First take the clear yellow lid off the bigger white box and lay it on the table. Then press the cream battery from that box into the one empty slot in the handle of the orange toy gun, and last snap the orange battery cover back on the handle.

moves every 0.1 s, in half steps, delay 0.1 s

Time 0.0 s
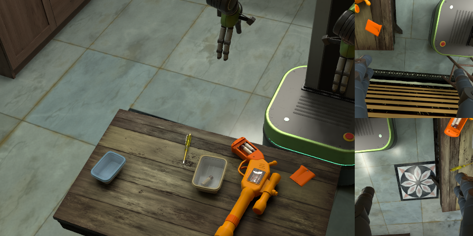C546 R523783609500600500457500410126t500425646i512574647m488574647e563697658 L609783565500600500543500590126t500575645i512426647m488426647e657695607

R501498502 L501498502
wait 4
L503500501
hold
hold
hold
R501500497498502501500t500501500i500499500m500499500 L500498500498498501500t500499500i500501500m500501500
R499498485496510499500t500509500i500491500m500491500 L487498494494486506500t500491500i500509500m500509500
R496498470491524499500t500504502i500497501m500497501 L473500488489470512500t500495501i500504501m500504501
R492498444484542495500t500515504i500489503m500489503 L451500478481448519500t500484504i500512503m500512503
R489498422477558493500t500503499i500497499m500497499 L436500471473430526500t500496499i500504499m500504499
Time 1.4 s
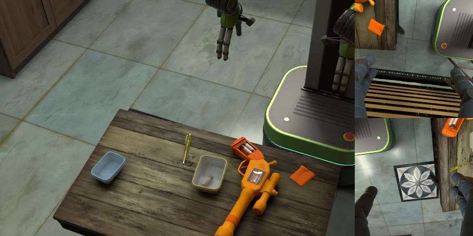C546 R523783608500600499454499411121t500430646i512568647m488568647e562697657 L608783564499600498540502592122t500570646i512431647m488431647e657696608

R485498402470574493500t500499498i500499499m500499499 L424500466468420531500t500499499i500502499m500502499
R483496390466584492500t500497497i500501498m500501498 L419500463467414534500t500503498
R483496384463588491500t500505501i500497501m500497501 L416500462467412534500t500488501i500509501m500509501
R484496379461590492500t500520503i500485502m500485502 L417500464467412534500t500501500i500499500m500499500
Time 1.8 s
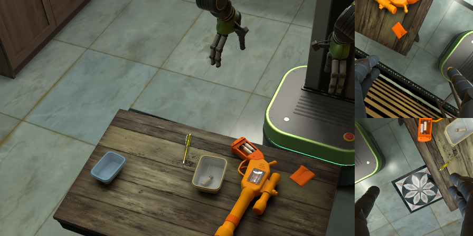C546 R520783592500599484424490436114t500433646i512565647m488565647e558695653 L596783558488597478496521598112t500565646i512436647m488436647e660697611

R483496377461590492500t500502500i500498500m500498500 L417500464465412535500t500493501i500506501m500506501
R484496379461590492500t500508500i500493500m500493500 L416500462465412535500t500506499i500496499m500496499
R486496385463586491500t500490497i500508498m500508498 L416502462465412535500
R487496395466580492500t500492498 L417502464465416535500
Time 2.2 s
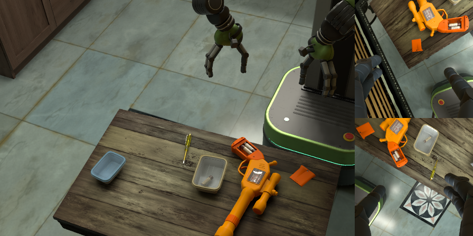C546 R517783572492594466403485483097t500443648i512558648m488558648e555694650 L582784551488588454446533578102t500559647i512440648m488440648e660697614

R490498413472564492500 L425500470470428531500t500503499
R493498435477548495500 L438498478475442525500
R496498461487530498500 L460496486485464518500
hold
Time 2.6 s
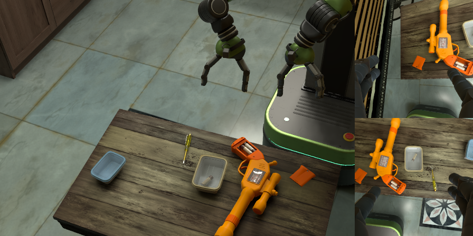C546 R514782556480588457403490524111t500436646i512564647m488564647e555693647 L570784545499578437415532541111t500565646i512437647m488437647e652695612

hold
hold
hold
hold
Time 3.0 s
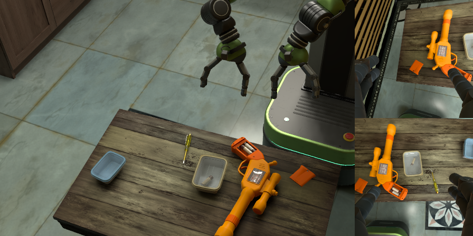C546 R514782554477587456405491531111t500435646i512564647m488564647e555693647 L567784544501576435410529533112t500565646i512437647m488437647e649694611

L501500502
hold
R503498501
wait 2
R503496501
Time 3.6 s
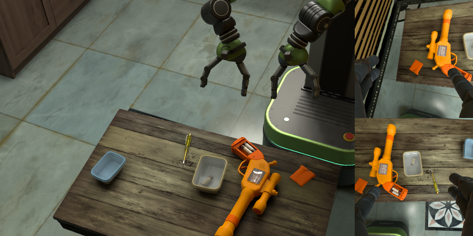C546 R514782554477587456405491531111t500435646i512564647m488564647e555693647 L567784544501576435410529533112t500565646i512437647m488437647e649694611

hold
hold
Re501512504 L503496501e505512503
Le508518504
Re505524509 Le510524505
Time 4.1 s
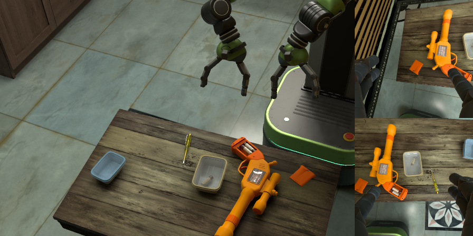C546 R514782554477587456405491531111t500435646i512564647m488564647e555693647 L567784544501576434410529533112t500565646i512437647m488437647e649695611

Re505526509 Le508524506
Re505528509 Le508528506
Re507532508 Le510530505
Re508534510 Le511534507
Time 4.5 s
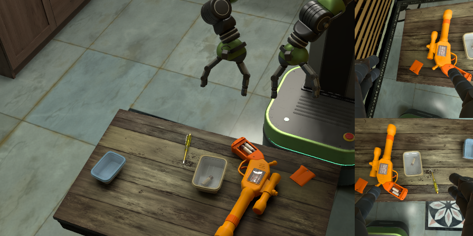C546 R514782554477587456405491531111t500435646i512564647m488564647e556698649 L567783544501576435410529533112t500565646i512437647m488437647e651699612

Re508538510 Le513538506
R503496501e508542510 Le513540506
Re508544510 Le513544506
Re508546510 Le513546506
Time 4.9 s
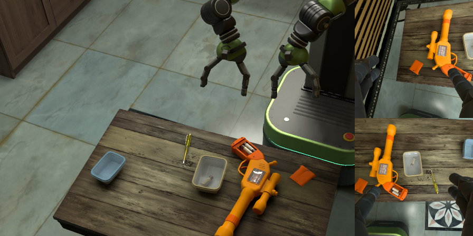C546 R514782554477587456405491531111t500435646i512564647m488564647e558704650 L567784544500576435410529533112t500565646i512437647m488437647e653705614

Re507550508 Le513550506
Re505552509 Le511552507
Re505554509 Le510554505
Re504556507 Le508556506
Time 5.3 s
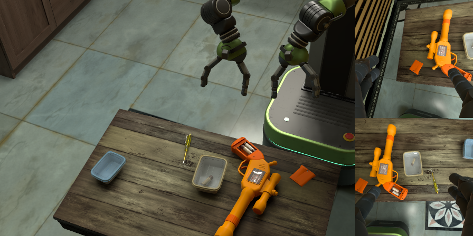C546 R514782554477587456405491531111t500435646i512564647m488564647e559712652 L567784544500576435410529533112t500565646i512437647m488437647e656713615

Re504556507 Le508556504
Re504556505 Le508556504
Re501556504 Le505556503
Re501556502 Le503556503
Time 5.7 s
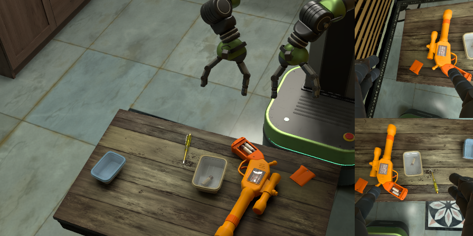C546 R514782554477587456405491531111t500435646i512564647m488564647e560721654 L567784544500576435410529533112t500565646i512437647m488437647e658722616

Re501556502 Le503556501
Re500556500 Le501556502
Re499556498 Le500556500
Re497556499 Le497556499
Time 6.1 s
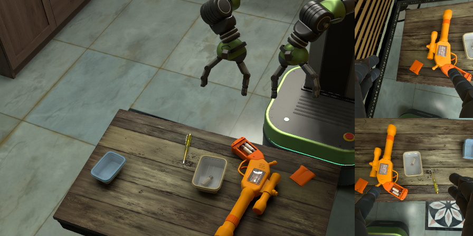C546 R514782554477587456405491531111t500435646i512564647m488564647e561730654 L567783544500576435410529533112t500565646i512437647m488437647e658731616

Re497556497 Le497556499
Re496554495 Le495556497
Re496554495 Le495554497
Re496552493 Le492554496
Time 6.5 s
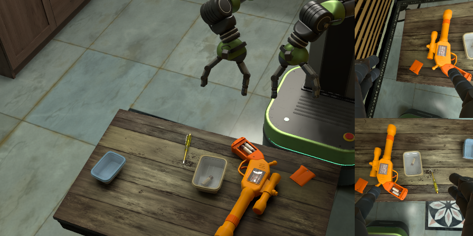C546 R514782554477587456405491531111t500435646i512564647m488564647e560739654 L567783544500576435410529533112t500565646i512437647m488437647e659740616

Re493552492 Le492554496
Re493552492 Le490554495
Re492552490 Le490554495
Re492552490 Le489554493
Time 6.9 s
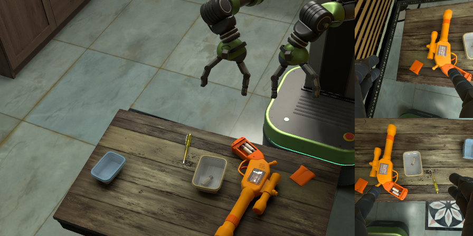C546 R514782554477587456405491531111t500435646i512564647m488564647e560748653 L567783544500576435410529533112t500565646i512437647m488437647e658749616

Re492552488 Le487554494
Re489552487 Le487554492
Re489552487 Le485554492
Re489552485 Le484552490
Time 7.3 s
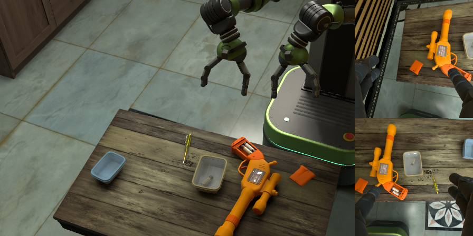C546 R514782554477587456405491531111t500435646i512564647m488564647e558756651 L567783544500576435410529533112t500565646i512437647m488437647e656758615

Re489550485 Le482552491
Re488550483 Le482550489
R503500501e488548483 Le482550489
Re488544483 Le482546491
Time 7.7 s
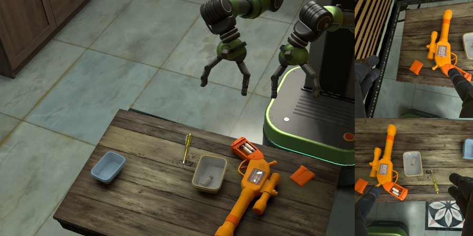C546 R514782554477587456405491531111t500435646i512564647m488564647e557765649 L567783544500576434410529533112t500565646i512437647m488437647e654766614

Re489538485 Le482540491
Re489532487 Le485534492
Re490528489 Le487530492
Re490526489 Le487526494
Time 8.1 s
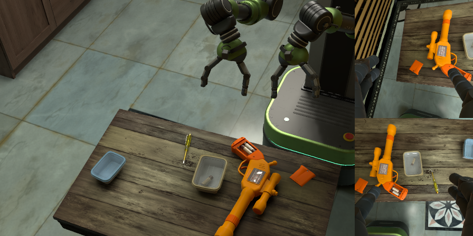C546 R514782554477587456405491531111t500435646i512564647m488564647e555771647 L567783544500576434410529533112t500565646i512437647m488437647e651773612

Re492522490 Le487524494
R501500502e492520490 L500500500e490520495
Re493516492 Le490518495
L503502501
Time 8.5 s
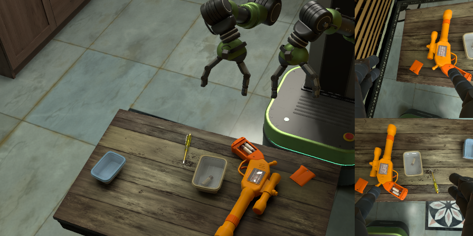C546 R514782554477587456405491531111t500435646i512564647m488564647e554775645 L567783544500576434410529533112t500565646i512437647m488437647e649777611

Re496510495 Le495512497
hold
hold
hold
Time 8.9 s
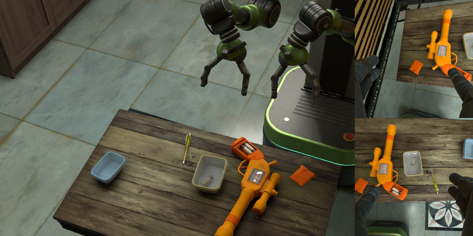C546 R514782554477587456405491531111t500435646i512564647m488564647e553777644 L567784544501576435410529533112t500565646i512437647m488437647e648779611

hold
R503502501
R503508501e500510500 L500506500e497508499
R503518501e499520498 L500518500e497520499
R503532501e499534498 L500532500e497534499
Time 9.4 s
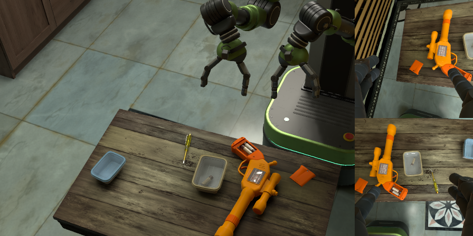C546 R514782554477587456405491531111t500435646i512564647m488564647e553777644 L567784544501576434410529533112t500565646i512437647m488437647e648780611

R500544500e500546500 L503546501e500546500
R500556500e501552502 L503556501e503554501
R501566502e501558504 L503566501e505558503
R503566501e503558503 L503566501e505558503
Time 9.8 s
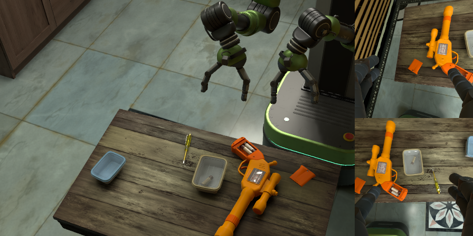C546 R514789554477587456405491531111t500435646i512564647m488564647e553784644 L567791544501576435410529533112t500565646i512437647m488437647e648786611

R503560501e501558504 L503562501e503556501
R502552499e500554500 L503554501e500554500
R502552499e500554500 L503552501e500554500
R502550499e499554498 L501550502e497554499
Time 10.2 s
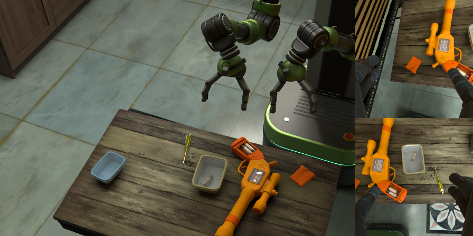C546 R514799554477587456405491531111t500435646i512564647m488564647e553793644 L567801544501576434410529533112t500565646i512437647m488437647e649795611

R503552501e500554500 L501552502e497554499
R501550502e497554499 L500552500e497554499
R501552502e500554500 L502552499e500554500
R501552502e500554500 L502554499e500554500
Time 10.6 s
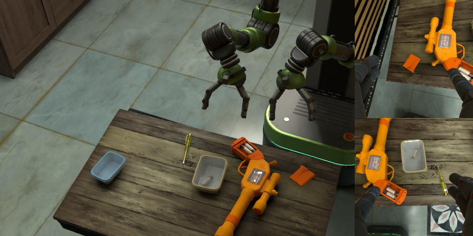C546 R514808554477587456405491531111t500435646i512564647m488564647e553802644 L567810544501576435410529533112t500565646i512437647m488437647e649804611

R503552501e500554500 L503554501e500554500
R503552501e500554500 L503554501e500554500
R502550499e499554498 L501550502e498554501
R500552500e500554500 L501552502e500554500
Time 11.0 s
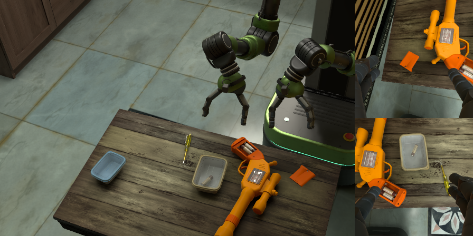C546 R514816554477587456405491531111t500435646i512564647m488564647e553811644 L567817544501576434410529533112t500565646i512437647m488437647e649813611

R500550500e497554499 L501550502e497554499
R501552502e500554500 L503554501e500554500
R503550501e499554498 L502550499e497554499
R503542501e496552495 L502542499e495552497
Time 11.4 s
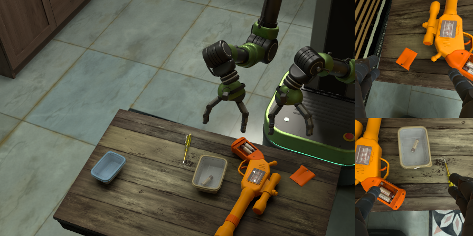C546 R514825554477587456405491531111t500435646i512564647m488564647e553819644 L567827544501576434410529533112t500565646i512437647m488437647e649822611

R503530501e496540495 L500528500e494540496
L501514502
hold
hold
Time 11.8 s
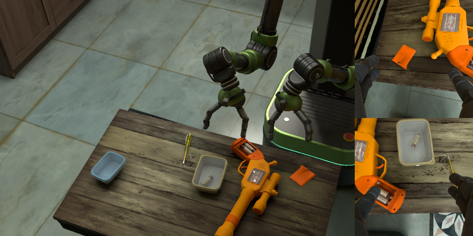C546 R514831554477587456405491531111t500435646i512564647m488564647e553827644 L567833544501576435410529533112t500565646i512437647m488437647e648829611

hold
R499500498 L500502500498500501500
R494504487505500496500 L486502502497500503500t500497500i500502500m500502500
R486508471513500494500 L468506504494500506500t500494501i500504501m500504501
R477514449522500489500 L439508507490500514500t500498500i500501500m500501500
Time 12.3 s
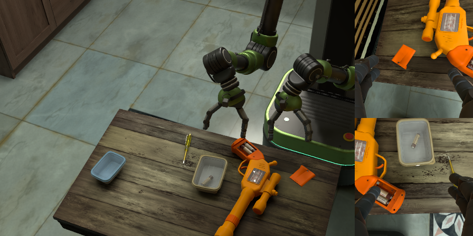C546 R514832553478587456405491531111t500435646i512564647m488564647e553826643 L567833544500575434410529533111t500565646i512437647m488437647e648829611

R466520429530500484500 L415514509487500517500t500502500i500499500m500499500
R458526411538500481500 L394516511484500522500
R453528400543500477500 L384518513481500525500
R455526401542500480500 L380518514481502525500
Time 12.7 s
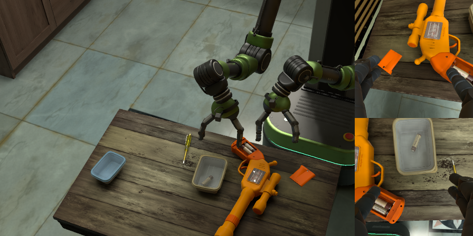C546 R510834545484593467405494530111t500435646i512564647m488564647e545819630 L557835545496571430408525531108t500563646i512438647m488438647e645828612

R460524410538500481500 L380518514479502526500
R468520426530500484500 L380518514479502526500
R474516441525500488500 L377520515480502528500
R483510461516500493500 L372520514480502528500
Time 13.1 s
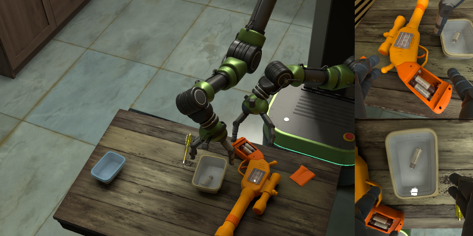C546 R502840529496600492404499529111t500435646i512564647m488564647e533798610 L535838547486561422405515529110t500564646i512437647m488437647e638826612

R491504480510500497500 L372522513480502528500
L387528501483502525500
L412536487487502519500
L443542474
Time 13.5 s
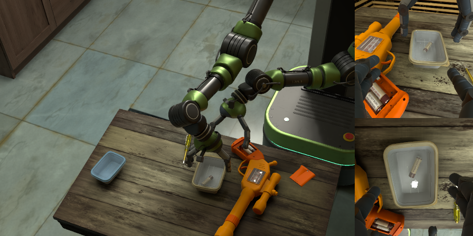C546 R500841524500600500404500529111t500435646i512564647m488564647e529785602 L514841548478549416404504528110t500564646i512437647m488437647e627820612

R503498501 L468542466
L486532471499502503500
hold
hold
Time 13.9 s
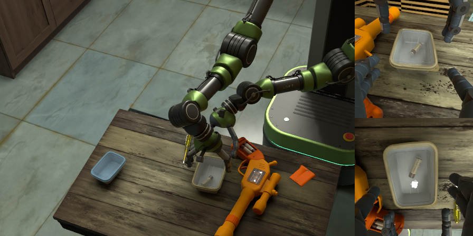C546 R500841524500600500404500529111t500435646i512564647m488564647e529785602 L506848544475546415404501528110t500564646i512437647m488437647e620816610

hold
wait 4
L503496501
hold
hold
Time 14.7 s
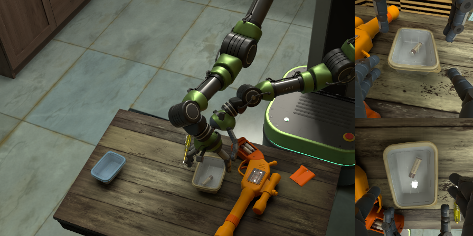C546 R500841524500600500404500529111t500435646i512564647m488564647e529785602 L506849543474545415404500529110t500564646i512437647m488437647e620816609

hold
R503500501 L502498499
R503512501 L499504492
R502526499500502500500 L498510482
R502538499 L495518472
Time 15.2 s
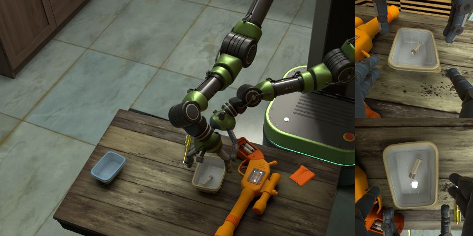C546 R500843524500600500404500529111t500435646i512564647m488564647e529785602 L506849542475545415404500529110t500564646i512437647m488437647e620816609

R504540499 L493522466
R504528501 L493524466500502500500
R503514501 L494520470
L498512482
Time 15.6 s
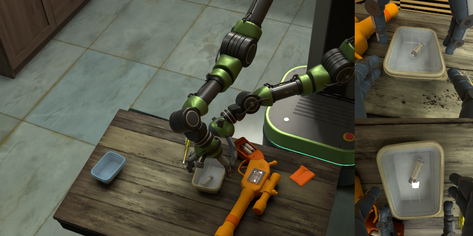C546 R500849523500600500404500530111t500435646i512564647m488564647e529784602 L504853537474545415404500529110t500564646i512437647m488437647e617813607

L499506492
hold
hold
hold
Rt500504500i500496500m500496500 Lt500497500i500503500m500503500
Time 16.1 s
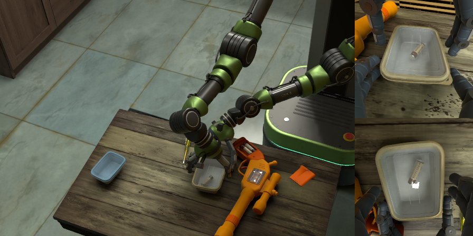C546 R500849523500600500404500530111t500435646i512564647m488564647e529784602 L504854535474545415404501530110t500564646i512437647m488437647e616812605

Rt500512500i500488500m500488500 Lt500489500i500511500m500511500
hold
Rt500511500i500489500m500489500 Lt500490499i500510499m500510499
Rt500501500i500501500m500501500 Lt500504500i500498500m500511499
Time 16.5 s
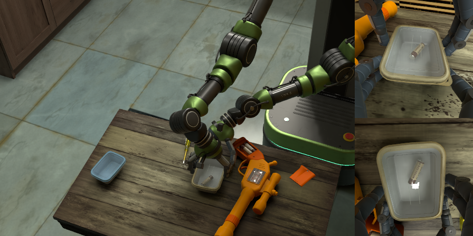C546 R500849523500600500404500530096t500443645i512556647m488556647e529784602 L504854535474545415404500530092t500556646i512446647m488447647e616812605

Rt500505501i500498501m500498501 Li500498500m500511495
Rt500507501i500497501m500497501 Lt500497500i500502500m500500501
Ri500495501m500495501 Lt500488500i500506500m500498501
R503498501t500508501i500492501m500492501 Lt500485500i500509500m500500502
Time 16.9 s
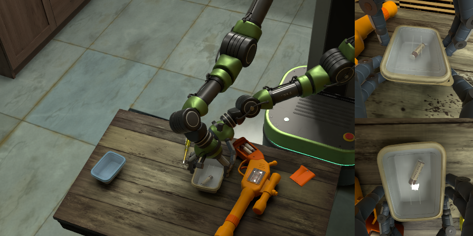C546 R500849523500600500404500530096t500444645i512556647m488556647e529784602 L504854535474545415404500530090t500557646i512446647m488453646e616812605

Lt500490501m500504501
Ri500493500 Lt500492500i500511500m500506500
R503498503500500500500t500509501m500494500 Lm500506500
hold
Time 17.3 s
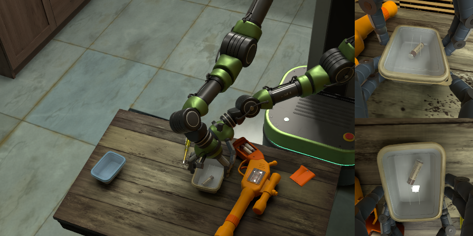C546 R500849523500600500405500530095t500443645i512555647m488555647e529784602 L504854535474545415404501529083t500550646i512447646m488454647e616811605

hold
hold
Rt500513501i500491501m500491501 Lt500491500i500512500m500508500
Rt500524500i500483501m500483501 Lt500479499i500521500m500516499
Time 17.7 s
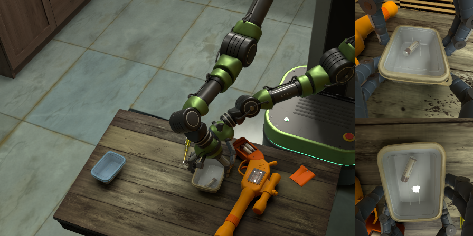C546 R500849523500600500405500530095t500443646i512555647m488555647e529785602 L504854535474545415404501529082t500550645i512448646m488454646e616812605

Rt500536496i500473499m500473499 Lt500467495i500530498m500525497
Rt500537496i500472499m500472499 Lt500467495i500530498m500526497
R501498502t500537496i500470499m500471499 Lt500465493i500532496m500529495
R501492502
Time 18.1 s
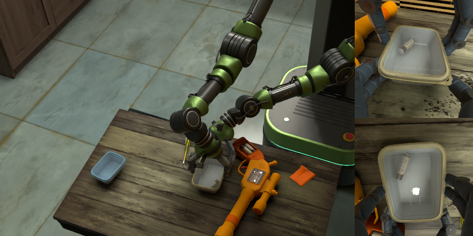C546 R500849523500600500405500530093t500445645i512555647m488555647e529785602 L504854535474545415404501529077t500547645i512451647m488456646e616811605

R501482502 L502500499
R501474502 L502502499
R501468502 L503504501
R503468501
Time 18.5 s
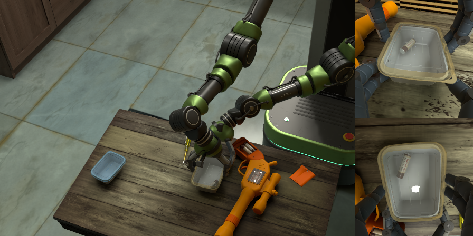C546 R500846523500600500405500530093t500445645i512555647m488555647e529785602 L504855535474545415404501529075t500546645i512452647m488456646e616811605

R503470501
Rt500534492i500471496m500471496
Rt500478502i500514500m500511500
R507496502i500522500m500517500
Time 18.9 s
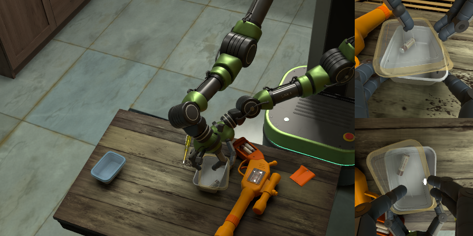C546 R499842523500600500405500530032t500482640i512528645m488533646e529785602 L505855535474545415404500529075t500546645i512452646m488456646e616812605

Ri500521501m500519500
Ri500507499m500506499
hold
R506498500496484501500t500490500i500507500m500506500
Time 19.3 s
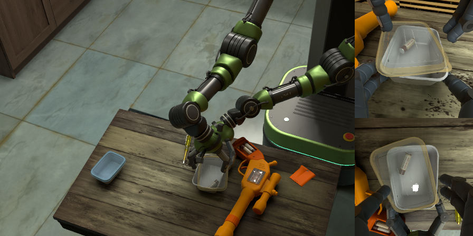C546 R500842523500600500405500530080t500452646i512549646m488550646e529785602 L504855535474545415404501530075t500546645i512452647m488456646e616811605

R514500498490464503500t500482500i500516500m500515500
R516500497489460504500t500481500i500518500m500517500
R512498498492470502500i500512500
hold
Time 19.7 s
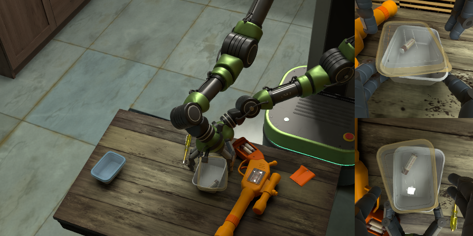C546 R502842523499600495401500514113t500434646i512564647m488564647e530785602 L504855535474545415404501530075t500546645i512452647m488456646e616811605

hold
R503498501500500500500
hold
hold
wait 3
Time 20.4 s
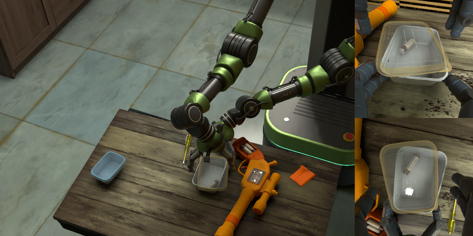C546 R502842523499600495401500511119t500431646i512568647m488567646e530784601 L504855535474545415404501530075t500546645i512452647m488456646e616811605

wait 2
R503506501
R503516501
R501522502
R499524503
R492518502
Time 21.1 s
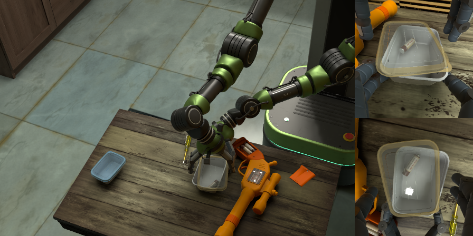C546 R502845523499600495401500511119t500431646i512568647m488567646e530784601 L504855535474545415404501530075t500546645i512452647m488456646e616811605

R489510504t500501500i500498500m500498500
R489502504t500510500i500490500m500489500
Rt500512500i500488500m500488500
Rt500511500i500489500m500488500
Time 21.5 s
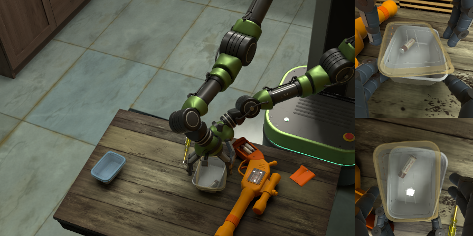C546 R500847523499600495401500511113t500434646i512564647m488563647e529782601 L504855535474545415404501530075t500546645i512452647m488456646e616811605

Rt500511500i500489500m500495500
Rt500498500i500501500m500495500
Rt500503500i500498500m500497500
Rt500507501i500495501m500495501
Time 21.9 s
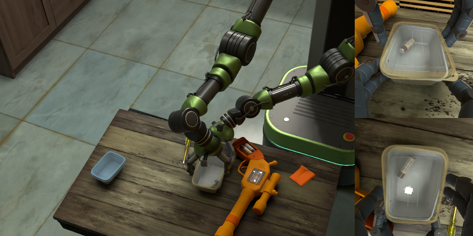C546 R500847523499600495401500511098t500441645i512558646m488554646e528782601 L504855535474545415404501530075t500546645i512452647m488456646e616811605

Rt500510501i500493501m500495501
Ri500493501m500494501
Rt500509501i500492501m500493501
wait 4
R503496503
hold
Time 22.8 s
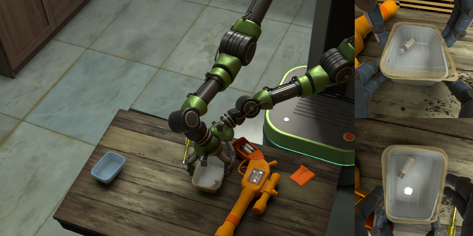C546 R500847523499600495401500511096t500443646i512557647m488554647e528782601 L504855535474545415404501530075t500546645i512452647m488456646e616811605

hold
hold
R503486501
R503476501t500511501i500491501m500491500
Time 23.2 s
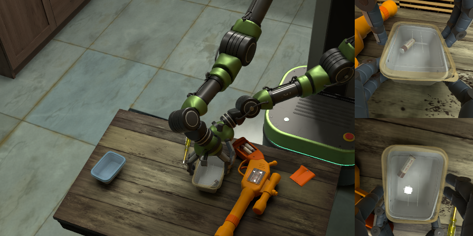C546 R500847523499600495401500511096t500443646i512557647m488554647e528782601 L504855535474545415404501530075t500546645i512452647m488456646e616811605

R503466501i500490501
R503464503
R503474503
hold
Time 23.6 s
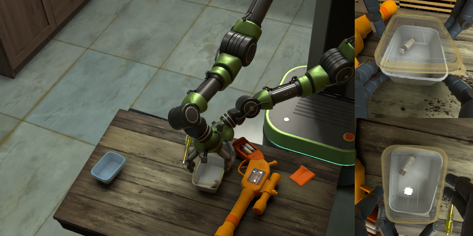C546 R500842523499600495401500511095t500443646i512557647m488554647e529783601 L504855535474545415404501530075t500546645i512452647m488456646e616811605

R503494501
hold
hold
hold
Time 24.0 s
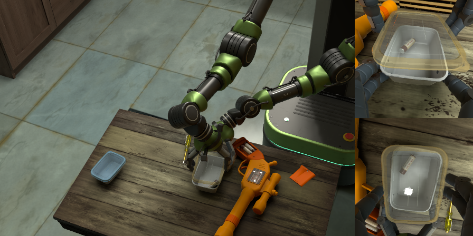C546 R500842523499600495401500511095t500443646i512557647m488554647e529783601 L504855535474545415404501530075t500546645i512452647m488456646e616811605

R494492508500504500500 L502496506t500473497i500523498m500522497
R483486518502508499500 L500496513t500478498i500519498m500518498
R460488538504518499500 L500494519t500482500i500516499m500515499
R439494558506528498500 L498494520t500484500i500514499m500513499
R420502577507538496500 L499494515t500485500i500512499
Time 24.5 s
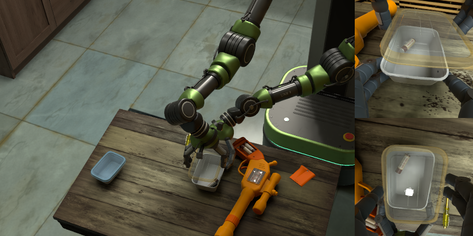C546 R496840526499600496401500516095t500443646i512557647m488554647e528784603 L504855537474545415404500530076t500547645i512452647m488456646e616812606

R407504587509544495500 Lt500486499m500511499
R400506594509546495500
R398504594511546496500 Lt500490500i500509500m500508500
R398504594511548496500 Lt500497500i500503500m500503500
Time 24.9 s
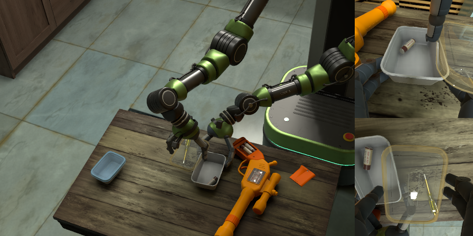C546 R481841540502600500408502540095t500443646i512557647m488554647e522789611 L503854538474545415404501530077t500548645i512452646m488456646e616812606

R398504592511548496500 Lt500501500i500499500m500499500
R398506592510548497500 Lt500502500i500498500m500498500
R403512589510544497500 Lt500502500i500497500m500497500
R424530571508534498500 Lt500503500i500496500m500496500
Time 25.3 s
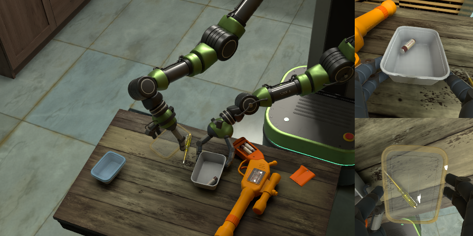C546 R464843555505600506422501563095t500443646i512557647m488554647e514790619 L503854538474545415404500530082t500551645i512450646m488454646e616812606

R450550548504522499500 Lt500509500i500491500m500488500
R476558525502512499500
R493556511 Lt500505500i500496500m500493500
R499544503
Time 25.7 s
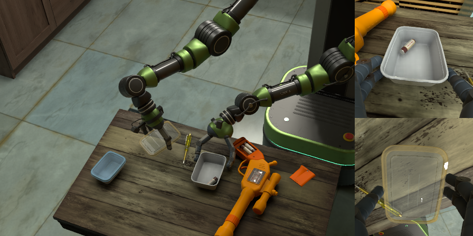C546 R455850563508599507431500572095t500443646i512557647m488554647e508788623 L503854538474545415404500530099t500559645i512441647m488443647e616812606

R503536501 Li500501500
hold
R504510501
hold
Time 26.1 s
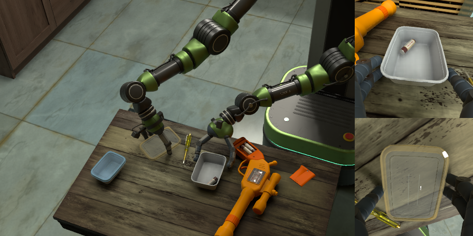C546 R455856563508599507431500573095t500443646i512557647m488554647e507786623 L503854538474545415404500530100t500559645i512442647m488443647e616812606

hold
Rt500509501i500493501m500494501 L504482505
Rt500503500i500498500m500498500 L505466509
R503498503t500499500i500501500m500501500 L507446515
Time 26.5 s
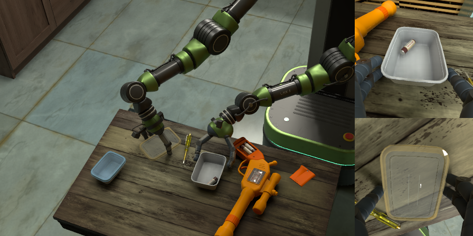C546 R455856563507599507431500573096t500443646i512557647m488554647e508786623 L504854538474545415404501530100t500559645i512442646m488443647e616812606

R503496503t500498500i500502500m500502500 L509434520
R503480503t500497500i500503500m500503500 L518422528502500499500
R503462501t500496500i500504500m500504500 L531416530505502496500t500495500i500505500m500504500
R503434501t500496500i500504500m500507500 L564432515517510488500t500488500i500512500m500512500
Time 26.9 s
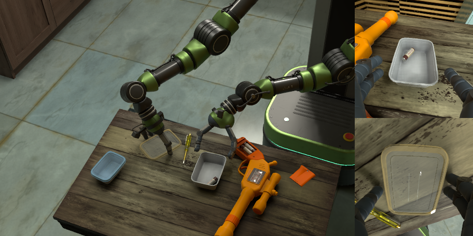C546 R455855563507599507431500573101t500440645i512560646m488557647e508786623 L505843542474546415405500530100t500559645i512442646m488443647e619815608

R507418496t500505500i500495500m500496500 L594454492529516480500t500488500i500512500m500512500
R526420477498504501500t500512500i500488500m500489500 L622476473540522474500t500488496i500512496m500512496
R550436454494506502500t500512500i500488500 L631490463545526471500t500488490i500512490m500512490
R576460431492510501500t500512500i500488500m500489500 L634498460547528470500t500490491i500508493m500508493
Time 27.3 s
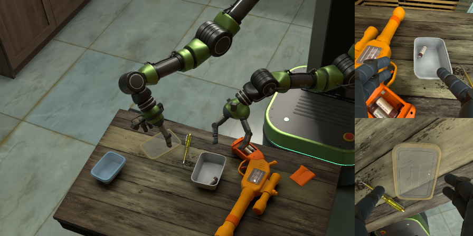C546 R457844561507600507432500573090t500445645i512554646m488552647e509788623 L520836541473561426408505538070t500544643i512457644m488457644e628820608

R592480415492512501500t500512500i500488500m500488500 L636504460547528470500t500496500i500503500m500502500
R600490406489512499500t500512500i500488500m500488500 L636510458547526470500t500498496i500502496m500502496
R601496404489512499500t500512500i500488500m500488500 L637518457547526470500t500499499i500501499m500501499
R603496403489512499500t500512500i500488500m500488500 L635526456547526470500t500495497i500503498m500503498
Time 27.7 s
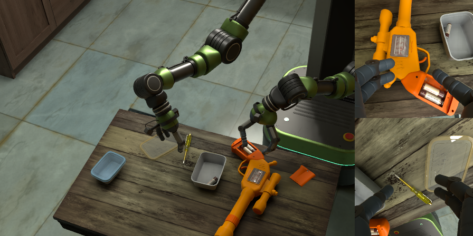C546 R471840547507600501437503577063t500459645i512540646m488539647e517794620 L541837535475582449416508554056t500537637i512464638m488464638e636822601

R602496401489514499500t500512500i500488500m500488500 L633532457547526470500t500498496i500502496m500501496
R602496401490514501500t500511500i500488500m500489500 L631538455544524469500t500500499i500500499m500500499
R601498404488514502500t500503499i500498499m500497499 L629542456544524469500t500498499i500502499m500502499
R592504413490512501500t500503500i500498500m500497500 L618546461543520469500t500501500i500499500m500500499
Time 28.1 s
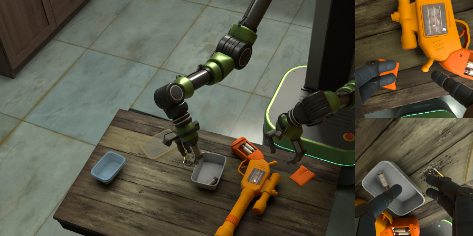C546 R487840531507600496443508581036t500473646i512526646m488526647e526798615 L562843529484595474426506567052t500535634i512466636m488465636e640821591

R579512428490510501500t500502500i500499500m500498500 L601546467541518472500t500497499i500502499m500503499
R553524451494506500500t500506499i500495500m500495499 L568546478534512476500t500495498i500504499m500504499
R531530473t500501500i500500501m500499500 L540544487525508481500t500501498i500500497m500500498
R513526489t500504499i500497499m500497499 L517530494515502487500t500501500i500499500m500499500
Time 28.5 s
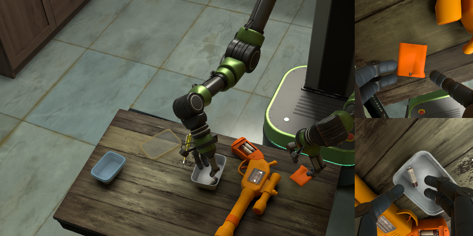C546 R499842520506599491447511584031t500476645i512525646m488523646e533800612 L577850525495600495433501575048t500532633i512467635m488468635e641817582

Rt500499500i500499500m500501500 Lt500504500i500497500m500497500
Li500499499m500499499
Rt500498501m500501501
L501500502m500500499
hold
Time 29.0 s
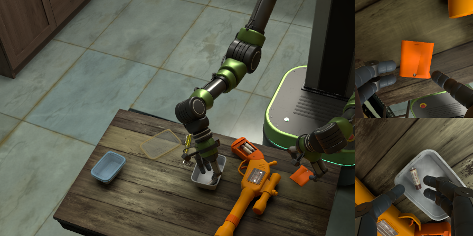C546 R500845519506599490447512584030t500476645i512523646m488523647e534800611 L579854524501600501434500575051t500535633i512467633m488467633e640815579

Lt500500499
hold
R498498501 L500500500
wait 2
L501500502
hold
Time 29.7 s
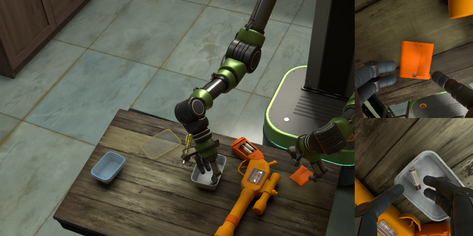C546 R500845519506599490447512584030t500476646i512523646m488523647e534800611 L579854524501600501434500575051t500535632i512466633m488467633e640815579

hold
R496504508t500494500i500506500m500506500
R492512513
R492526515 L501508502
R495536510 L501518502
R500536506 L501524502
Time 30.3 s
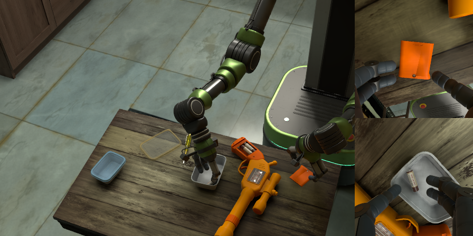C546 R499847520506599490447512584041t500470646i512528646m488528647e534800612 L579854524501600501434500575051t500535632i512466633m488467633e640815579

R501532502 L502524499
R501526502 L502520499
R503524501 L503518501
R503520501508500506500 L501512502
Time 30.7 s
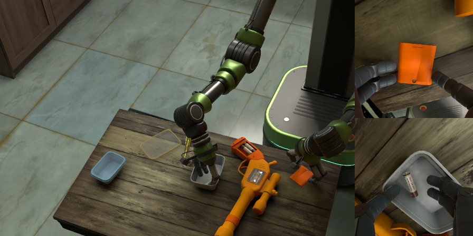C546 R499853520506599490447512584042t500470646i512529646m488529647e534801613 L579858524501600501434500575051t500535632i512466633m488467633e640815580

R502516499516500511500t500504500i500496500m500495500 Lt500496498i500504498m500504498
R501508497516500511500t500505500m500494500 L500504500t500499500i500507499m500506499
R504506499t500505500i500495500 Lt500498500i500501500m500501500
R503504501505500503500t500505500i500496500m500495500 L500506500t500497499i500500501m500501500
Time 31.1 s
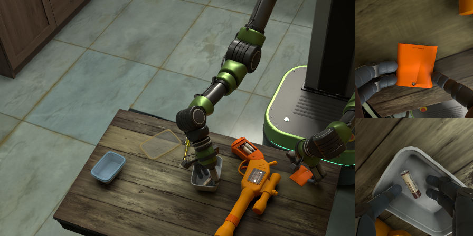C546 R498856520502600496447504584036t500473646i512526646m488526647e534799610 L579860524501600501434500575048t500534631i512470632m488468632e640815580

R503502501t500505500i500496500m500495500 L499508503t500496499
Rt500505500i500496500m500495500 Lt500495497i500501497m500503497
Rt500505500i500496500m500495500
Rt500505500i500496500m500496500 L499504503i500502498m500504498
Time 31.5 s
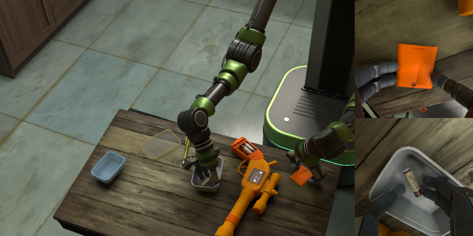C546 R499856520501600499446502584027t500478646i512522646m488522646e534798609 L579860524501600501434500575047t500533630i512469632m488468632e640815580

Rt500505500i500496500m500496500 Lt500497499
Rt500505500i500496500m500496500
Rt500505500i500496500m500496500 L501500502
Rt500505500i500496500m500496500
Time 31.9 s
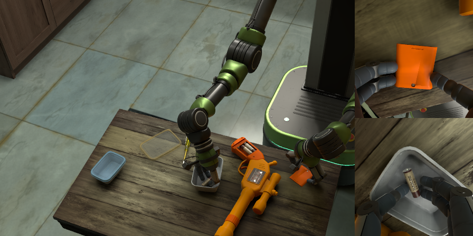C546 R499856520501600499446502584016t500484646i512517646m488517646e534798609 L579861524501600501434500575047t500532629i512469630m488467631e640815580

Rt500501500i500496500m500501500
Ri500496500m500501500
Rt500503499i500499500m500498500
R501498502t500507498i500498499m500495499 L501498502
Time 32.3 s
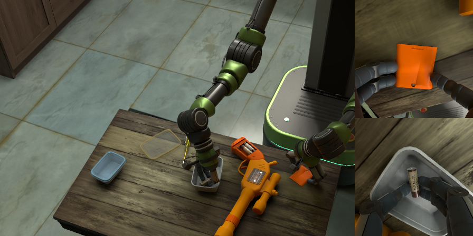C546 R499856520501600499446502584011t500487646i512514647m488516647e534798609 L579861524501600501434500575047t500532629i512469630m488467631e640816580

R503490501t500508497i500497498m500494498 L501490502
R503478501m500494498 L501482502497500503500
R503466501i500495498 L501472502496500506500t500497500
R501450502499498503500 L503460501492500507500t500496500i500502500
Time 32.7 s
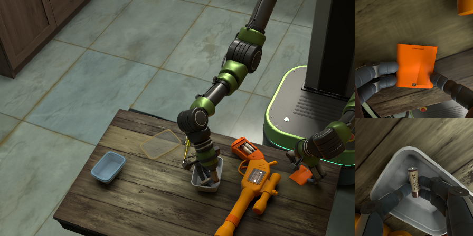C546 R499855520501600499447502585009t500488645i512515646m488515646e534798610 L579860524501600501434500575045t500531628i512470630m488468631e640816580

R501434502498494507500 L503444501490500509500t500496499m500504499
R497432499492482520500 L503436501489500510500
R495442497483462539500 L503436503490500509500
R494462494477444558500 L503450501492500507500
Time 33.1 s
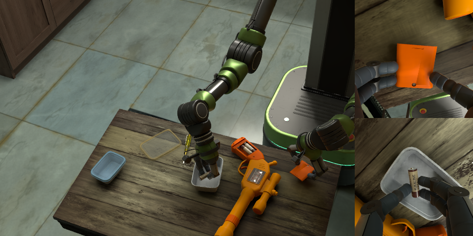C546 R498846520497600497444501583009t500488645i512515646m488515646e535799610 L579852524496600496434500575045t500531629i512470630m488468631e642817582

R493478492472432570500 L503470501
R494486489474426574500
R498486488476424573500
R504484486480422574500 L501498502
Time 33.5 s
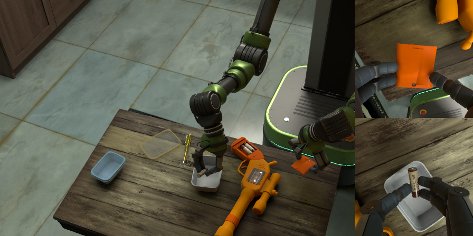C546 R496841518468592477421487560009t500488645i512515646m488515646e541807615 L579846524493599492434501575045t500531629i512470631m488468631e642818582

R508480485484422575500
R514480485489420575500
R520476483491420575500
R527476485495418573500
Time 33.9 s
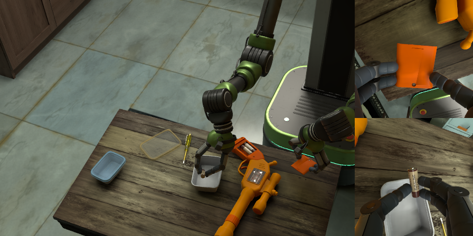C546 R496838515449571450414456525009t500488645i512514646m488515646e547814622 L579846524493599492434501575045t500531629i512470631m488468631e642817582

R532478488496418573500
R539480491500416571500
R544480494502416571500
R550482498506416570500
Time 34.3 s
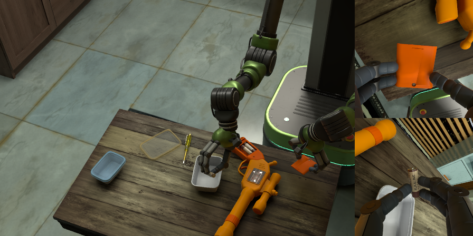C546 R501834512454549426435424491009t500488645i512514646m488515646e551819627 L579846524493599492434501575045t500531629i512470631m488468631e642817582

R553486502508416571500
R555492507510416570500
R557494513512414570500
R557500519516414568500
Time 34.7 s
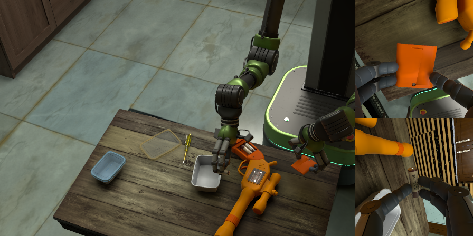C546 R509832512473538412473409469009t500488645i512514646m488515646e554821630 L579846524493599492434501575045t500531629i512470631m488468631e642817582

R556502524518414568500
R555506528520416567500
R554510535524416566500
R549512541526416565500
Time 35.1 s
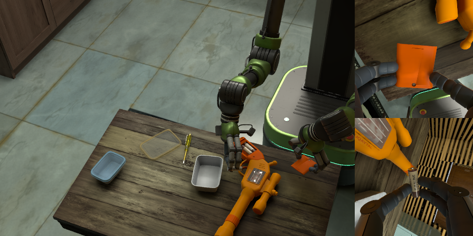C546 R519832515505543410533414461009t500488645i512514646m488515646e555823632 L579846524493599492434501575045t500531629i512470631m488468631e642817582

R544514545529416564500
R539516548531416563500
R534516552533416563500
R527514556535416562500
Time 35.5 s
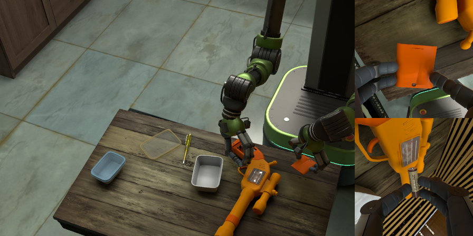C546 R527835522526562426576439476009t500488645i512514646m488515646e557823633 L579846524493599492434501575045t500531629i512470631m488468631e642817582

R521514558539416561500
R513512559541416560500
R509510560543418560500
R503508560545418559500
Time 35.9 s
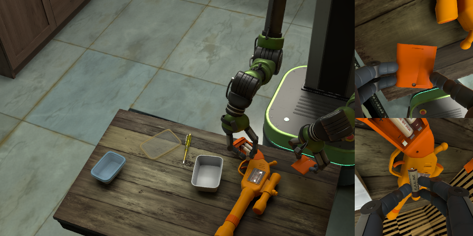C546 R531838532529584455595471508009t500488645i512514646m488515646e558823632 L579846524493599492434501575045t500531629i512470631m488468631e642817582

R499510561548420556500
R498516553543432549500
R498526539531450536500
R499528523518470522500
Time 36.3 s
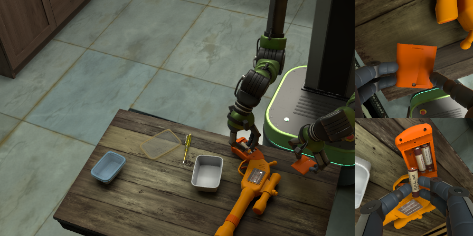C546 R531840542512599488589494546009t500488645i512514646m488515646e561823631 L579846524493599492434501575045t500531629i512470631m488468631e642817582

hold
hold
hold
hold
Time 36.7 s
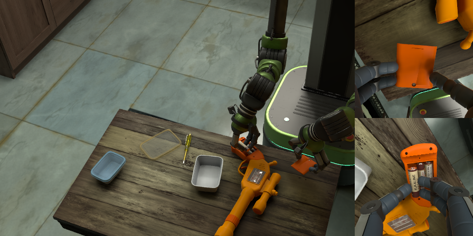C546 R531844545504600497582498557009t500488645i512514646m488515646e563824633 L579846524493599492434501575045t500531629i512470631m488468631e642817582

R503508501500496500500
R503518501500492500500
R503524501500490500500t500505499m500493498
R503520501
hold
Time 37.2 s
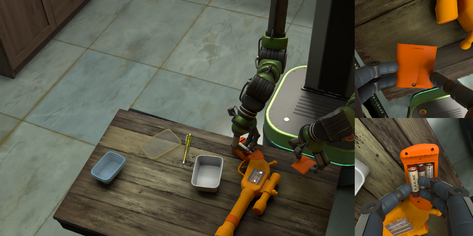C546 R531846545504600498580498560009t500488645i512514646m488515646e563824634 L579846524493599492434501575045t500531629i512470631m488468631e642817582

R501504502t500504498i500496499m500496498
Rt500502499i500499500m500499500
Rt500499500i500501500m500501500
Rt500498500i500503500m500502500
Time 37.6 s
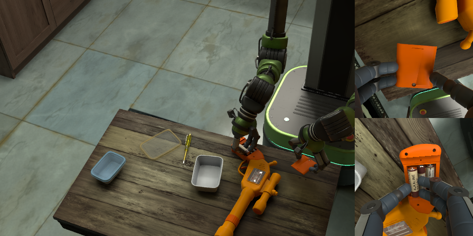C546 R531848545504600497579498561010t500487646i512514646m488515646e563825634 L579846524493599492434501575045t500531629i512470631m488468631e642817582

Rt500496500i500504500m500503500
Rm500503500
Rt500495500i500501500m500501500
Ri500499500
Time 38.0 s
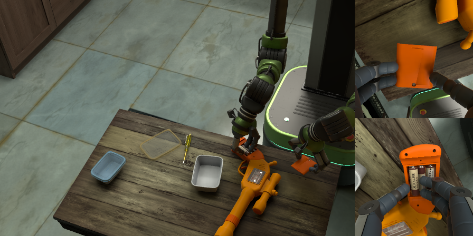C546 R531848545504600498579498561016t500484646i512518646m488518647e563825634 L579846524493599492434501575045t500531629i512470631m488468631e642817582

R502496499t500498500i500499500
R500484500
R497474499499500503500
R486474496494502508500
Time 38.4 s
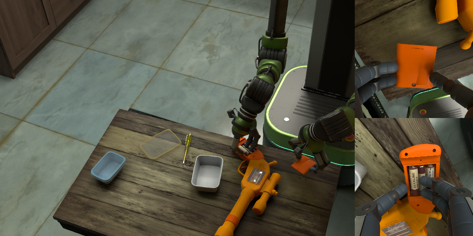C546 R531848545504600498579498561019t500481646i512517646m488518647e563825634 L579846524493599492434501575045t500531629i512470631m488468631e642817582

R477486493490504514500
R479502494490504514500
R488514496
R497520499
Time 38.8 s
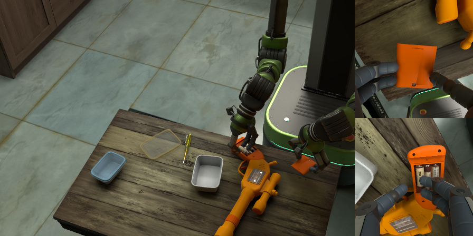C546 R528845544500600494580504560019t500481646i512517646m488518647e563825635 L579846524493599492434501575045t500531629i512470631m488468631e642817582

R500522500 Lt500495498i500503499
R501524502
R501522502
R503518501i500504502
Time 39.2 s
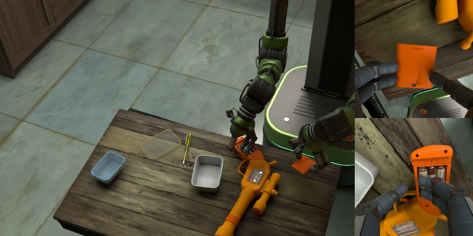C546 R527848544497600492580507559017t500481646i512514645m488517646e564825636 L579846524493599492434501575045t500531629i512470631m488468631e642817582

Ri500506503
Ri500506503m500503502
Ri500506502m500505502
Ri500507503
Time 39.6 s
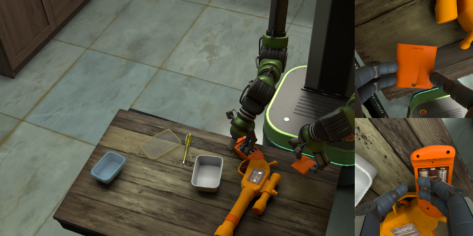C546 R527849544497600492580507559016t500481646i512514645m488514645e564826636 L579846525493599492434501575045t500531629i512470631m488468631e642817582

Ri500508503m500506503
R501506502i500508503m500507503 L492496501489510506500
R501502502i500509503m500507503 L480492502470528516500
R501498502i500509503m500507503 L466488507448550528500
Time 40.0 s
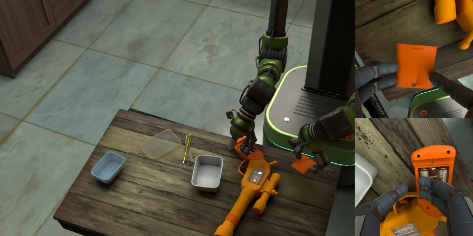C546 R527849543497600492580507559017t500481646i512515646m488515646e564826636 L578845524491599490436502577045t500531629i512470631m488468631e642818582

R501496504i500509503m500507503 L457486510433564532500
R501492504i500508502m500507502 L451482510427572534500
R501488504 L447480513426576531500
R501474502 L446478515426580526500
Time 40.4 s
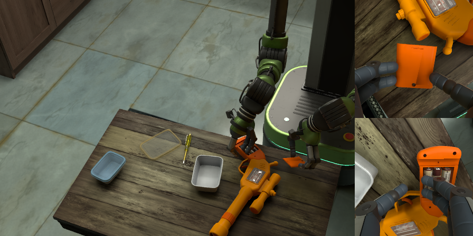C546 R527848544497600492580507559022t500481646i512521648m488519648e564826636 L572844525470589467459520589045t500531629i512470631m488468631e646823590

R497454503i500499500m500500499 L445478518425582522500
R480442511i500495499m500496499 L446478522426584518500
R449442525m500495499 L447480524427584515500
R418450537i500496499 L448482528428586511500
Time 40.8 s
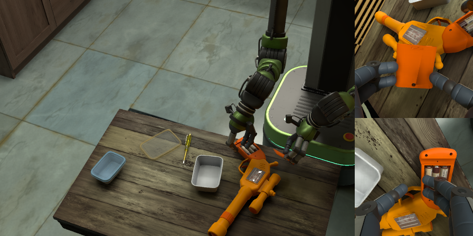C546 R526841544497600492580507559022t500481646i512521648m488520647e563825634 L561839527437563454499558582045t500531629i512470631m488468631e649826598

R389460547m500498499 L449482531427586507500
R376468551i500498499 L450484533427588503500
R369472556 L453488536429588500500
R371472555 L456490538429588496500
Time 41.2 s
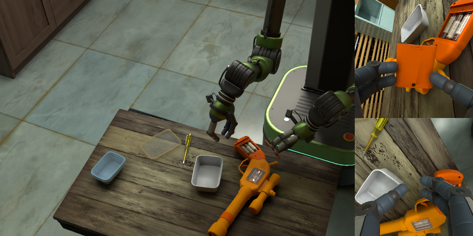C546 R509835552497600492580507559019t500481646i512518647m488517647e557824634 L552836532416544469528585545045t500531629i512470631m488468631e650827600

R376472553 L460494538429588494500
R393476546 L462494538430588491500
R417482536 L466498536431588489500
R445488524 L468502536432588486500
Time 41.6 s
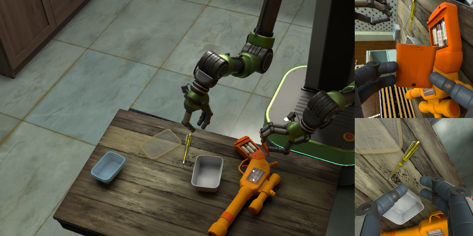C546 R491832559497600492580507559019t500481646i512517647m488517646e548822635 L546835538408540493540592498045t500531629i512470631m488468631e648826599

R471492514 L471504535432588484500
L473506532432588480500
L476508531432588478500
L478510528433588476500
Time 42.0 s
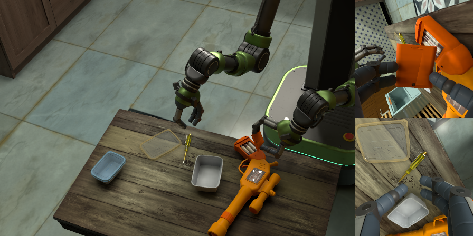C546 R484830562497600492580507559019t500481646i512517647m488517646e544821635 L540836545418552523531574441045t500531629i512470631m488468631e642824597

L479510526435588475500
L480512523436588472500
L482512521436588471500
L480512517437588468500
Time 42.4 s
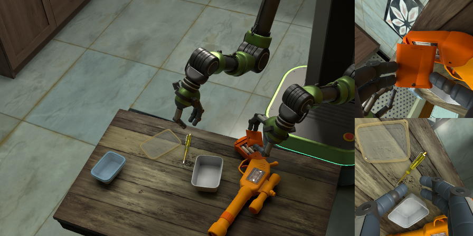C546 R484830562497600492580507559019t500481646i512517647m488517646e544821635 L537839549442574535501544410045t500531629i512470631m488468631e635820595

L482512514436588466500
L481510513438588464500
L481508513438588464500
L480510511439586461500
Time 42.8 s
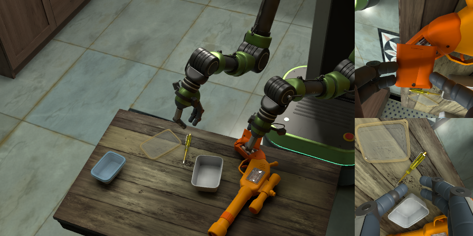C546 R484830562497600492580507559019t500481646i512517647m488517646e544821635 L534842551475593526460515410045t500531629i512470631m488468631e626816595

L480514509441586460500
L483524506449574466500
L490534503462554474500
L496534501477530487500
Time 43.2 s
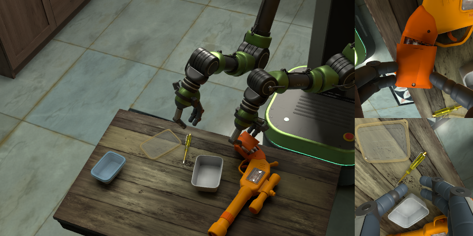C546 R484830562497600492580507559019t500481646i512517647m488517646e544821635 L532844552500600503428502431045t500531629i512470631m488468631e619812599

L500522500489514493500
hold
hold
hold
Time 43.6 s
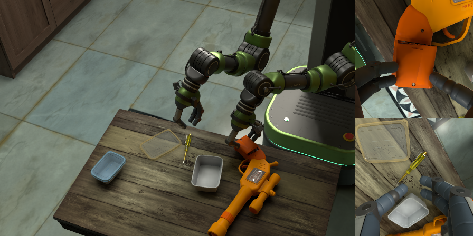C546 R484830562497600492580507559019t500481646i512517647m488517646e545821635 L531849552507600493419501442045t500531629i512470631m488468631e619813600

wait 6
R502494499
R502488499e499488498 Le503492501
R502480499e499482498 L503500501e504486501
R501474502e500474500 Le505478503
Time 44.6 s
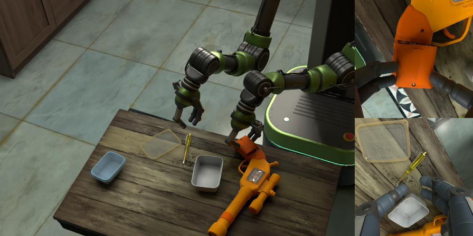C546 R484829562497600492580507559019t500481646i512517647m488517646e544821635 L531849552507600493419501441045t500531629i512470631m488468631e619812600

R501470502e500470500 Le507474502
R501466502e500464500 Le505470503
R503460501e499460498 Le507466502
R503454501e499456498 L502500499e507460502
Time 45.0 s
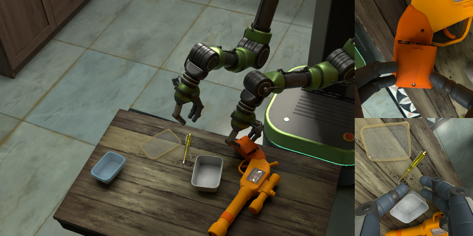C546 R483825562497600492580507559019t500481646i512517647m488517646e544816635 L532849552507600493419501442045t500531629i512470631m488468631e620809601

R503450501e499450498 Le505456503
R502446499e499446498 Le504452501
R502444499e499444498 Le504450501
R502442499e499444496 Le504448501
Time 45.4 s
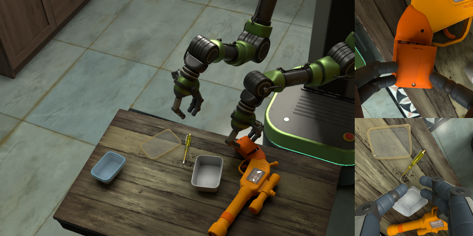C546 R484817562497600492580507559019t500481646i512517647m488517646e544809635 L532849552507600493419501441045t500531629i512470631m488468631e621802601

R503440501e499444496 Le503448501
R503438501e497444497 Le502448499
R503438501e497444497 Le500446500
R501438502e497444497 Le499444498
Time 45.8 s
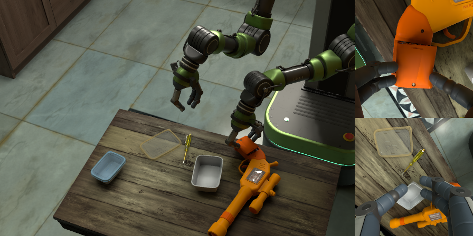C546 R484807562497600492580507559019t500481646i512517647m488517646e544800635 L532849552507600493419501441045t500531629i512470631m488468631e621794601

R501440502e497444497 Le497444499
R503442501e497444497 Le495444497
R503446501e499446498 L503496501e495442497
R502450499e500446500 Le492440496
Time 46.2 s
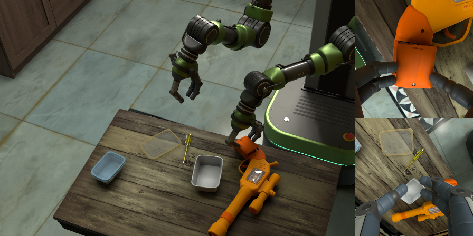C546 R483798562497600492580507559019t500481646i512517647m488517646e544791634 L532849552507600493419501441045t500531629i512470631m488468631e621785601

R503454501e503446501 Le490438495
R503458501e503450503 Le487436494
R503462501e503456501 Le487446494
R503468501e500466500 Le490456495
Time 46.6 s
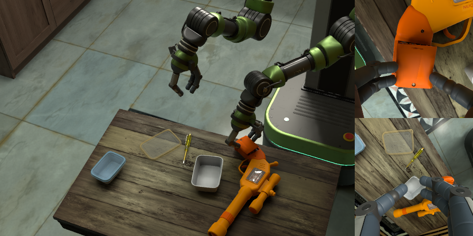C546 R484791562497600492580507559019t500481646i512517647m488517646e544782635 L532849552507600493419501441045t500531629i512470631m488468631e619775601

R502474499e499474498 Le492468496
R502480499e499482498 L500496500
hold
R503492501
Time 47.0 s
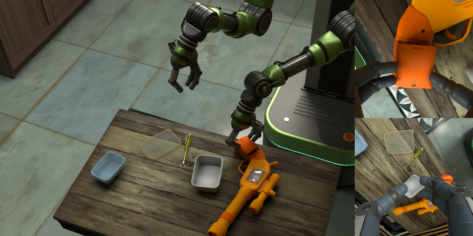C546 R483787562497600492580507559019t500481646i512517647m488517646e544778635 L532849552507600493419501441045t500531629i512470631m488468631e618769600

hold
L503496501
hold
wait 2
L509500503499510503500t500494498i500505498m500505499
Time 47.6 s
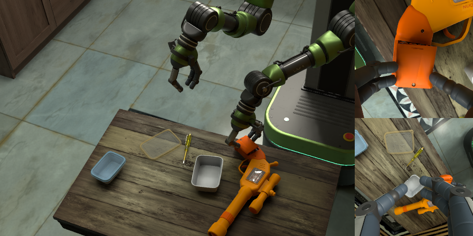C546 R484786562497600492580507559019t500481646i512517647m488517646e544777635 L532849552507600493419501441045t500531629i512470631m488468631e618768600

L518502505499518503500t500490496i500508497m500509498
L520508504501518502500t500485493i500511495m500512497
L514512504500512500500
L505512503i500512495
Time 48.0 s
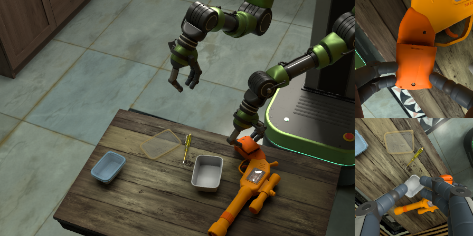C546 R484786562497600492580507559019t500481646i512517647m488517646e544777635 L534849552505600492415500448044t500530628i512470630m488468631e621771601

L501512504t500486494m500513497
hold
Lt500490496i500509497m500510498
Lt500496499i500503499m500503499
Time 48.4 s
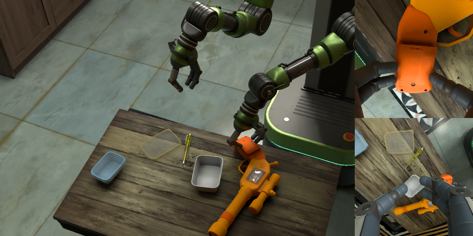C546 R483786562497600492580507559019t500481646i512517647m488517646e544777635 L534851552505600492414501449044t500530628i512470631m488468631e621771601

Lt500501500i500499500m500499501
Lt500502501i500498501m500498503
Lt500503502i500497502m500497504
Lm500498504
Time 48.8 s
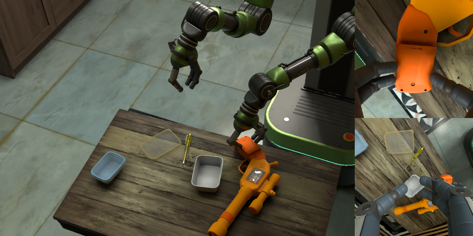C546 R484786562497600492580507559019t500481646i512517647m488517646e544777635 L534851552505600492414501449046t500531629i512469631m488466633e621771601

Li500497502
Lt500502502i500498502m500500501
Lt500502502m500502498
L503490501t500502502
L503482501m500501498
L501476502
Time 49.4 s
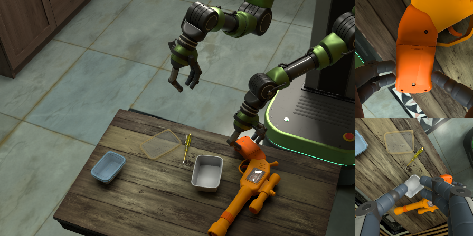C546 R484786562497600492580507559019t500481646i512517647m488517646e544777635 L534851553505600492414501449052t500535632i512465634m488466635e621771601

L502476499t500496497i500504496m500503496
L503486495505496503500t500488498i500512497m500511497
L504496488510492505500t500488498m500511498
L504502488t500494499i500506499m500506499
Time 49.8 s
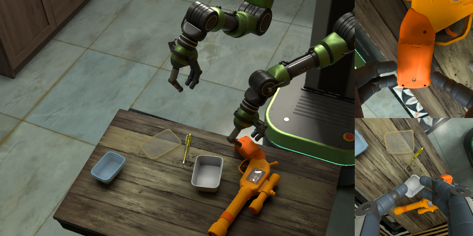C546 R484786562497600492580507559019t500481646i512517647m488517646e544777635 L534848552505600492414501449044t500531630i512470631m488470631e622772601

L504502492t500495499i500506499m500506499
L504500499503498501500t500497499i500502499m500502499
Lt500493497i500505498m500505498
Lt500498500i500501500m500501500
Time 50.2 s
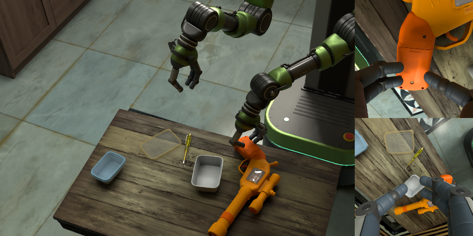C546 R484786562497600492580507559019t500481646i512517647m488517646e544777635 L534849551503600497416501446027t500522629i512478630m488478630e622771600

Lt500495498i500505499m500504499
L502502499t500502501i500500501m500500501
L503510501t500502501m500500501
L503516501
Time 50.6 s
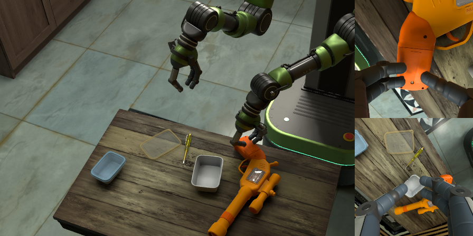C546 R484786562497600492580507559019t500481646i512517647m488517646e544777635 L534849551503600497416501446020t500518628i512481630m488481630e622771599

L503518501
L503516501500502500500
L502516499
L503514501500504500500t500501501
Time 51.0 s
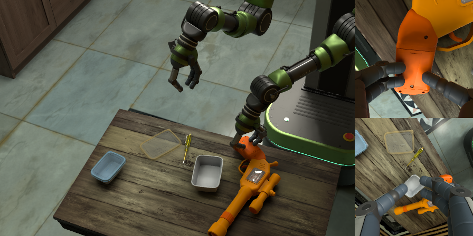C546 R484786562497600492580507559019t500481646i512517647m488517646e544777635 L534851551503600497416501446023t500520628i512480630m488480631e622770599

L504514501500502500500t500502502
hold
Lt500503503
Lt500504504i500501501
Lt500505504
L505512503
L505508503t500506504
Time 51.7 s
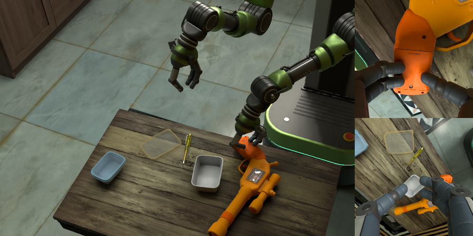C546 R484786562497600492580507559019t500481646i512517647m488517646e544777635 L534852551502600496415500447022t500518628i512480630m488480630e621770599

L505502503t500507504m500501501
L505500503t500507504
L505496503t500507504
L504494501t500507504
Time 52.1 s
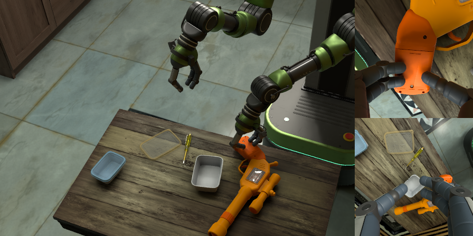C546 R484786562497600492580507559019t500481646i512517647m488517646e544777635 L534851551503600497415500447022t500520629i512481631m488481631e622771599

L503490501
L503476501500498500500
L503458501500494500500
L509438501500488500500t500497499
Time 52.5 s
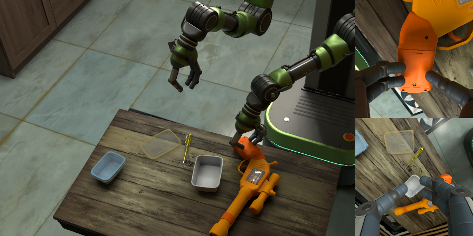C546 R483786562497600492580507559019t500481646i512517647m488517646e544777635 L534850551503600497415501447028t500526632i512480631m488481631e622771599

L518424498500480500500t500495497
L544416492500472500500
Rt500496500i500504500m500504500 L569414486500466500500t500501498i500496499m500496499
Rt500488500i500512500m500512500 L586416480500464500500t500511499i500488499m500487499
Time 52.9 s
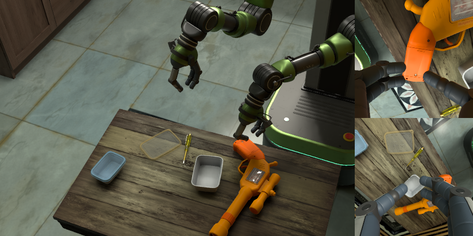C546 R484786562497600492580507559019t500481646i512518647m488518646e544777635 L538837550503600497422500438024t500522630i512480631m488481631e626774601

Rt500483500i500517500m500517500 L589422482498464501500t500517508i500482508m500482508
Ri500514500m500514500 L575436484498470501500i500487508m500486508
L557452488500476500500i500491506m500492506
L535470493i500497502
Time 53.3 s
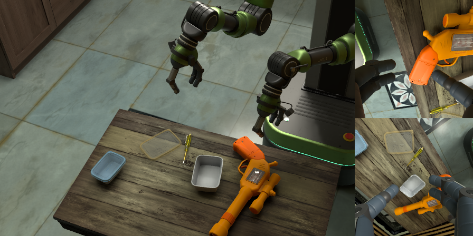C546 R484786562497600492580507559051t500465646i512533647m488533647e544777635 L551825547502600497435499424057t500538637i512464638m488463638e635780604

hold
hold
hold
hold
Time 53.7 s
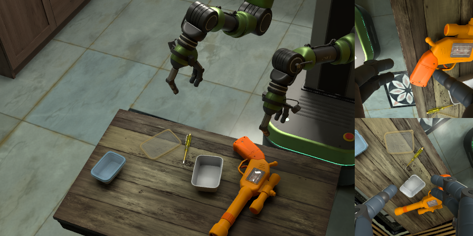C546 R484786562497600492580507559054t500464646i512535647m488535647e544777635 L554823547503600498438500421060t500539638i512462639m488462638e638781604

hold
hold
hold
hold
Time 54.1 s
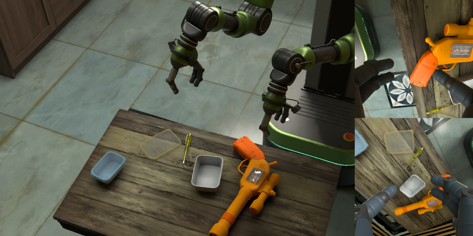C546 R484786562497600492580507559054t500464646i512535647m488535647e544777635 L554823547503600498438500421060t500539638i512462639m488462638e637780604

hold
hold
hold
hold
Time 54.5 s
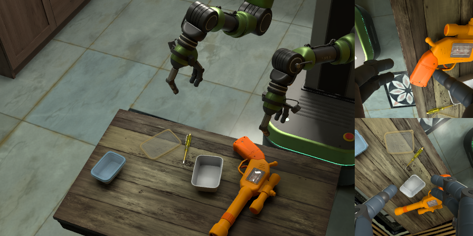C546 R484786562497600492580507559054t500464646i512535647m488535647e544777635 L554823547503600498438500421060t500539638i512462639m488462638e637780604

done
